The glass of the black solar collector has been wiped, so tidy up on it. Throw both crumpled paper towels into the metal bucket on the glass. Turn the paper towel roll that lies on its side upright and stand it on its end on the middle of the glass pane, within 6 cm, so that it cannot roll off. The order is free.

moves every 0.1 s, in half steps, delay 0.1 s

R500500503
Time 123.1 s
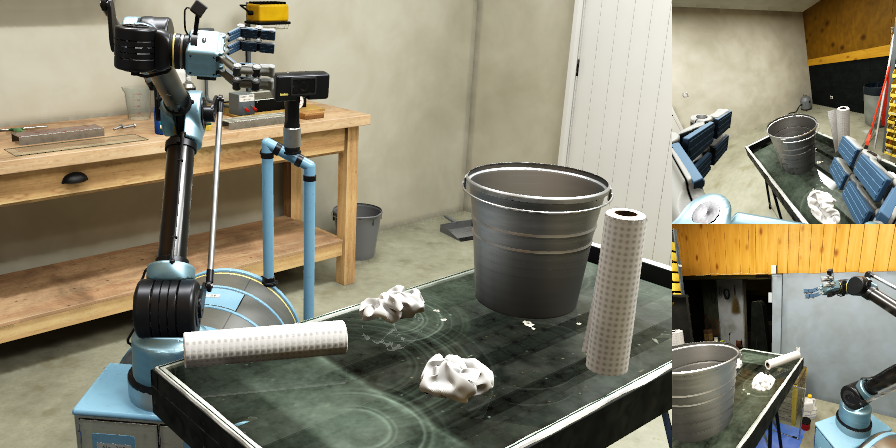C518 R470542626599507508505540408120

R510514500497502502500
R524538498495502507500
R539566497492504512500
R551588493488506514500
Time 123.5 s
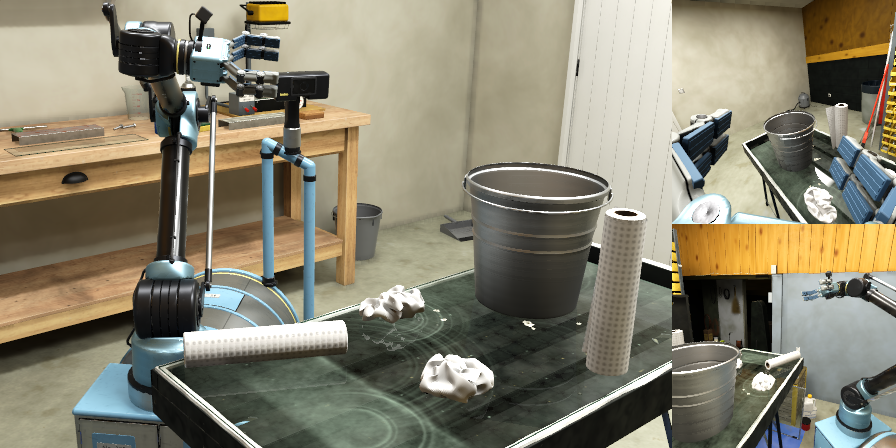C518 R473547626599510507503538408120

R557600491487508518500
R559606491485508520500
R558606492485508522500
R559606491485506522500
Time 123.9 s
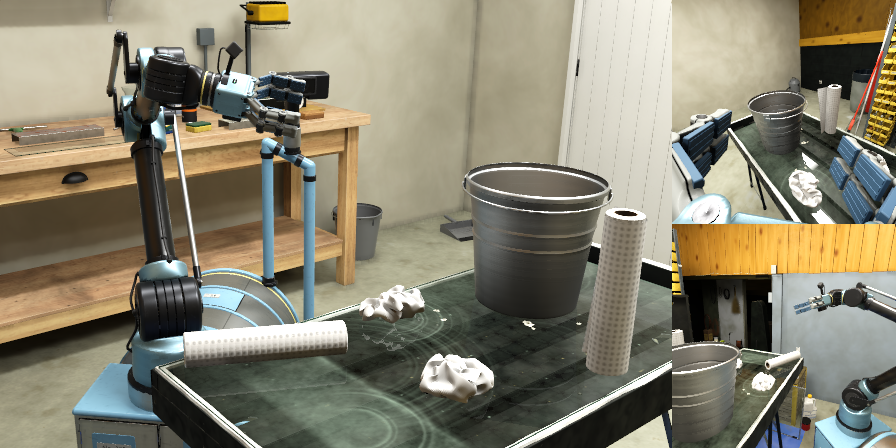C518 R484567623598522502495529404120

R559606491485506522500
R559606491487506523500
R559606491487506523500
R561606490487506523500
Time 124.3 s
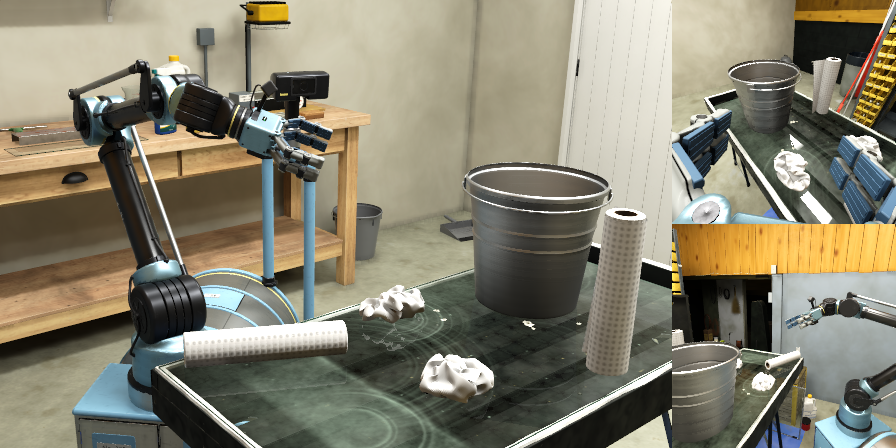C518 R495589620593536495488519403120

R559606491487504523500
R559606491489504524500
R558608492490504526500
R559606491492504525500
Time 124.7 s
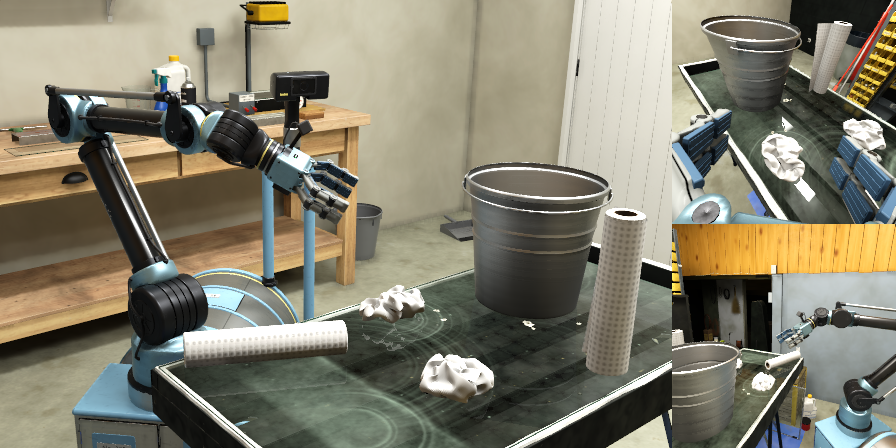C518 R507610618587548490483509402120

R555600492492502522500
R551592493492500519500
R540576496494500515500
R532558498497502510500
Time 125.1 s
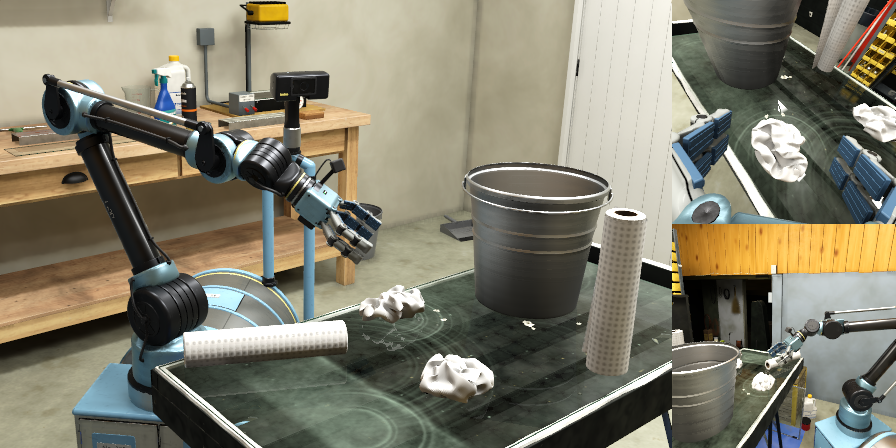C518 R518630616580559486482501402120

R518534501
hold
R502502503
hold
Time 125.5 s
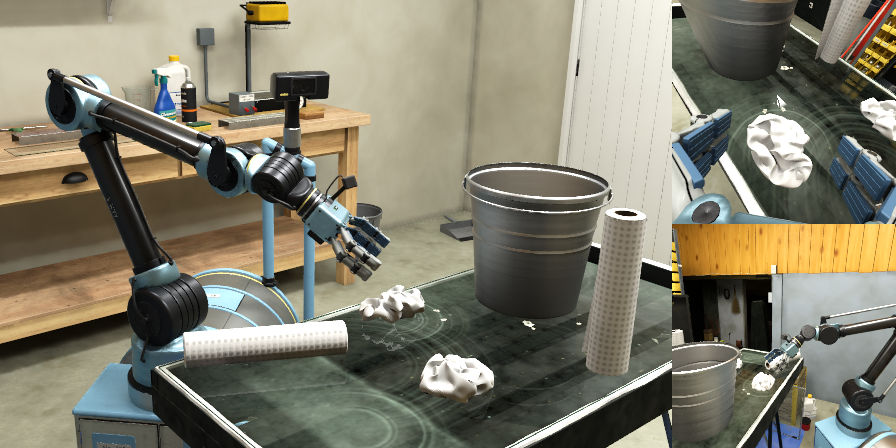C518 R521636615578561485481500402120

hold
hold
hold
R502496506
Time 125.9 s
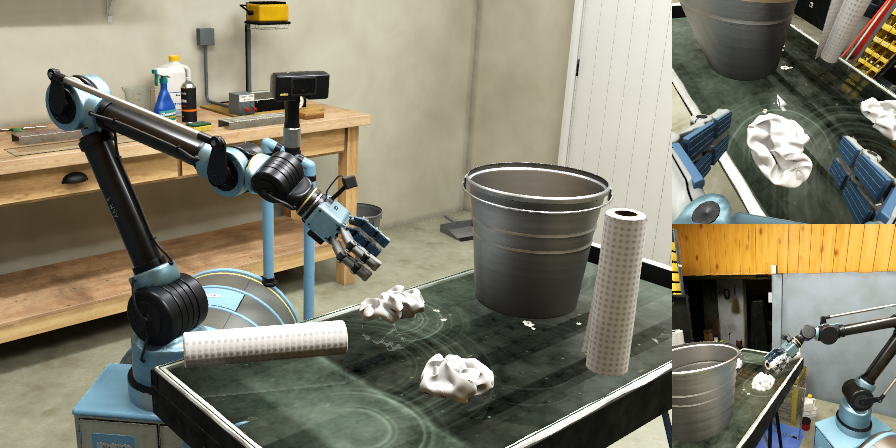C518 R521636615578561485481500402120

R503496508
hold
hold
hold
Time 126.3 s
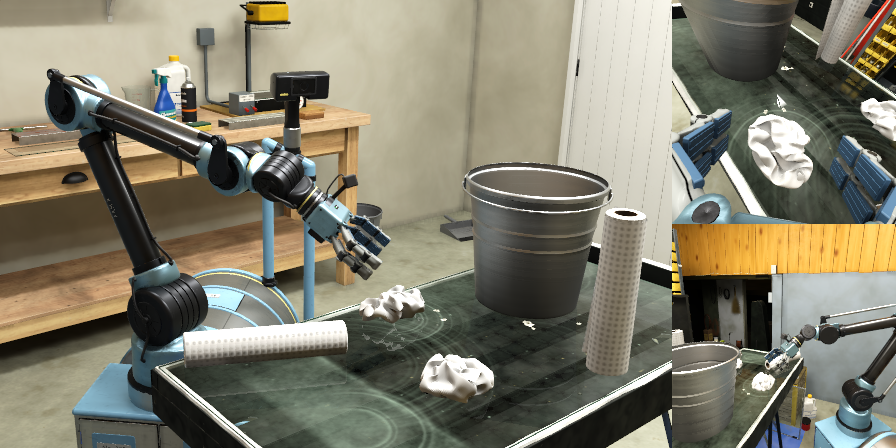C518 R521636615578561485481500402120

R511520501
R524542498
R535560495
R537564496
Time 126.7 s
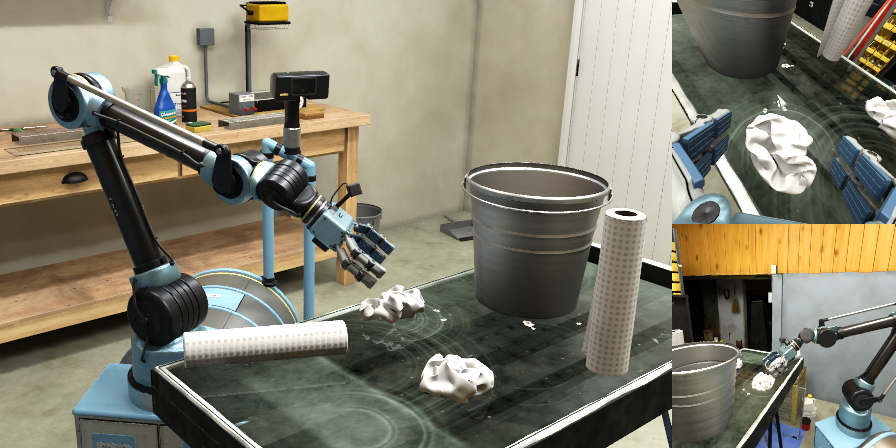C518 R524641615578560485481500402120

R535562495
R529552498
R522540498
R517530499
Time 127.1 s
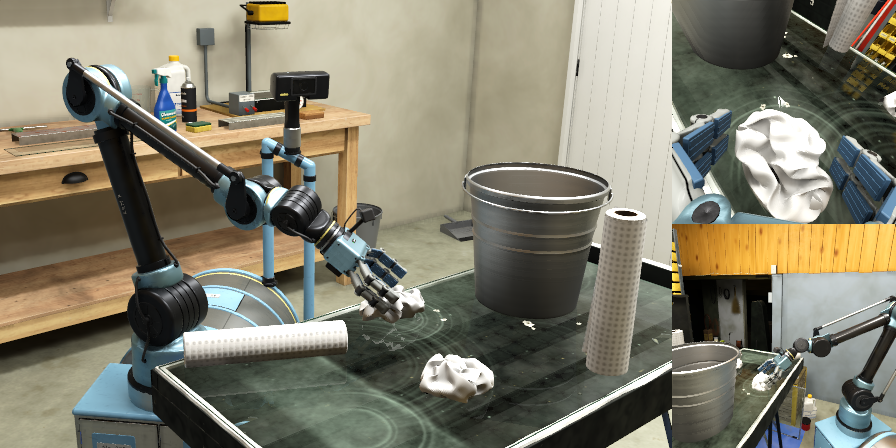C518 R530653613578560485481500402120

R511516501
hold
hold
hold
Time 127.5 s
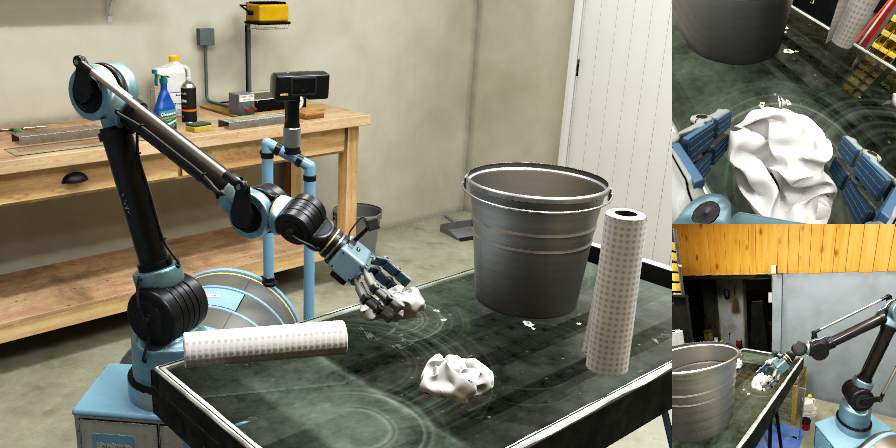C518 R532656613578561485481500402120

R501496504500500500490
R502494503500500500490
R501494502500500500490
R501496502498500501490
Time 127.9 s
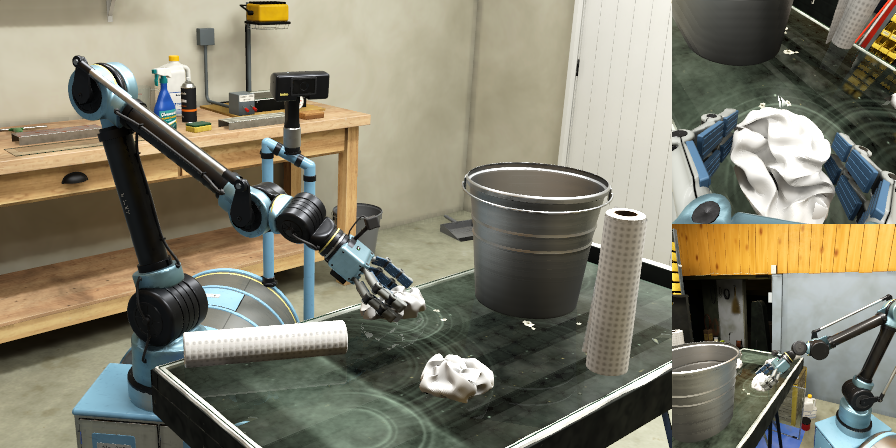C518 R532655613578561485481500402109

R501496504498500501490
R501498504500500500490
R501498504500500500490
R500498503500500500490
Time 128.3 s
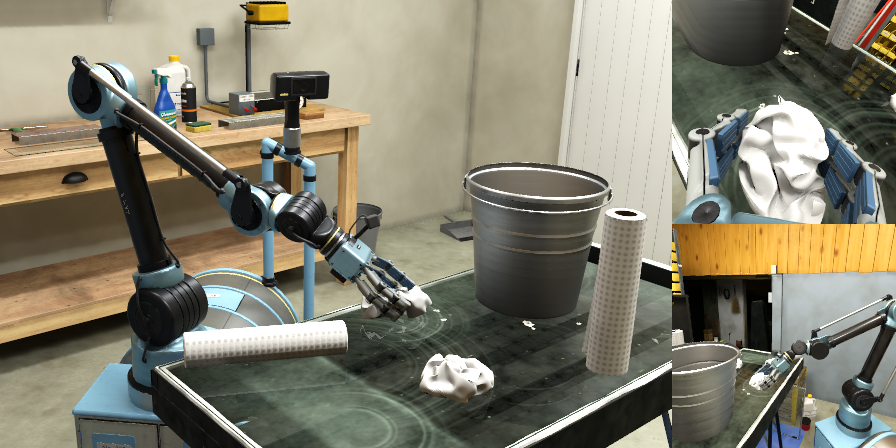C518 R532655613578561485481500402089

R501496504500500500490
R500490503500500500490
R500468503500500500490
R498440501500500500490
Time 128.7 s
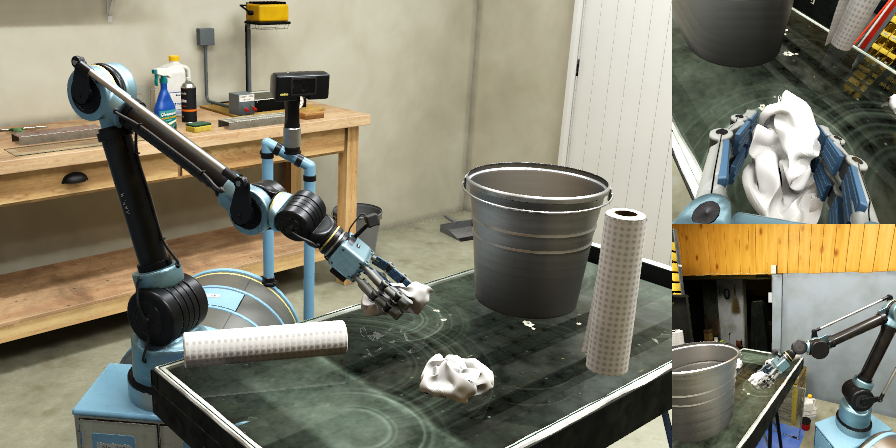C518 R532654613578561485481500402069

R498410501500498500490
R500388503500496500490
R504378505500494500490
R509376505499492498490
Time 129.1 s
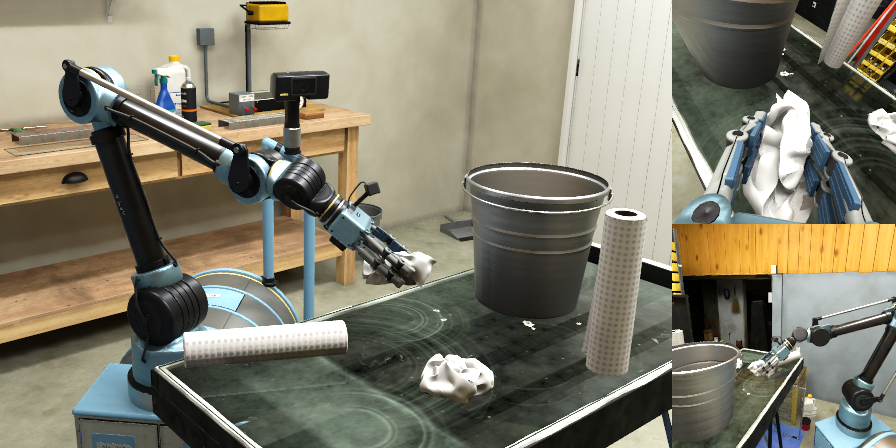C518 R531635613578561487483500401049

R515378506500492497490
R519378508500494497490
R524380511500494497490
R531380513498492497490
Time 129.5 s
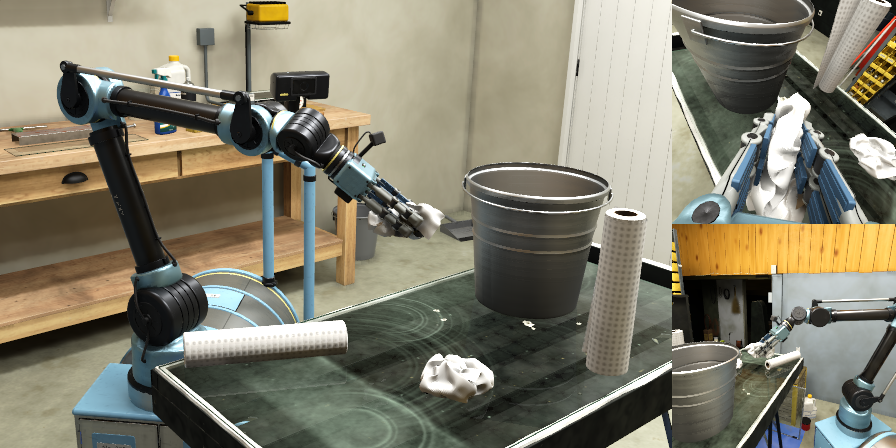C518 R534611613579561491488500401029

R541384516498492497490
R549388520500492497490
R561394525500494497490
R571402528500494497494
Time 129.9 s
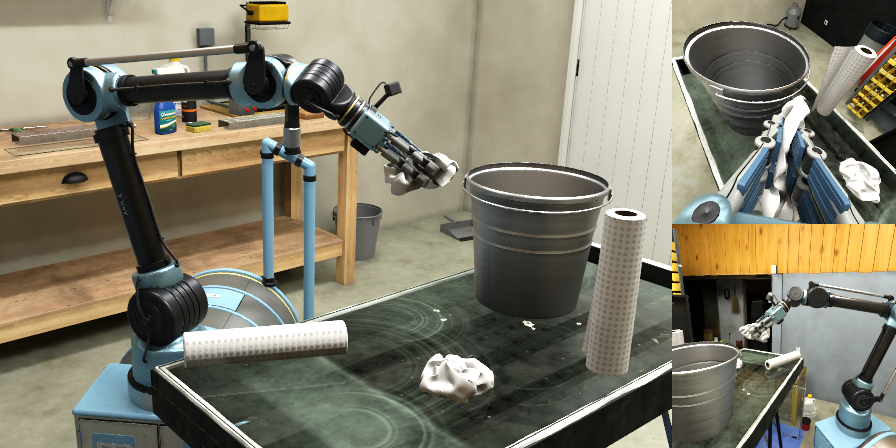C518 R542588616580560494493500400009

R587418533500492497500
R598438537500492497500
R609466541500492497500
R615494544500492497500
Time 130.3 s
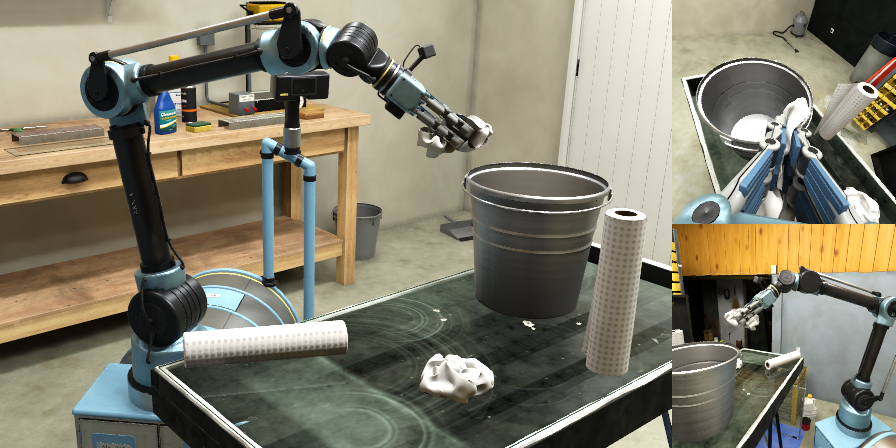C518 R559573622580560498498500400004

R615524541500492497500
R608546542500492497500
R600564538500492497500
R590576536500494497500
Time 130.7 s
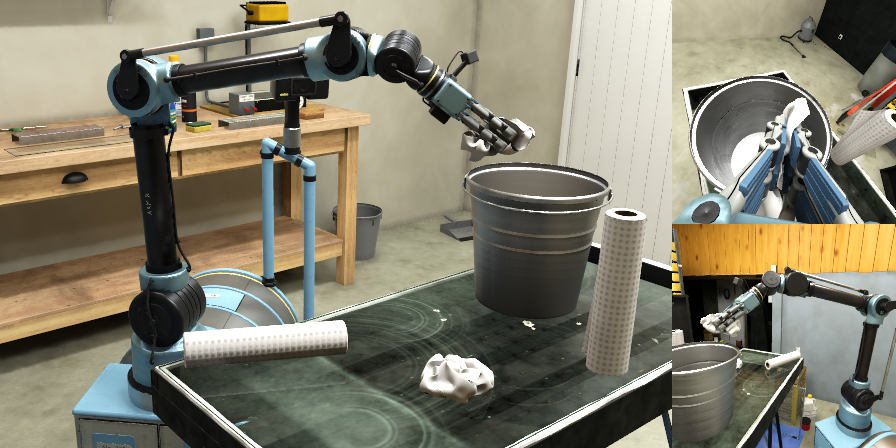C518 R581578629581559502503500400004

R579578532499494498500
R565574527
R550562521500498500500
R534546514
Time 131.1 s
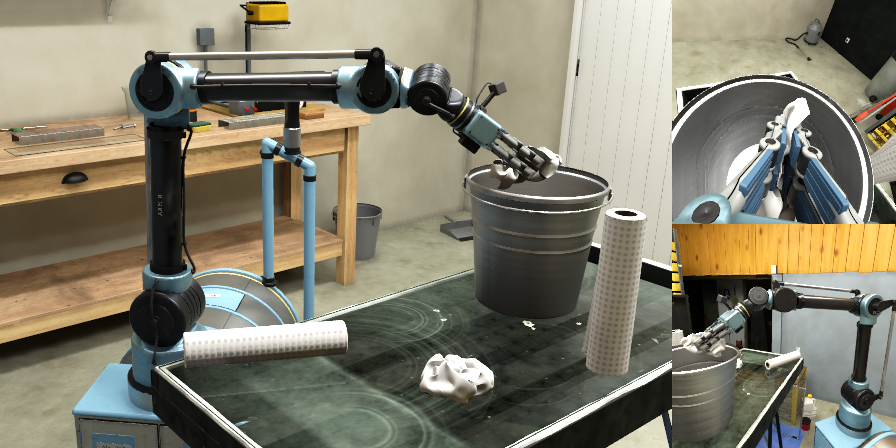C518 R595593635582558505506499400004

R517524509
R508508507
R501500504
hold
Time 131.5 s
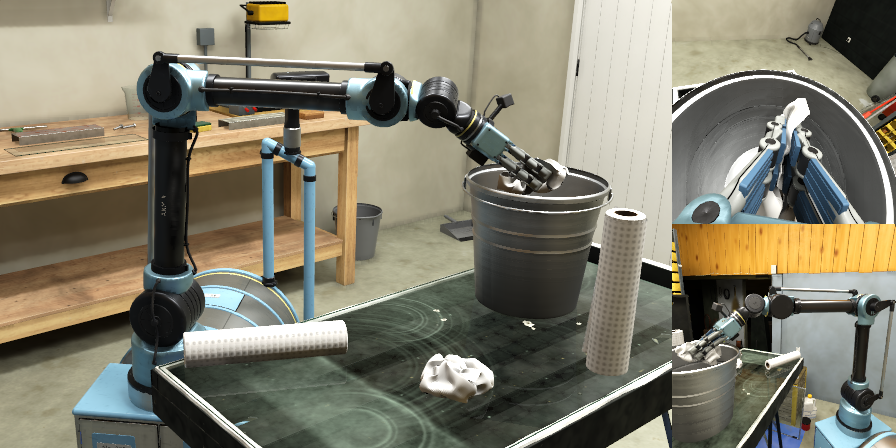C518 R599598636582558505506500400004

hold
hold
R501496504500500500540
R501492504500500500540
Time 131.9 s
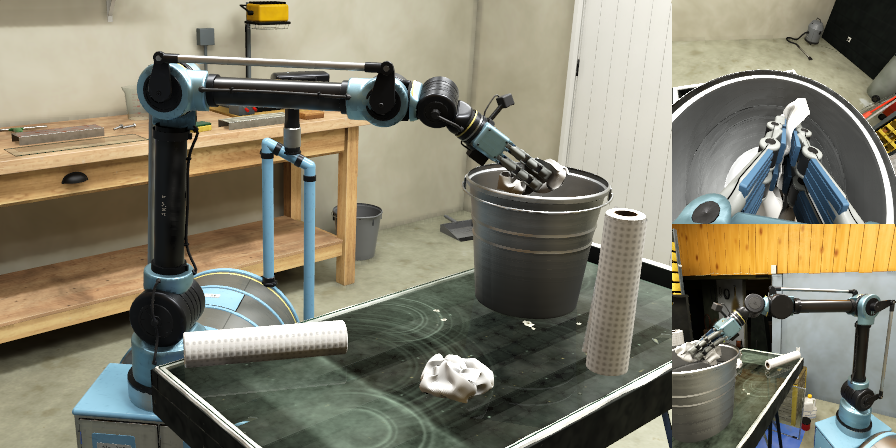C518 R599598636582558505506500400004

R500486503500500500540
R497480500500500500540
R488468484500502500540
R474458467500506500540
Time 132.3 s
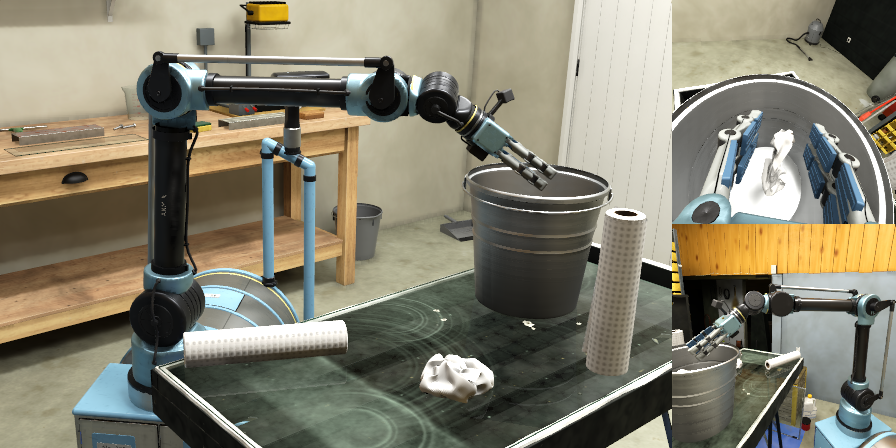C518 R598594635582558505506500400072

R456450445500510500536
R444448430500514500500
R435456416499516498500
R432468411499516498500
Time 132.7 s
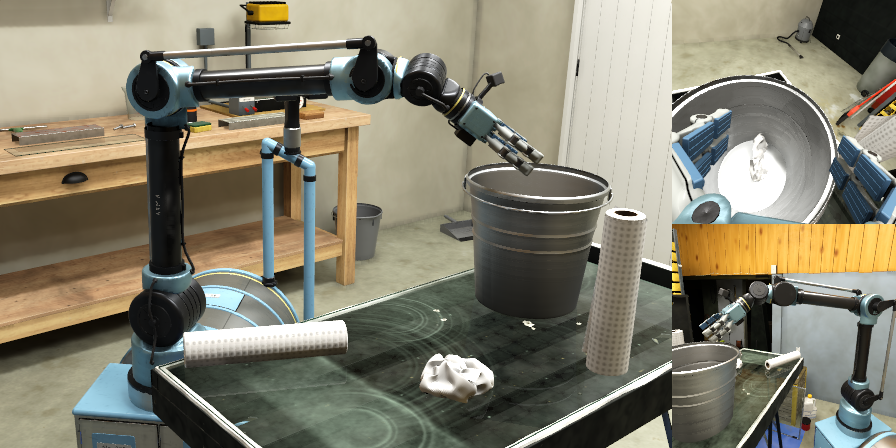C518 R589585623582558499499501400120

R431486407499516498500
R431502407500516500500
R431518407498516501500
R430530410498516501500
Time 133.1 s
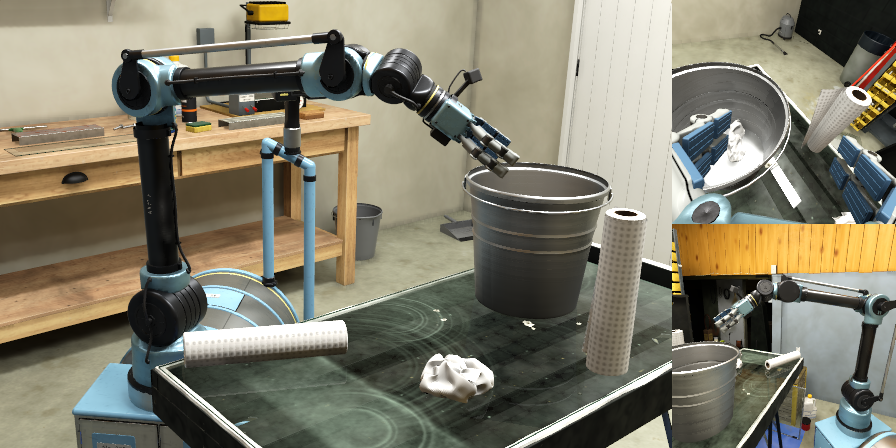C518 R575583604582557491489501401120

R435542412498518501500
R439550413498518501500
R443558415498518501500
R444564417498516501500
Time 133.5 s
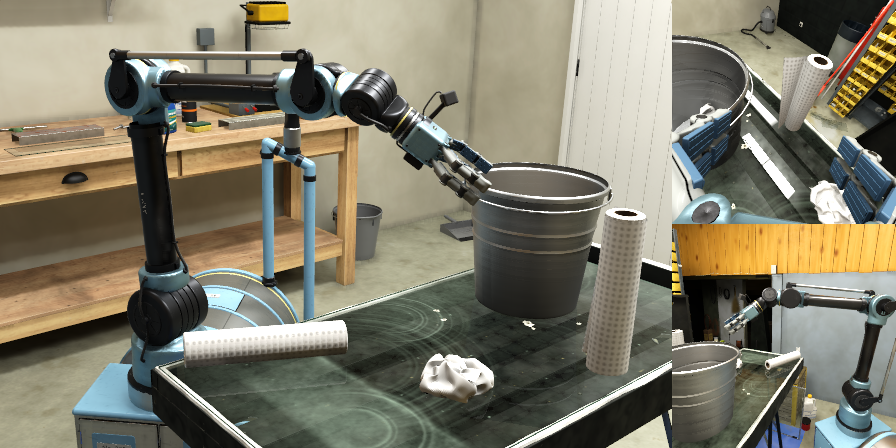C518 R562591586580557482478500402120

R446572420498516501500
R450576422498516501500
R456582425498518501500
R460584427500518500500
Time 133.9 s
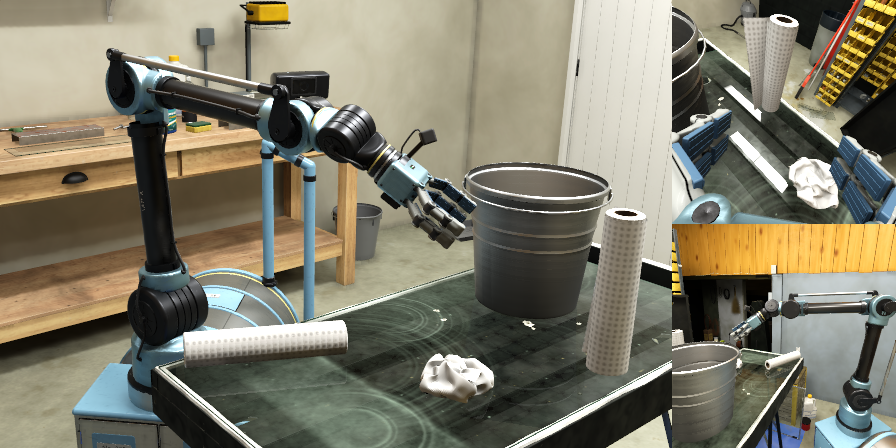C518 R552606570578556474468500405120

R464588429500518500500
R467590429500516503500
R474586439500514503500
R480578447500514503500
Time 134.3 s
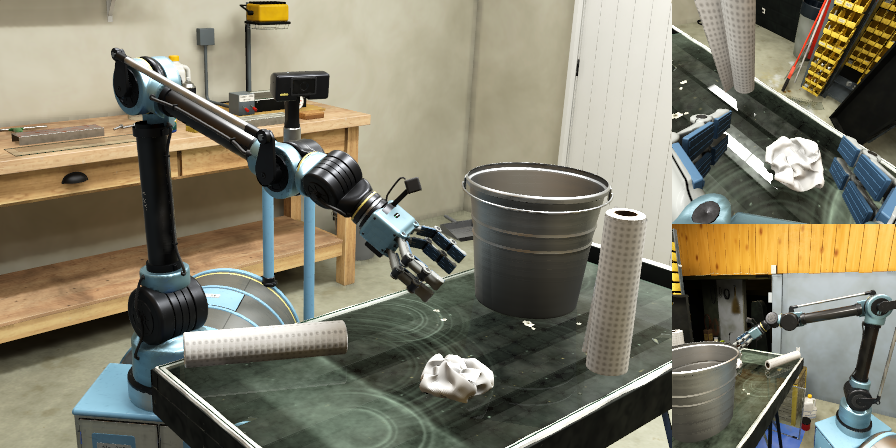C518 R544624555575556466458500409120

R488560459
R495544471498506501500
R497524487
hold
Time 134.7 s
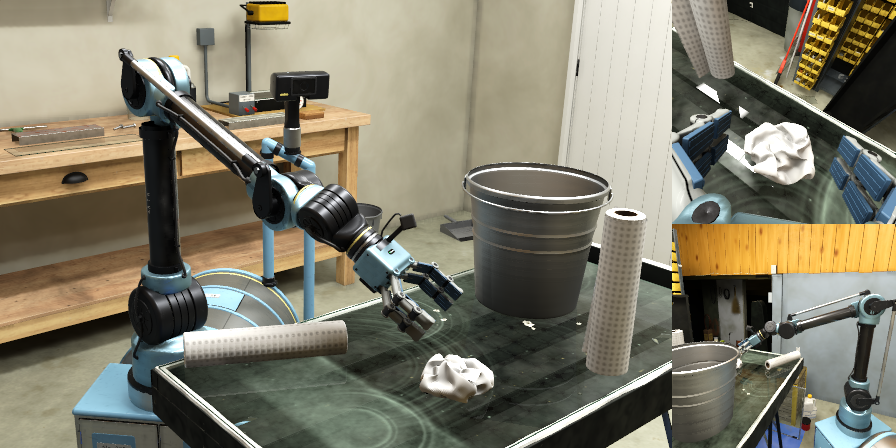C518 R542635547573556461453500412120

hold
hold
R510518497
R523540490
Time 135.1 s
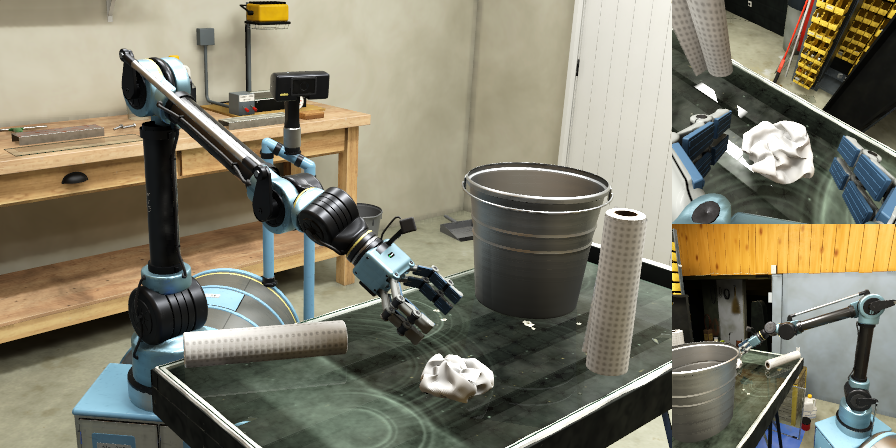C518 R542636547573556461453500412120

R533558484
R533564484
R530560486
R527550489
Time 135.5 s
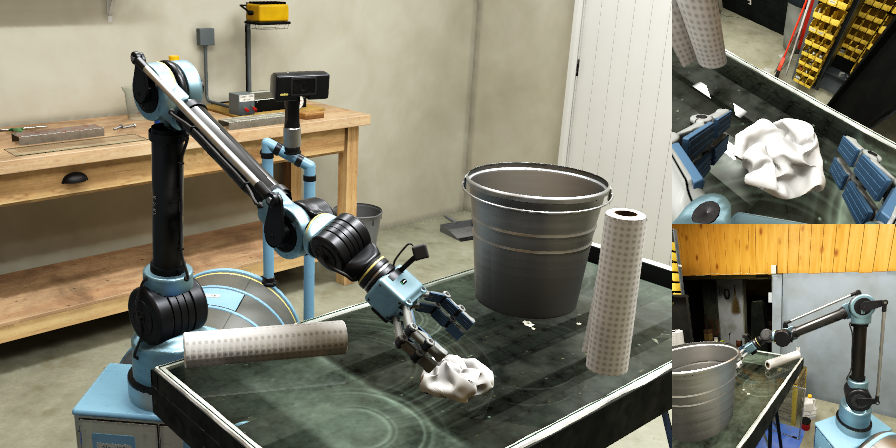C518 R548648543573556461453500412120

R519538492
R515530493
R509516498
hold
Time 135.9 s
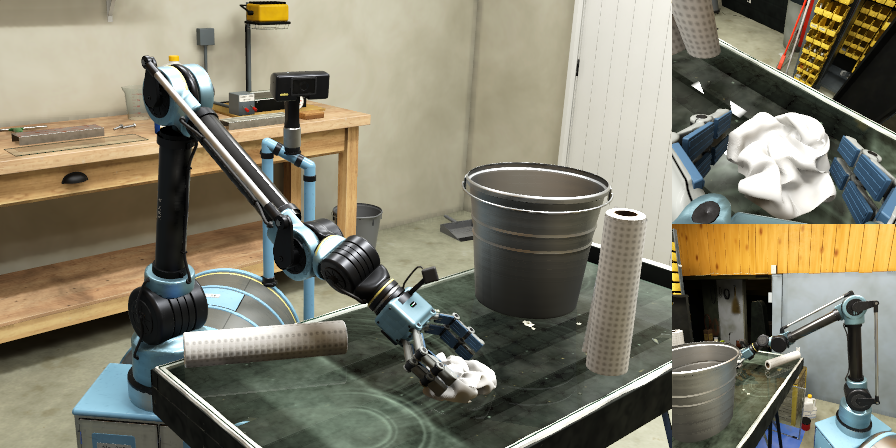C518 R552656541573556461453500412120

hold
hold
hold
hold
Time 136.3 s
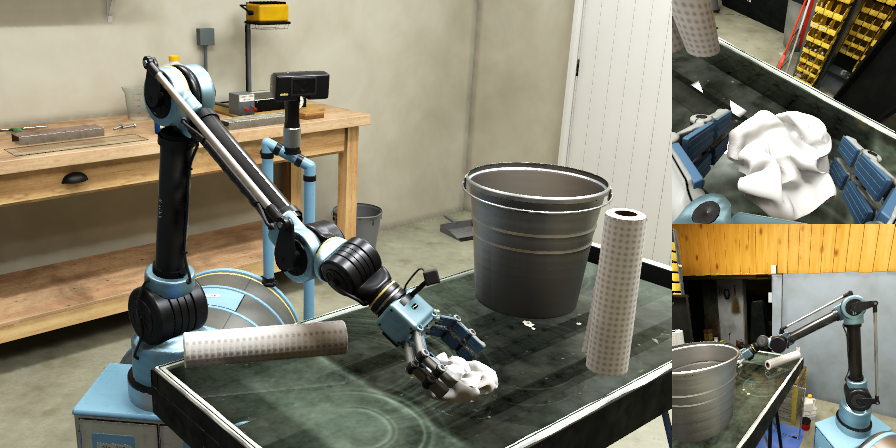C518 R552656541573556461453500412120

hold
R501496502
hold
hold
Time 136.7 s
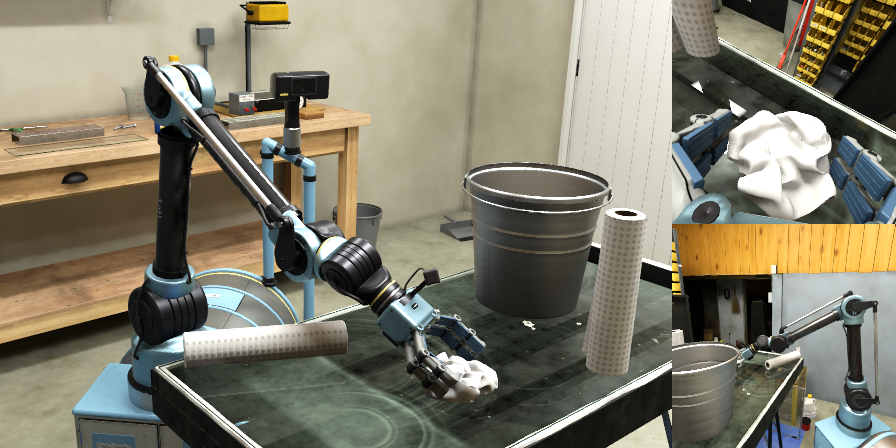C518 R552656541573556461453500412120

hold
R500496503500500500490
R500494503500500500490
R500494503500502500490
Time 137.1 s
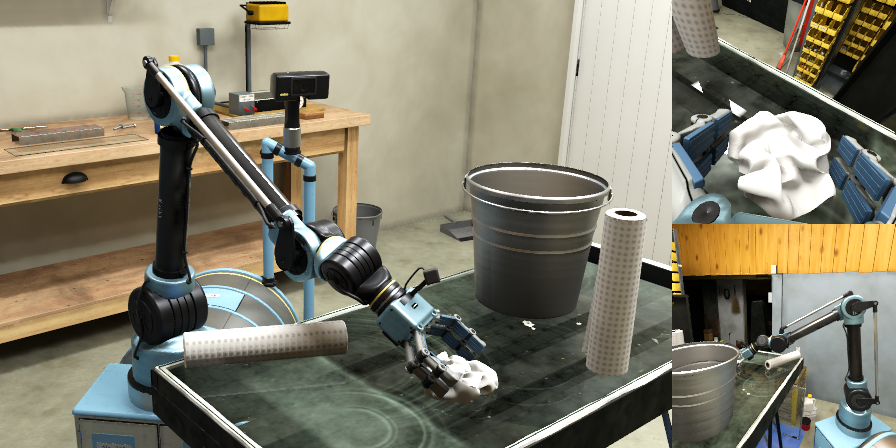C518 R552655541573556461453500412115

R501494502500502500490
R501496502500500500490
R501496502500500500490
R500496503500500500490
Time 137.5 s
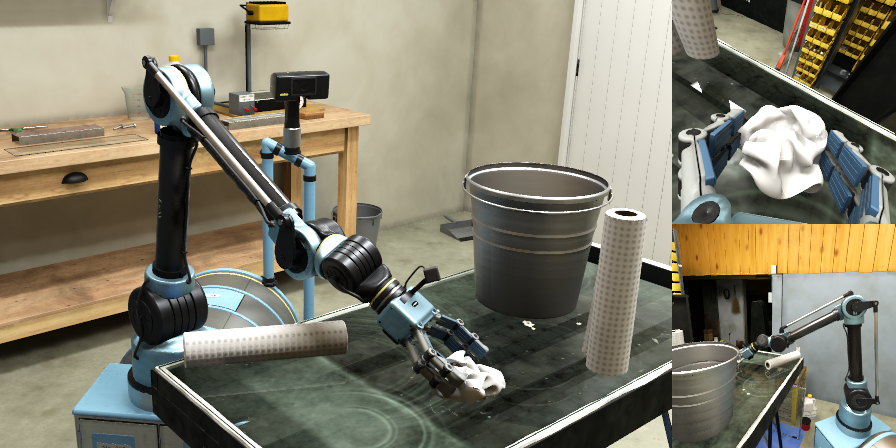C518 R552655541573556461453500412097

R501496504500500500490
R500496503500500500490
R502492503500500500490
R503470508500500500490
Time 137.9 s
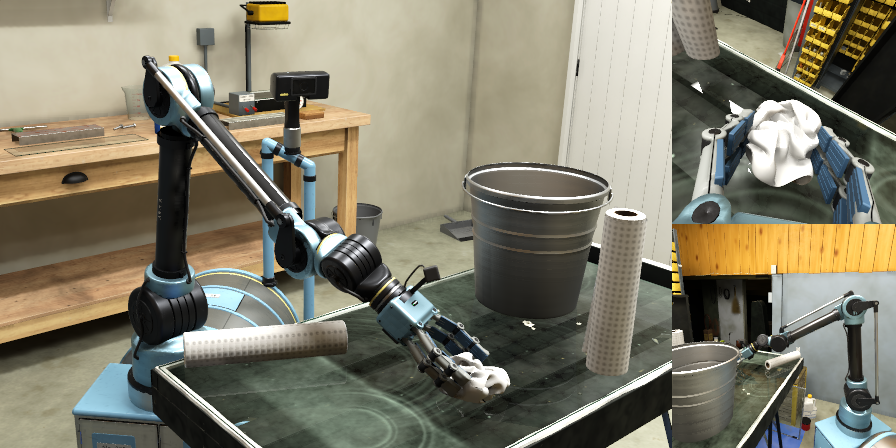C518 R552654541573556461453500412076

R506444513500498500490
R507416522498496501490
R514400527500492500490
R516390536500490500490
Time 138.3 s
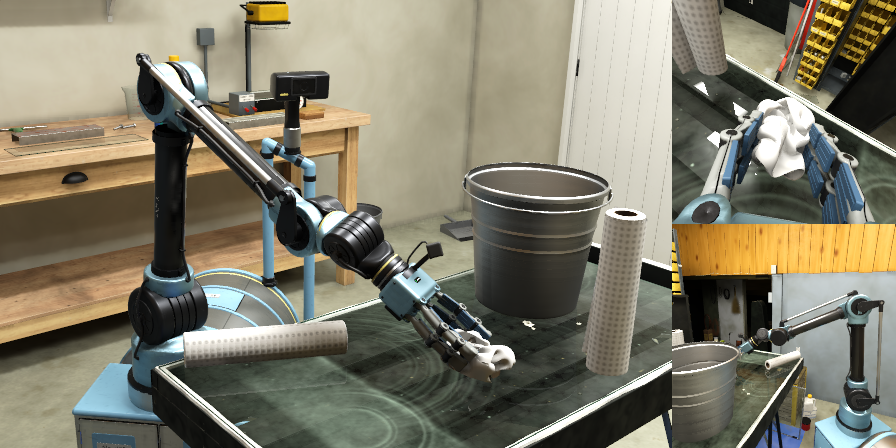C518 R553642544573557462454500411056

R518390539500488500490
R522390547499486498490
R524394550499486498490
R526396556499486498490
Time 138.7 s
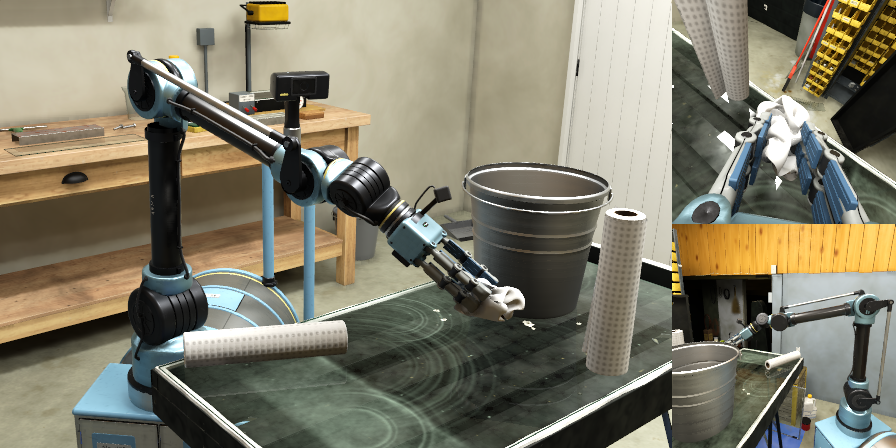C518 R557621552576557469462500408036

R529398559500486500490
R531402565502486499490
R532406566500486497490
R535410572499486498490
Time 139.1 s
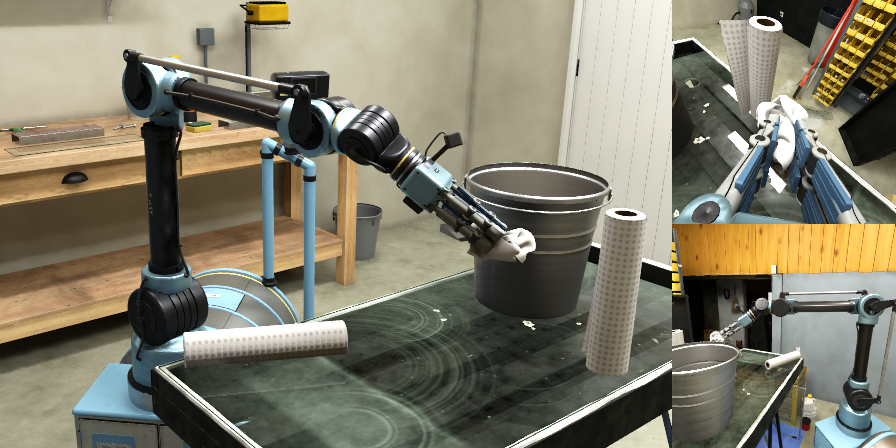C518 R562601563578558476470500404016

R535414577499486498494
R539420581499486498500
R540426586500486497500
R545434592502486499500
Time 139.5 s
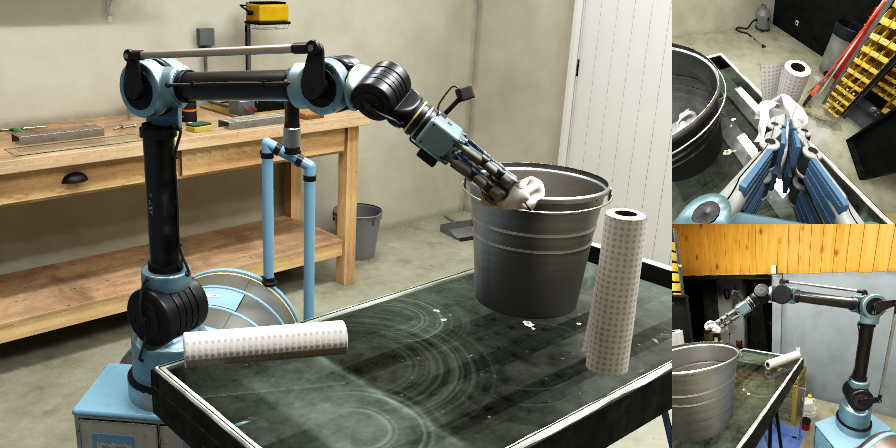C518 R569584578580558483479499402004

R546442596502486499500
R548456602500484500490
R551470605499484498500
R553488608500484500500
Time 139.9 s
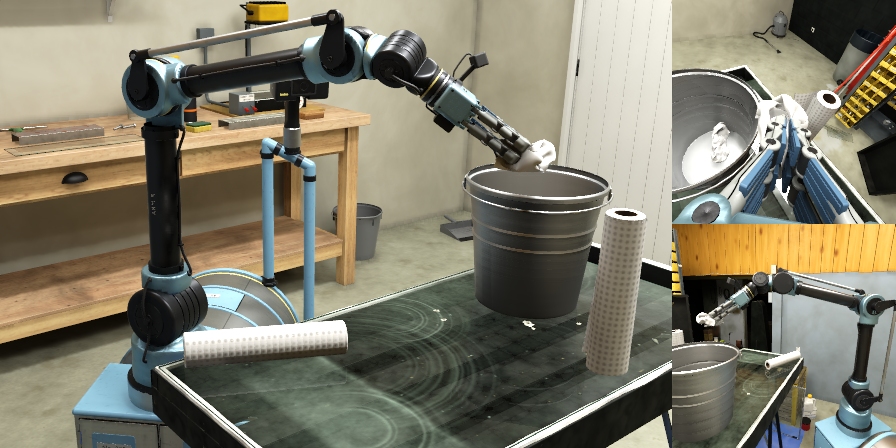C518 R577574596581558490489499401003

R552504607502486499500
R551524605502486499500
R548542602500486500500
R544560593500484500500
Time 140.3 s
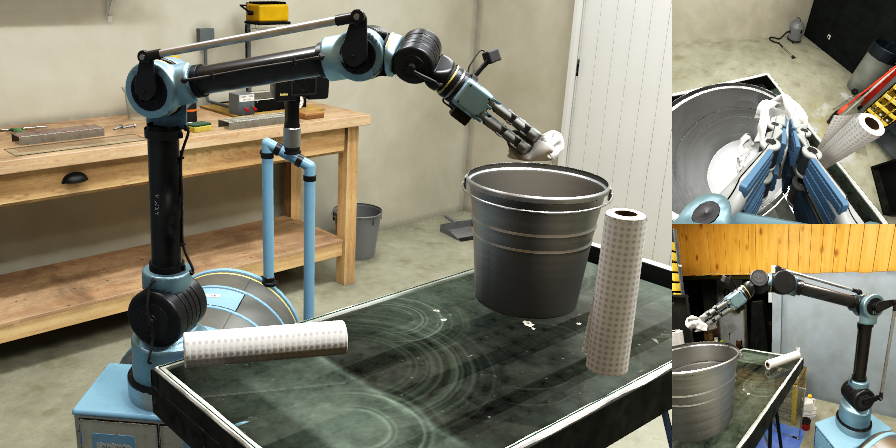C518 R587575617582557498498500400003

R539572584501486502500
R533576571501488502500
R529572559
R520558541
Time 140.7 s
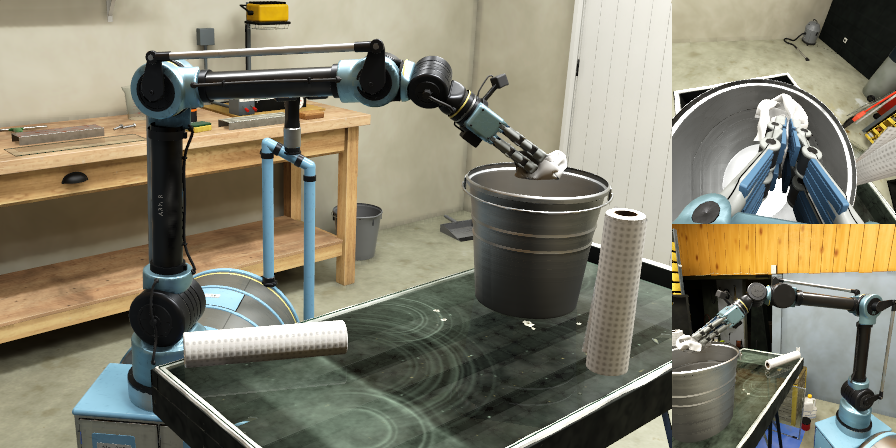C518 R595589632582558504506500400003

R514544530
R505524516
hold
R500500503
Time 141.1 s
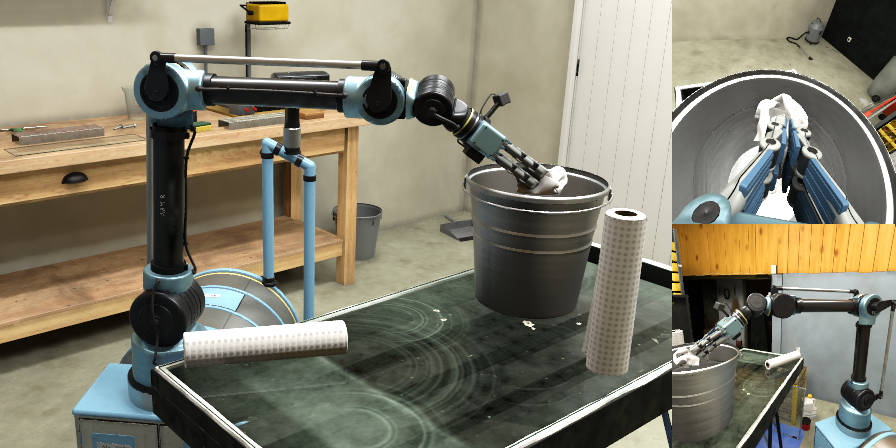C518 R597597637581558505506500400003

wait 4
R501500504
hold
hold
R501500502500498500500
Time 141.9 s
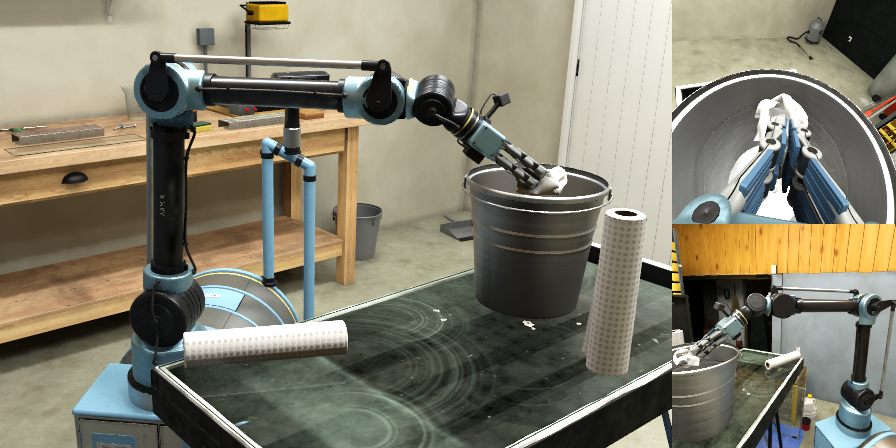C518 R597597637581558505506500400003

hold
hold
hold
R501496504500500500540
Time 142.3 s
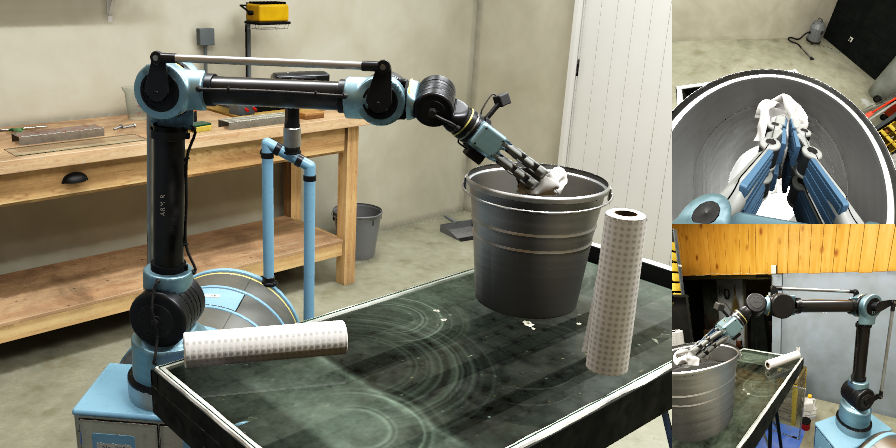C518 R597597637581558506507500400003

R501492504500500500540
R500486503500500500540
R496480501497500500540
R479466493492494499540
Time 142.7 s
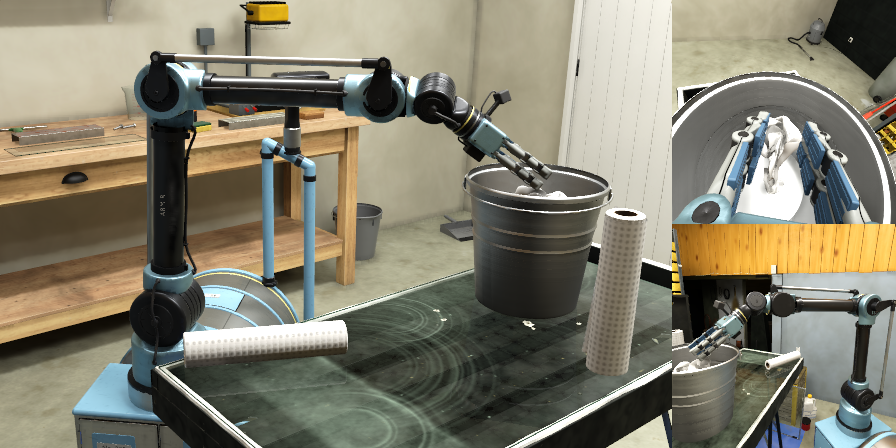C518 R597595637581558506507500400054

R462456484484488500540
R444450475476482499540
R436452471470476498527
R428458468465474497500
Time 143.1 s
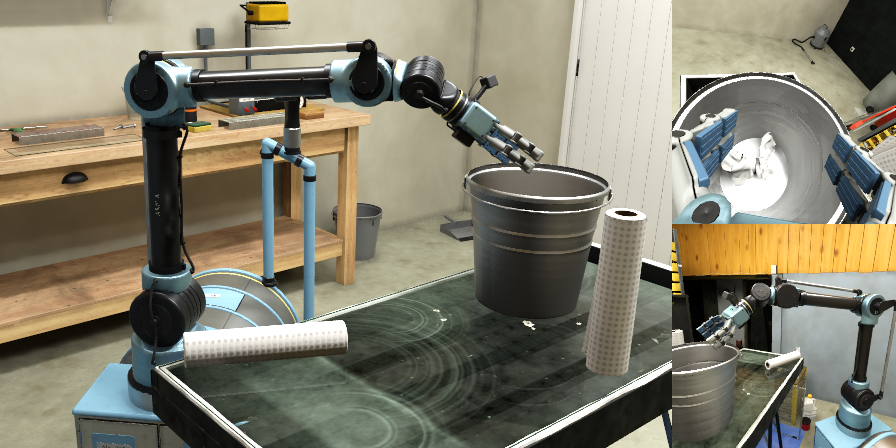C518 R589587633581558506516487402113

R426466465465474497500
R421474466465474497500
R419478462465474497500
R417484464465472497500
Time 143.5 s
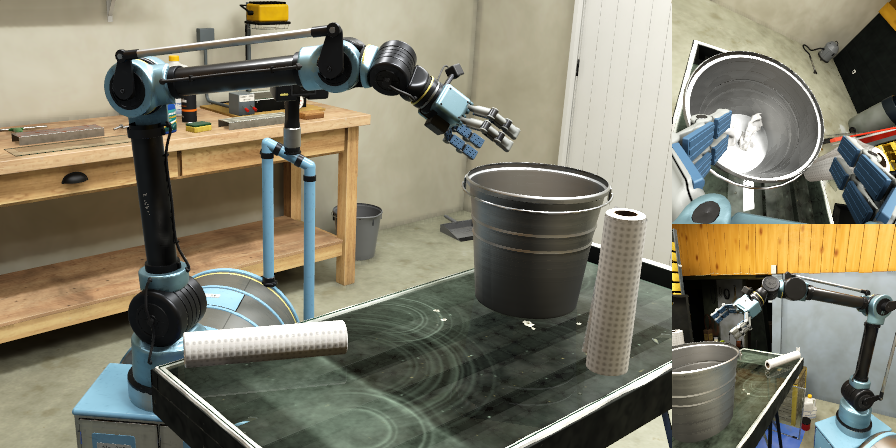C518 R573580625581558507534464413120

R417490464465472497500
R419496462465474497500
R417500464465474497500
R417504464465474497500
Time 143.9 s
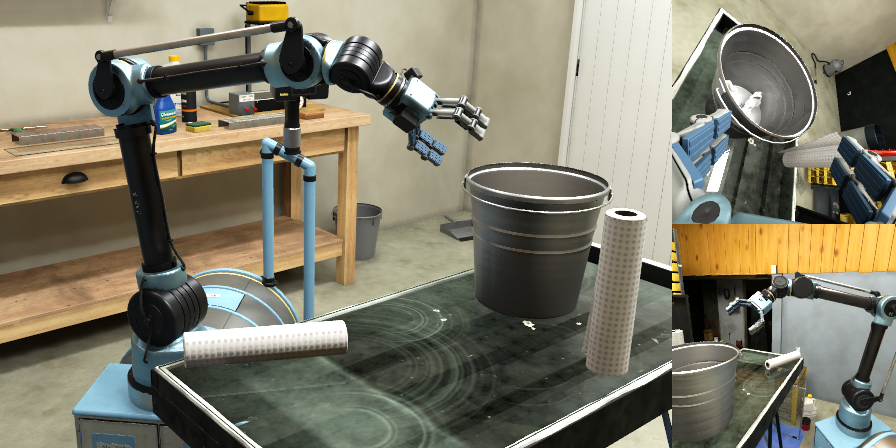C518 R556579617581558509548444432120

R417506464465474497500
R419508462465474497500
R417512464465474497500
R419516462465472497500
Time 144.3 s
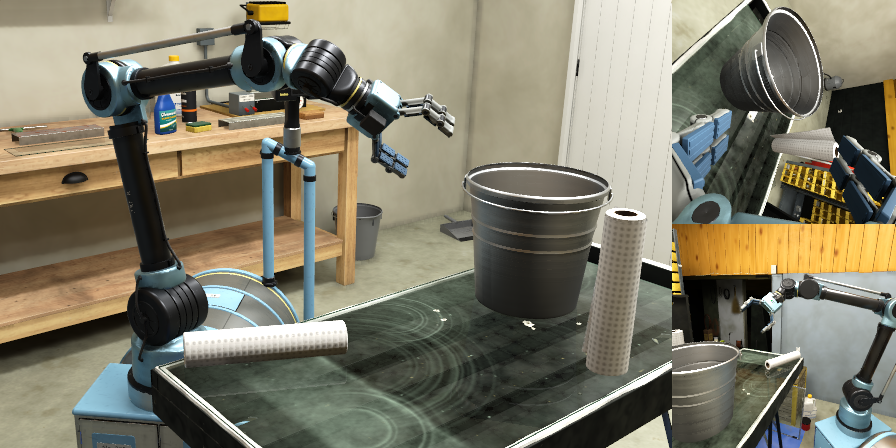C518 R540580609581558510556429458120

R419518465465472497500
R420520464465474497500
R419520465465474497500
R420524461465474497500
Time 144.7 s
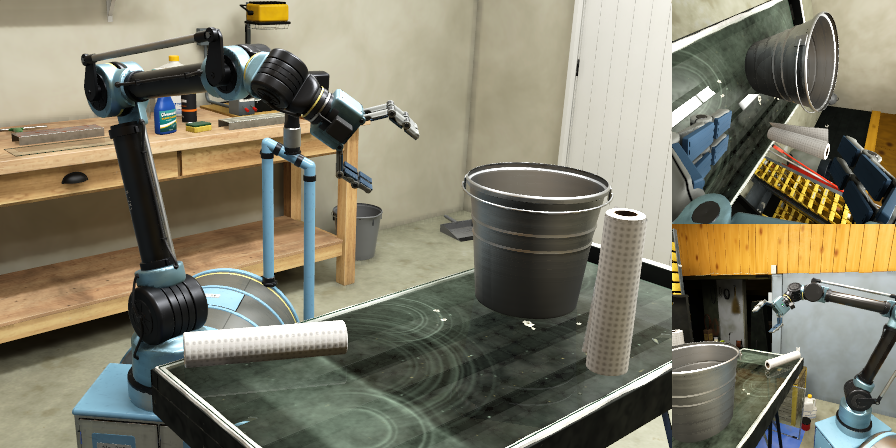C518 R523584602581558511559420488120

R422526463466474496500
R422530463466474496500
R421530466465472497500
R421532466465472497500
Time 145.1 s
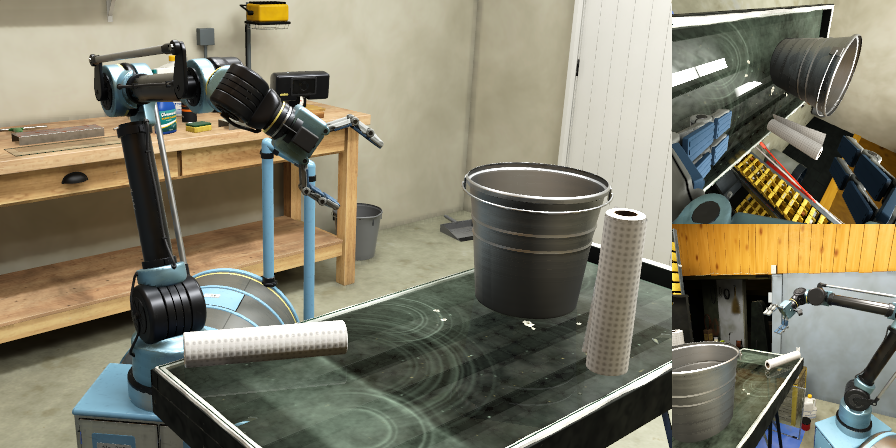C518 R507589594581558512555419519120

R423532464465474497500
R424534463466474499500
R424538463466474499500
R424540463465472497500
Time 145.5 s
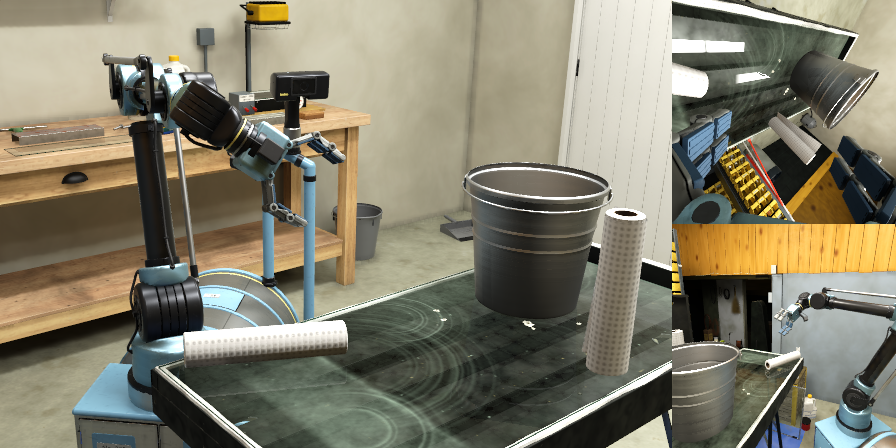C518 R491596587580559513546426548120

R423540464466472496500
R426542465466472496500
R427544463466474496500
R429546465465474497500
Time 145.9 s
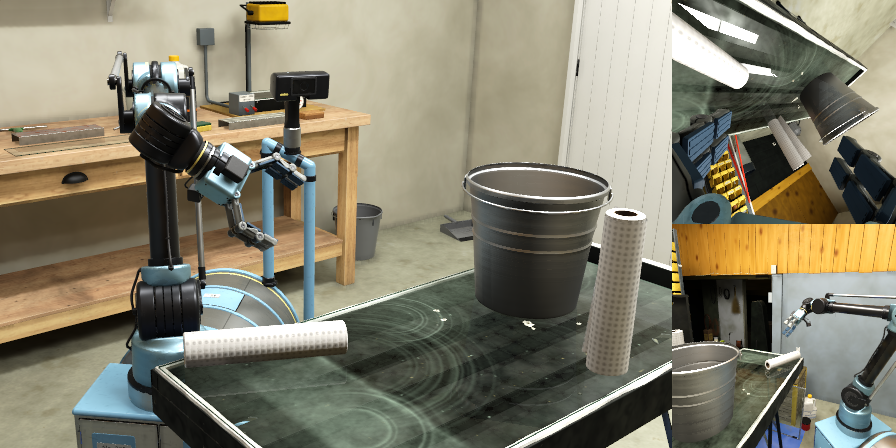C518 R476604580580558514532439573120

R429548465465472497500
R429552465465472497500
R431554465466472496500
R434556466468472498500
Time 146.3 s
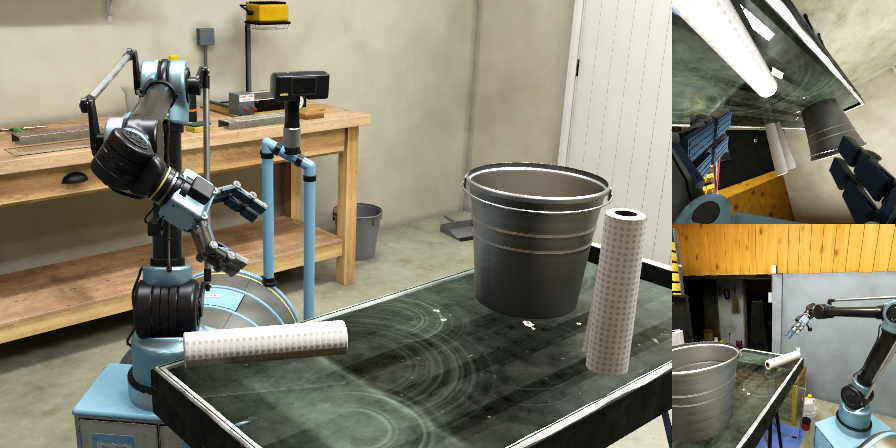C518 R462614572580559515514458590120

R435558467468472498500
R438562467466472496500
R441566468466474496500
R449568469469476497500
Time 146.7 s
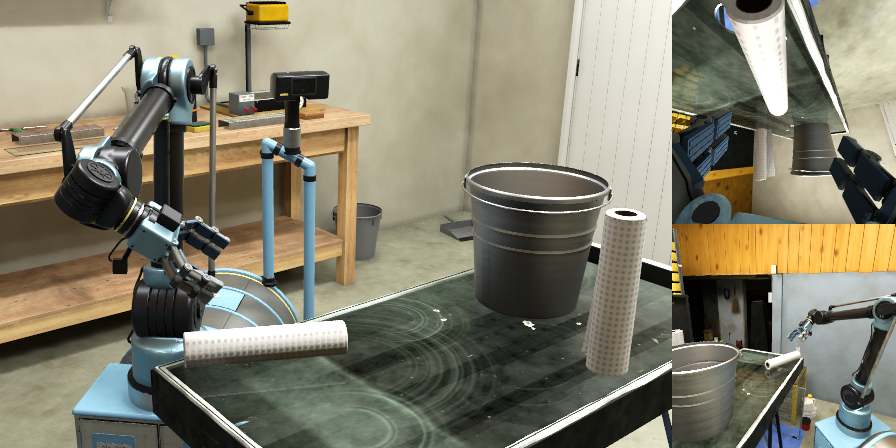C518 R449626566579559516494481598120

R456566474472478497500
R468558479479482499500
R478548485487488500500
R488530492494494502500
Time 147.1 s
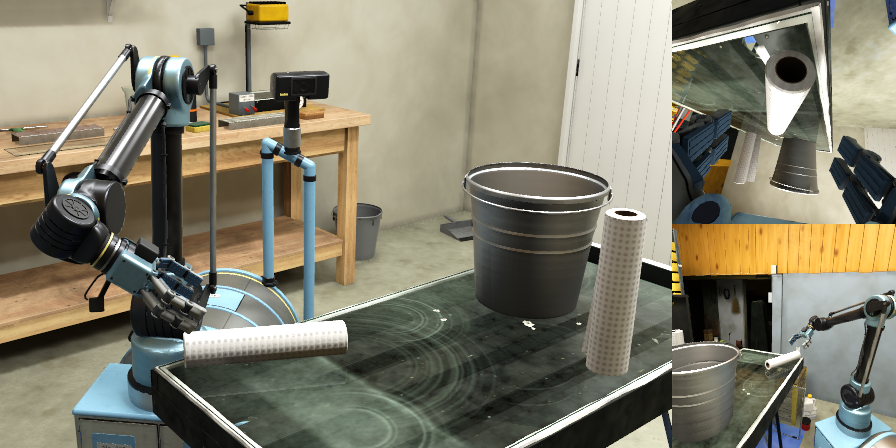C518 R441638561579559517480499598120

hold
hold
hold
hold
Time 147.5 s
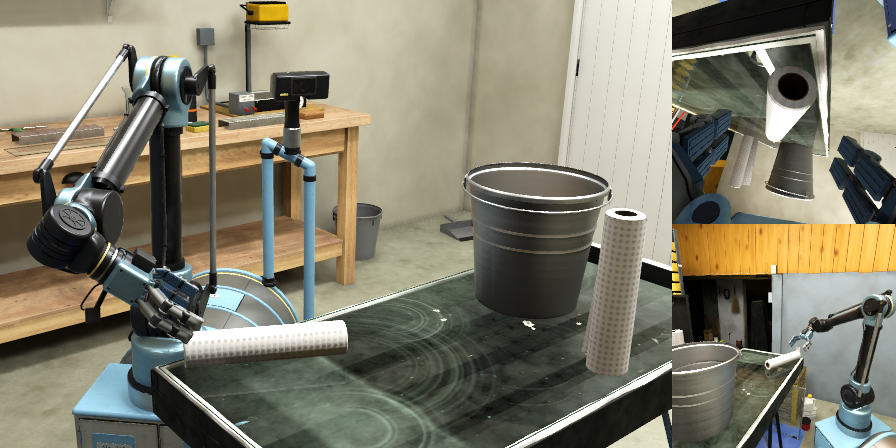C518 R440641560578560517478500598120

R501496502
hold
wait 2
R514512504
R526528507
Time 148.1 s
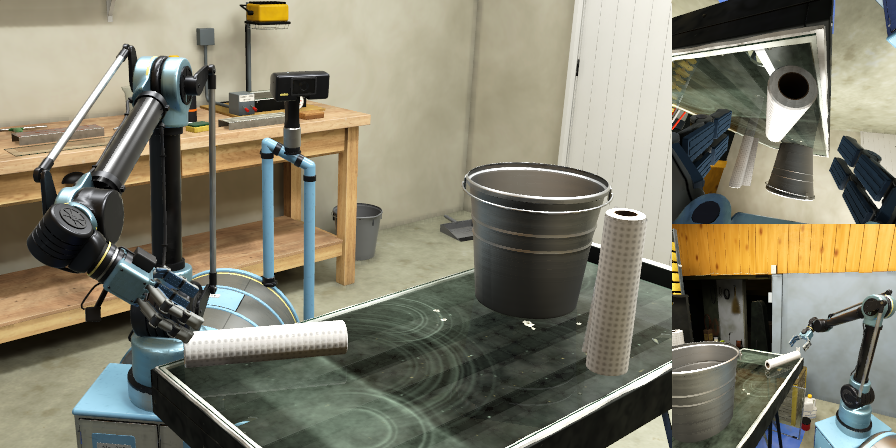C518 R440641560578560517478500598120

R537540508
R540542509
R537540508
R532534508
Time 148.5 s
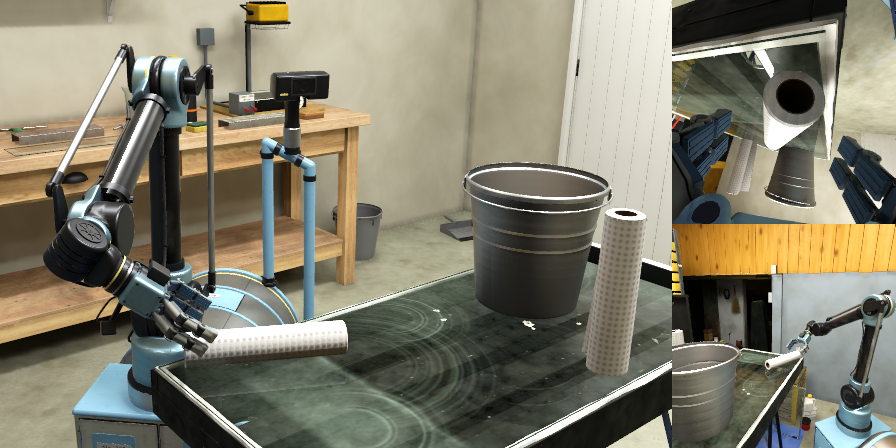C518 R447648561578560518478500598120

R525526506
R521520507
R511510504
hold
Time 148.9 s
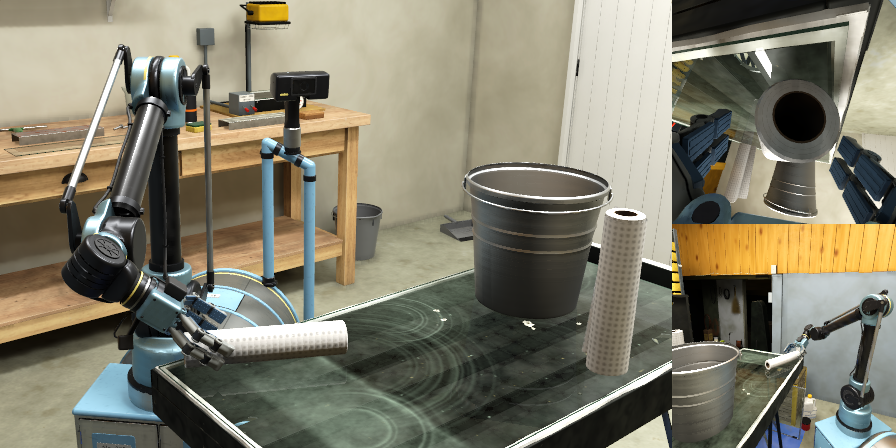C518 R452655562578560518478500598120

R500498503
hold
hold
R501498502499500498460
R501498502499500498460
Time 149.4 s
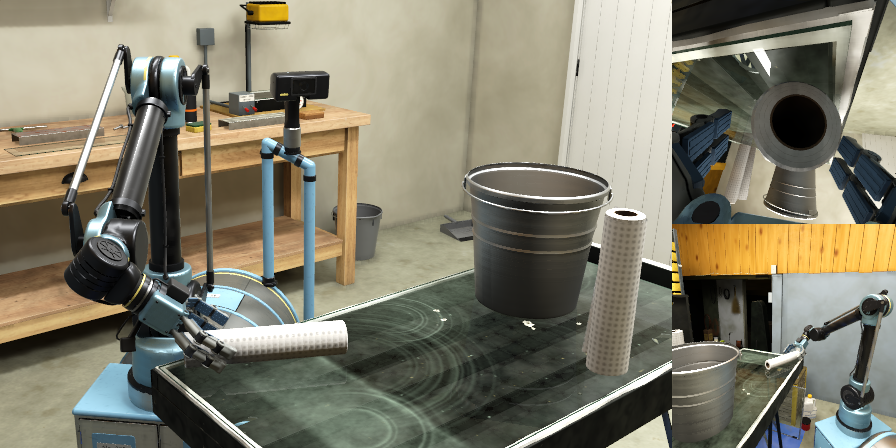C518 R453655562578560517478500598120

R501498502500500500460
R500496503500500500460
R500496503500500500460
R500496503500500500460
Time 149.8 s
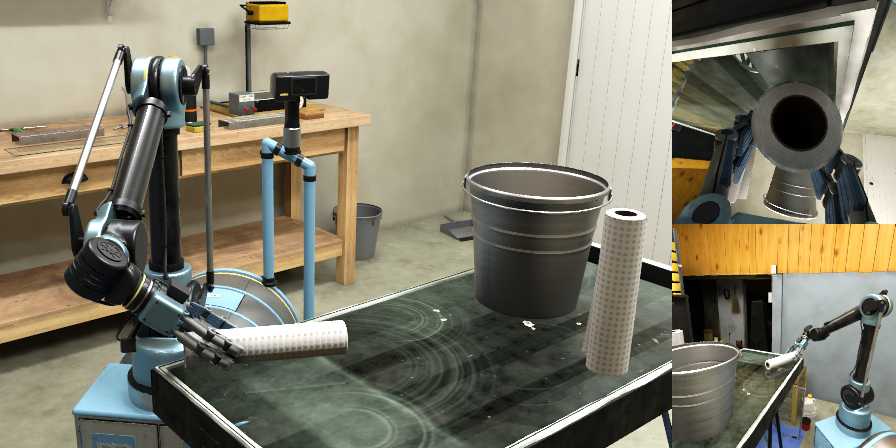C518 R453655562578560517478500598060

R501498502500500500490
R501498502500500500490
R504486502503502500490
R511462504507506502490
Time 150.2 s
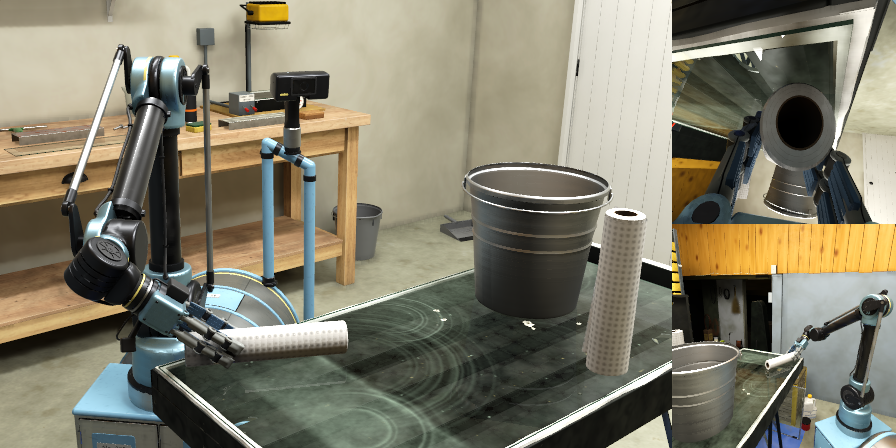C518 R453655562578560517478500598049

R521442507515512503490
R526436510525518506500
R529440508531522506500
R532444508532524505500
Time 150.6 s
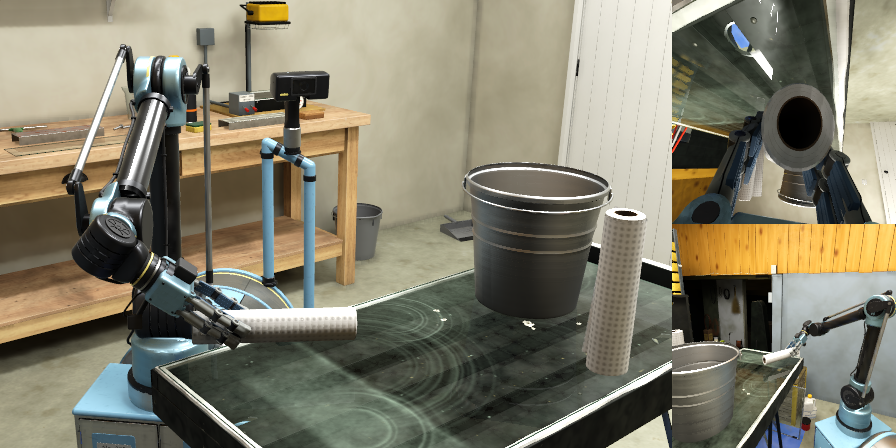C518 R457645563577561518488487598048

R535446508532524505500
R537448511532524505500
R540450512532524508500
R541452513532524508500
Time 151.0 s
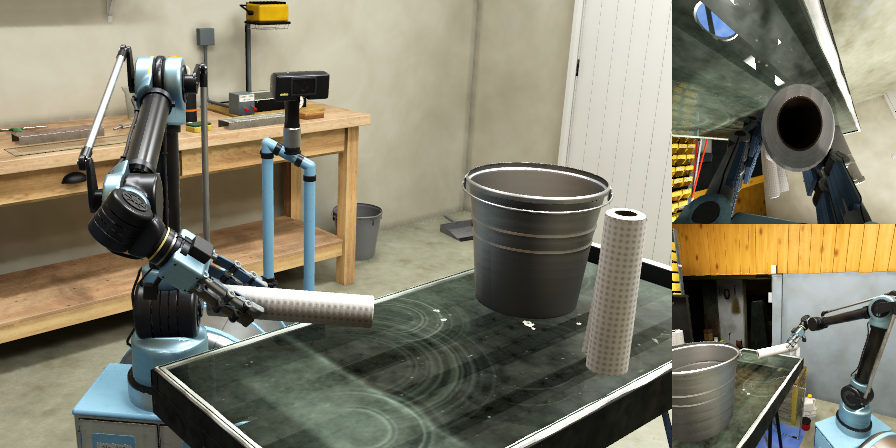C518 R464635564577561518506465593048

R543452512532524508500
R546454512531524506500
R546456512531524506500
R547458514531524506500
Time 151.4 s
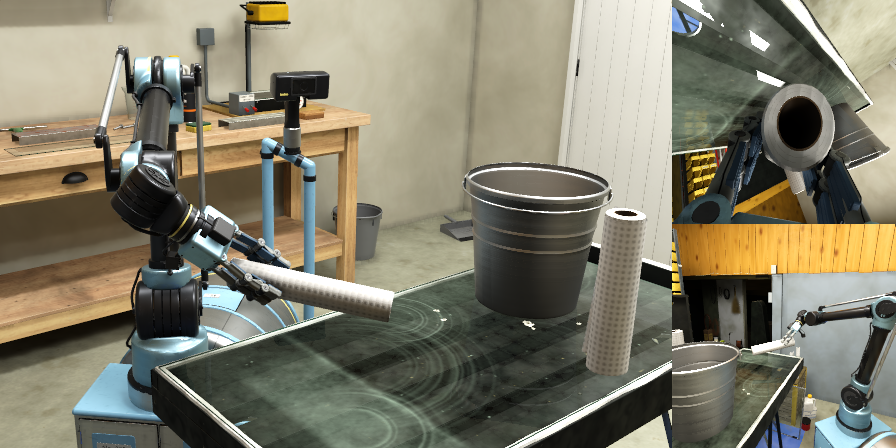C518 R473626566576562519524446581048

R548460513532524508500
R550462514532524508500
R550464514532524508500
R550464514532524508500
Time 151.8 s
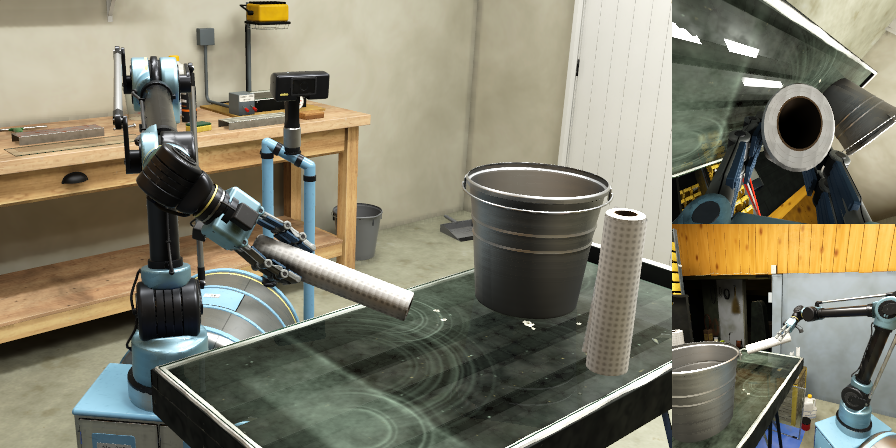C518 R482618568576562520540432562048

R551466513530524509500
R554466513530526509500
R555468515530526509500
R555468515530526509500
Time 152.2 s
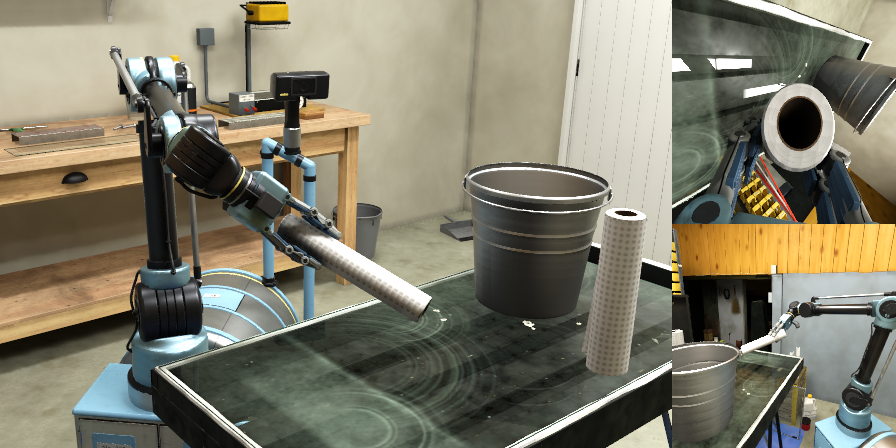C518 R493612571575564520554425538048

R555470515530524509500
R555472515530524509500
R555474515529526510500
R555474515529526510500
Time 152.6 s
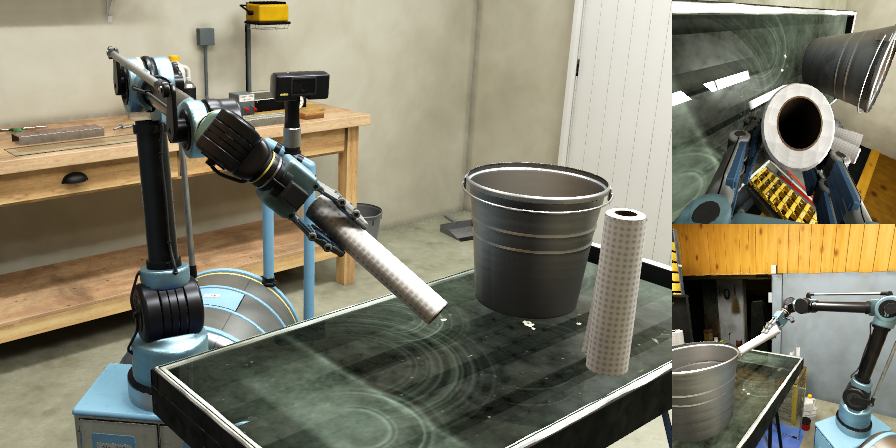C518 R504606573573565521564424511048

R555476515529526510500
R557478514529526510500
R558478515527526512500
R559480517527526512500
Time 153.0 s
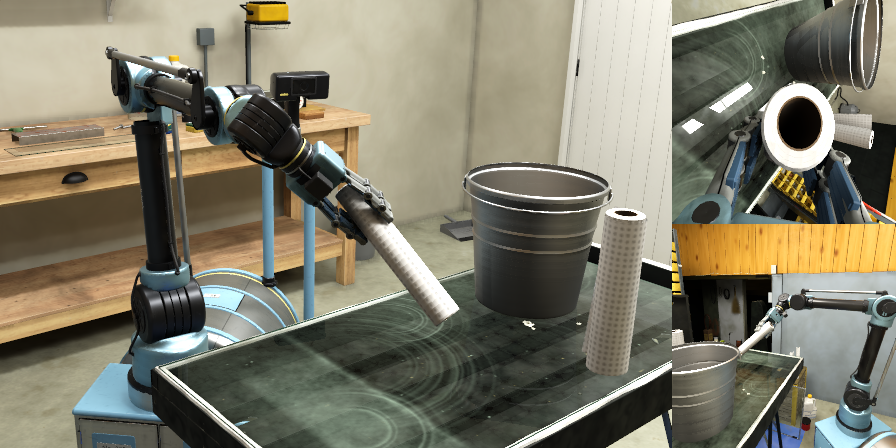C518 R515602576571567521570430484048

R559482517527528512500
R558482515527528512500
R560484514528528513500
R558486515528528513500
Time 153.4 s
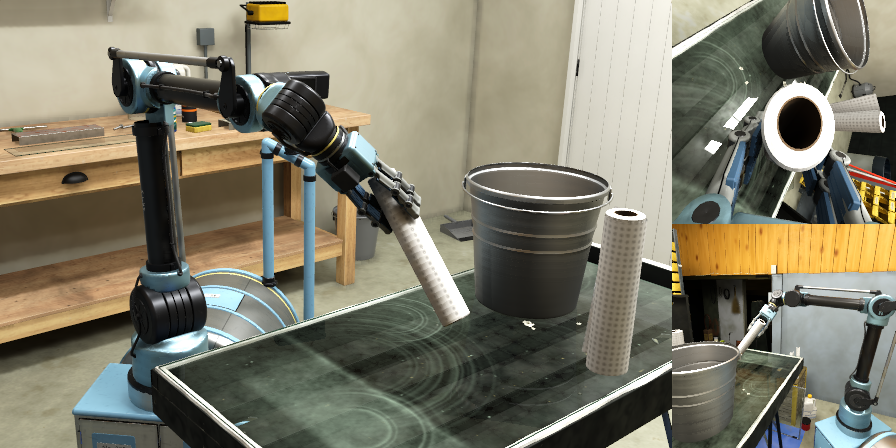C518 R527599578569570520570443458048

R561488515526528513500
R559492517526528513500
R561494518526528513500
R559496517524528514500
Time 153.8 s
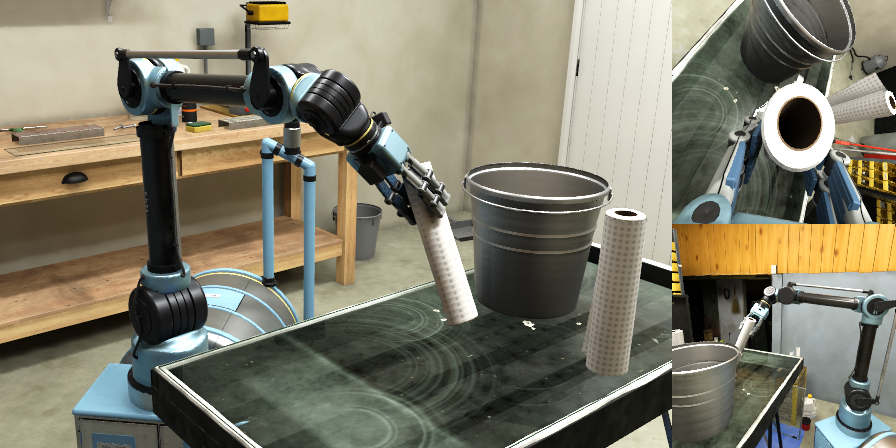C518 R539597581566572520564460435048

R559498517524528514500
R561502515524530514500
R559506517524530514500
R558512515522530515500
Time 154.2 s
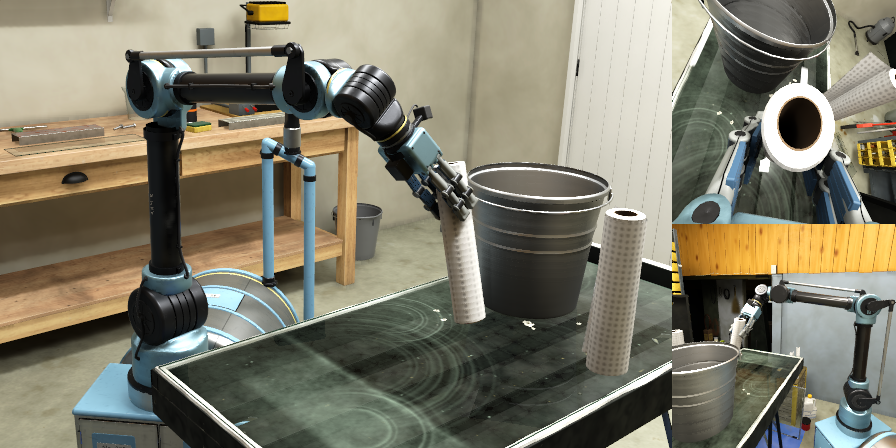C518 R551597583562576520553479418048

R555516515521528514500
R550520514518526513500
R544524513513522510500
R537528511509516508500
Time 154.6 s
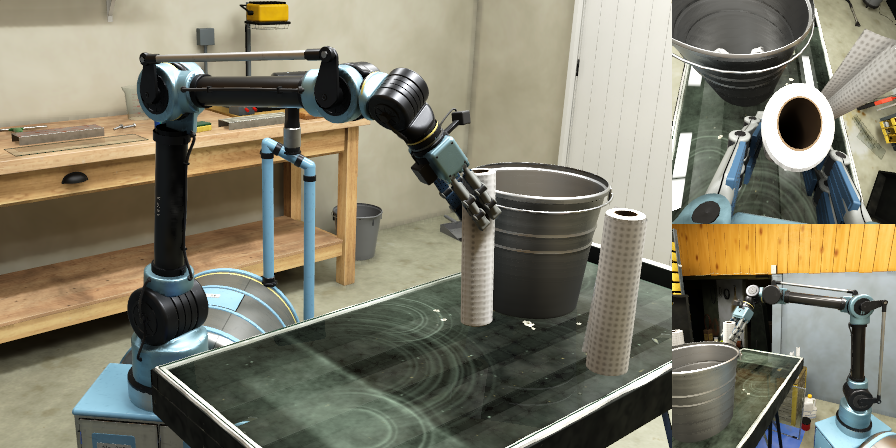C518 R561601586558579520537496407048

R527522509505510503500
R514510504
R502500503500500500500
hold
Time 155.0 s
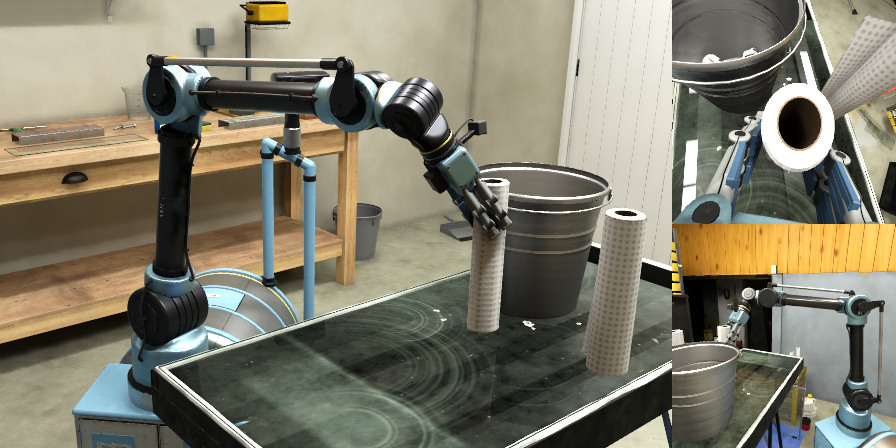C518 R566605587557580519531500405048

hold
R501508504
R501520504
R500526503
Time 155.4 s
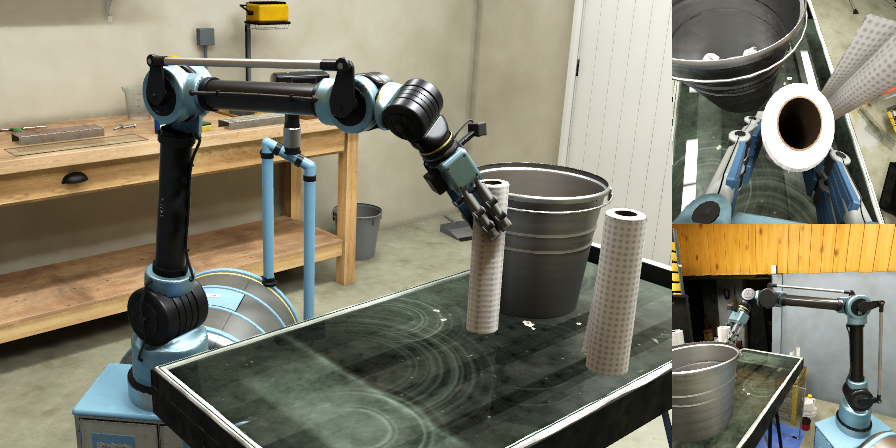C518 R566606587557580519532500405048

R501524502
R501518502
R501512502
R500506503
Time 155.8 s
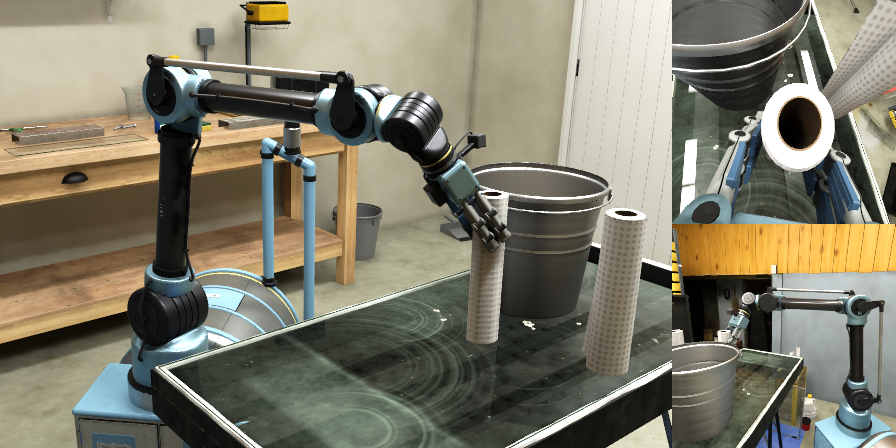C518 R566611587557580519532500405048

hold
hold
R501502502501500502540
R500500503501500502540
R501498504500500500540
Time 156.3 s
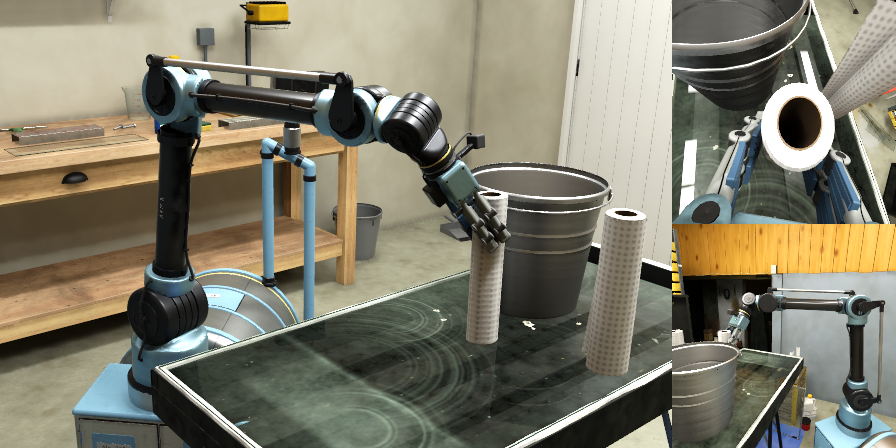C518 R566611587558580519532500405048

R501496504498500501540
R501498502498500501534
R498496501
R482484497
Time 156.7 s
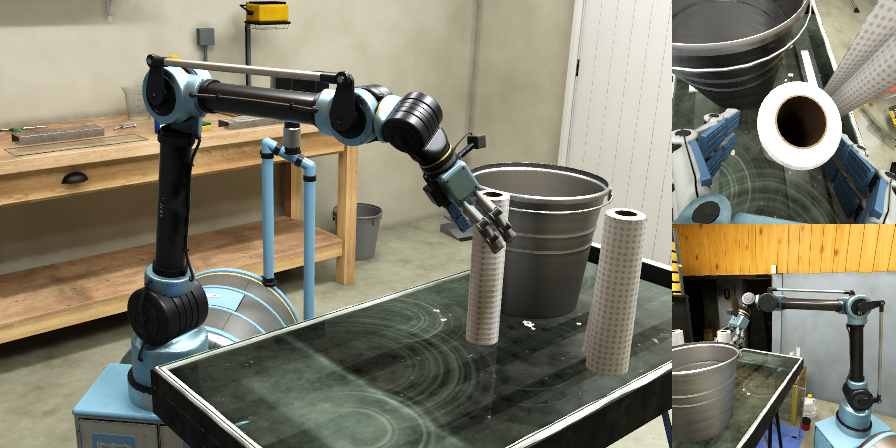C518 R566611587557580519532500405115

R465470492
R443454484
R433442480
R426436477
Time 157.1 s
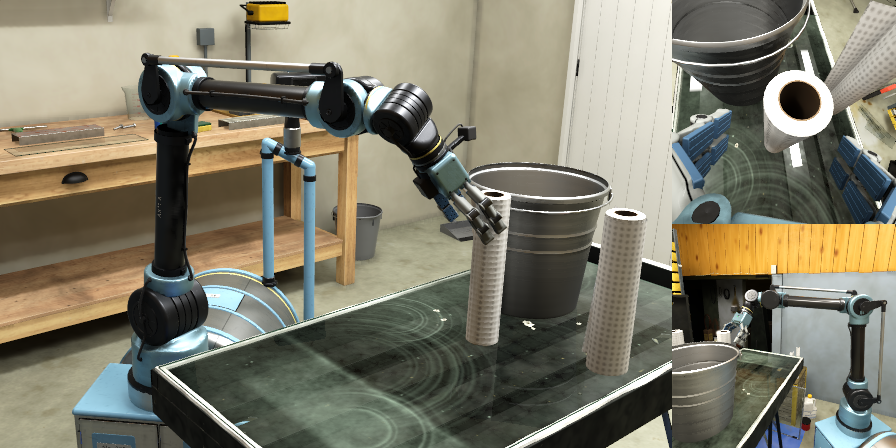C518 R560606585557580519532500405120

R426438477
R433444480
R441450483
R456462487
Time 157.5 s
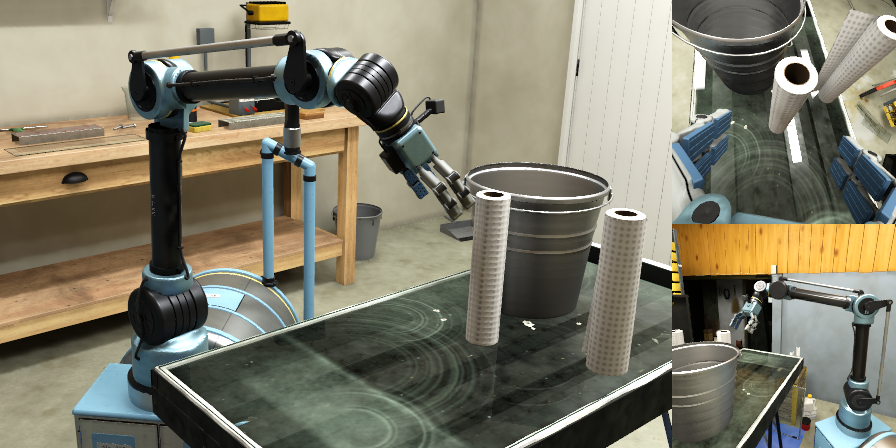C518 R545594580557580519532500405120

R468472492
R483484498
hold
hold
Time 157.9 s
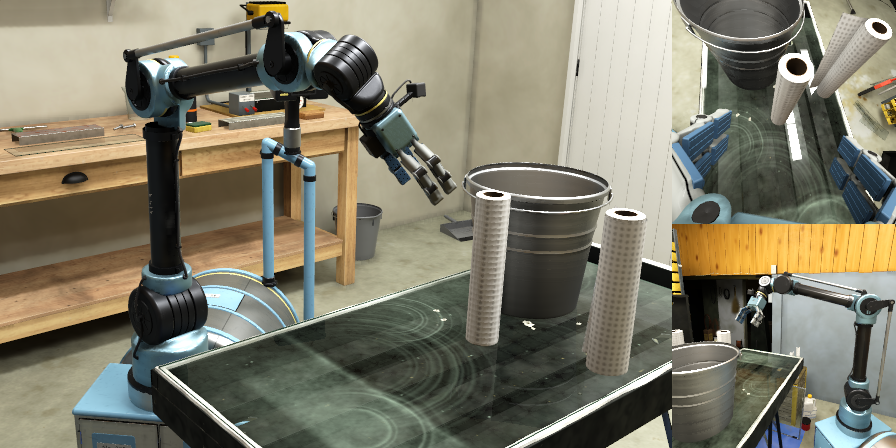C518 R538588577557580519532500405120

hold
hold
hold
R502500503
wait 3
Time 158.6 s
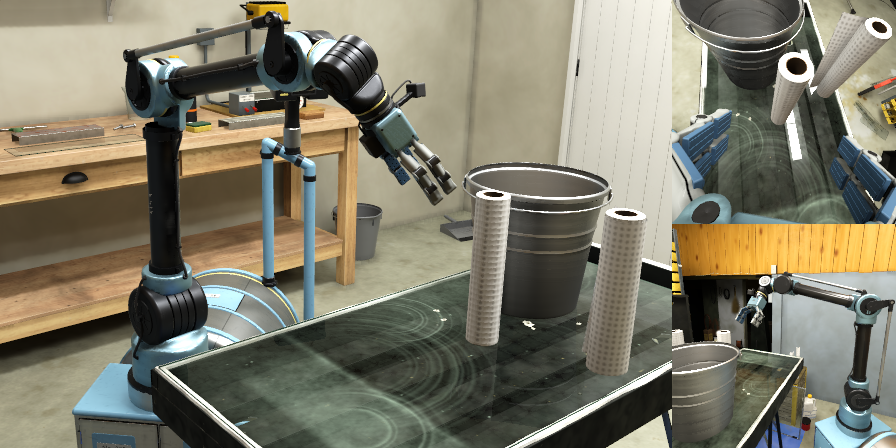C518 R538588577557580519532500405120

hold
hold
hold
hold
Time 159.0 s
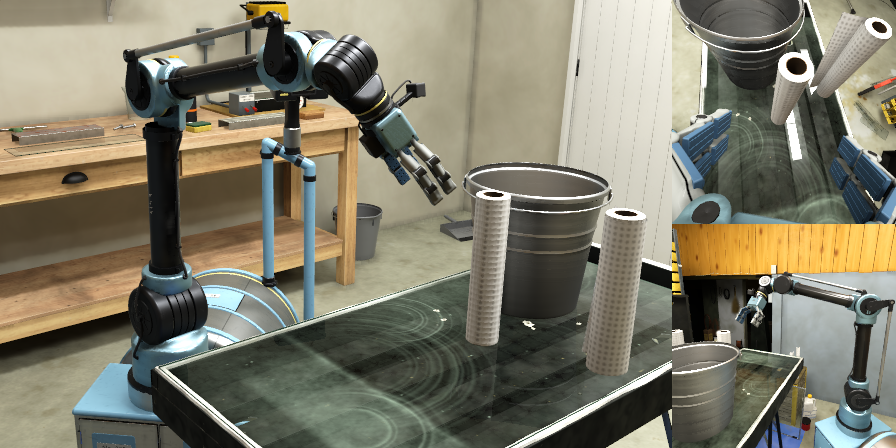C518 R538588577557580519532500405120

hold
hold
hold
hold
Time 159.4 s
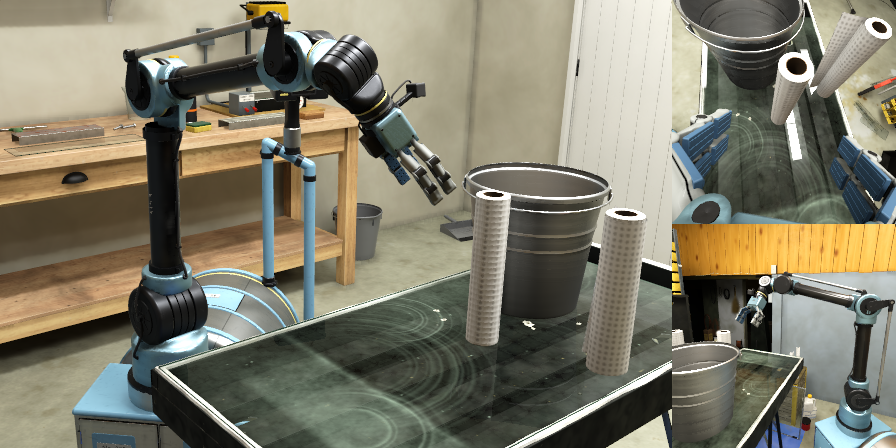C518 R538588577557580519532500405120

done
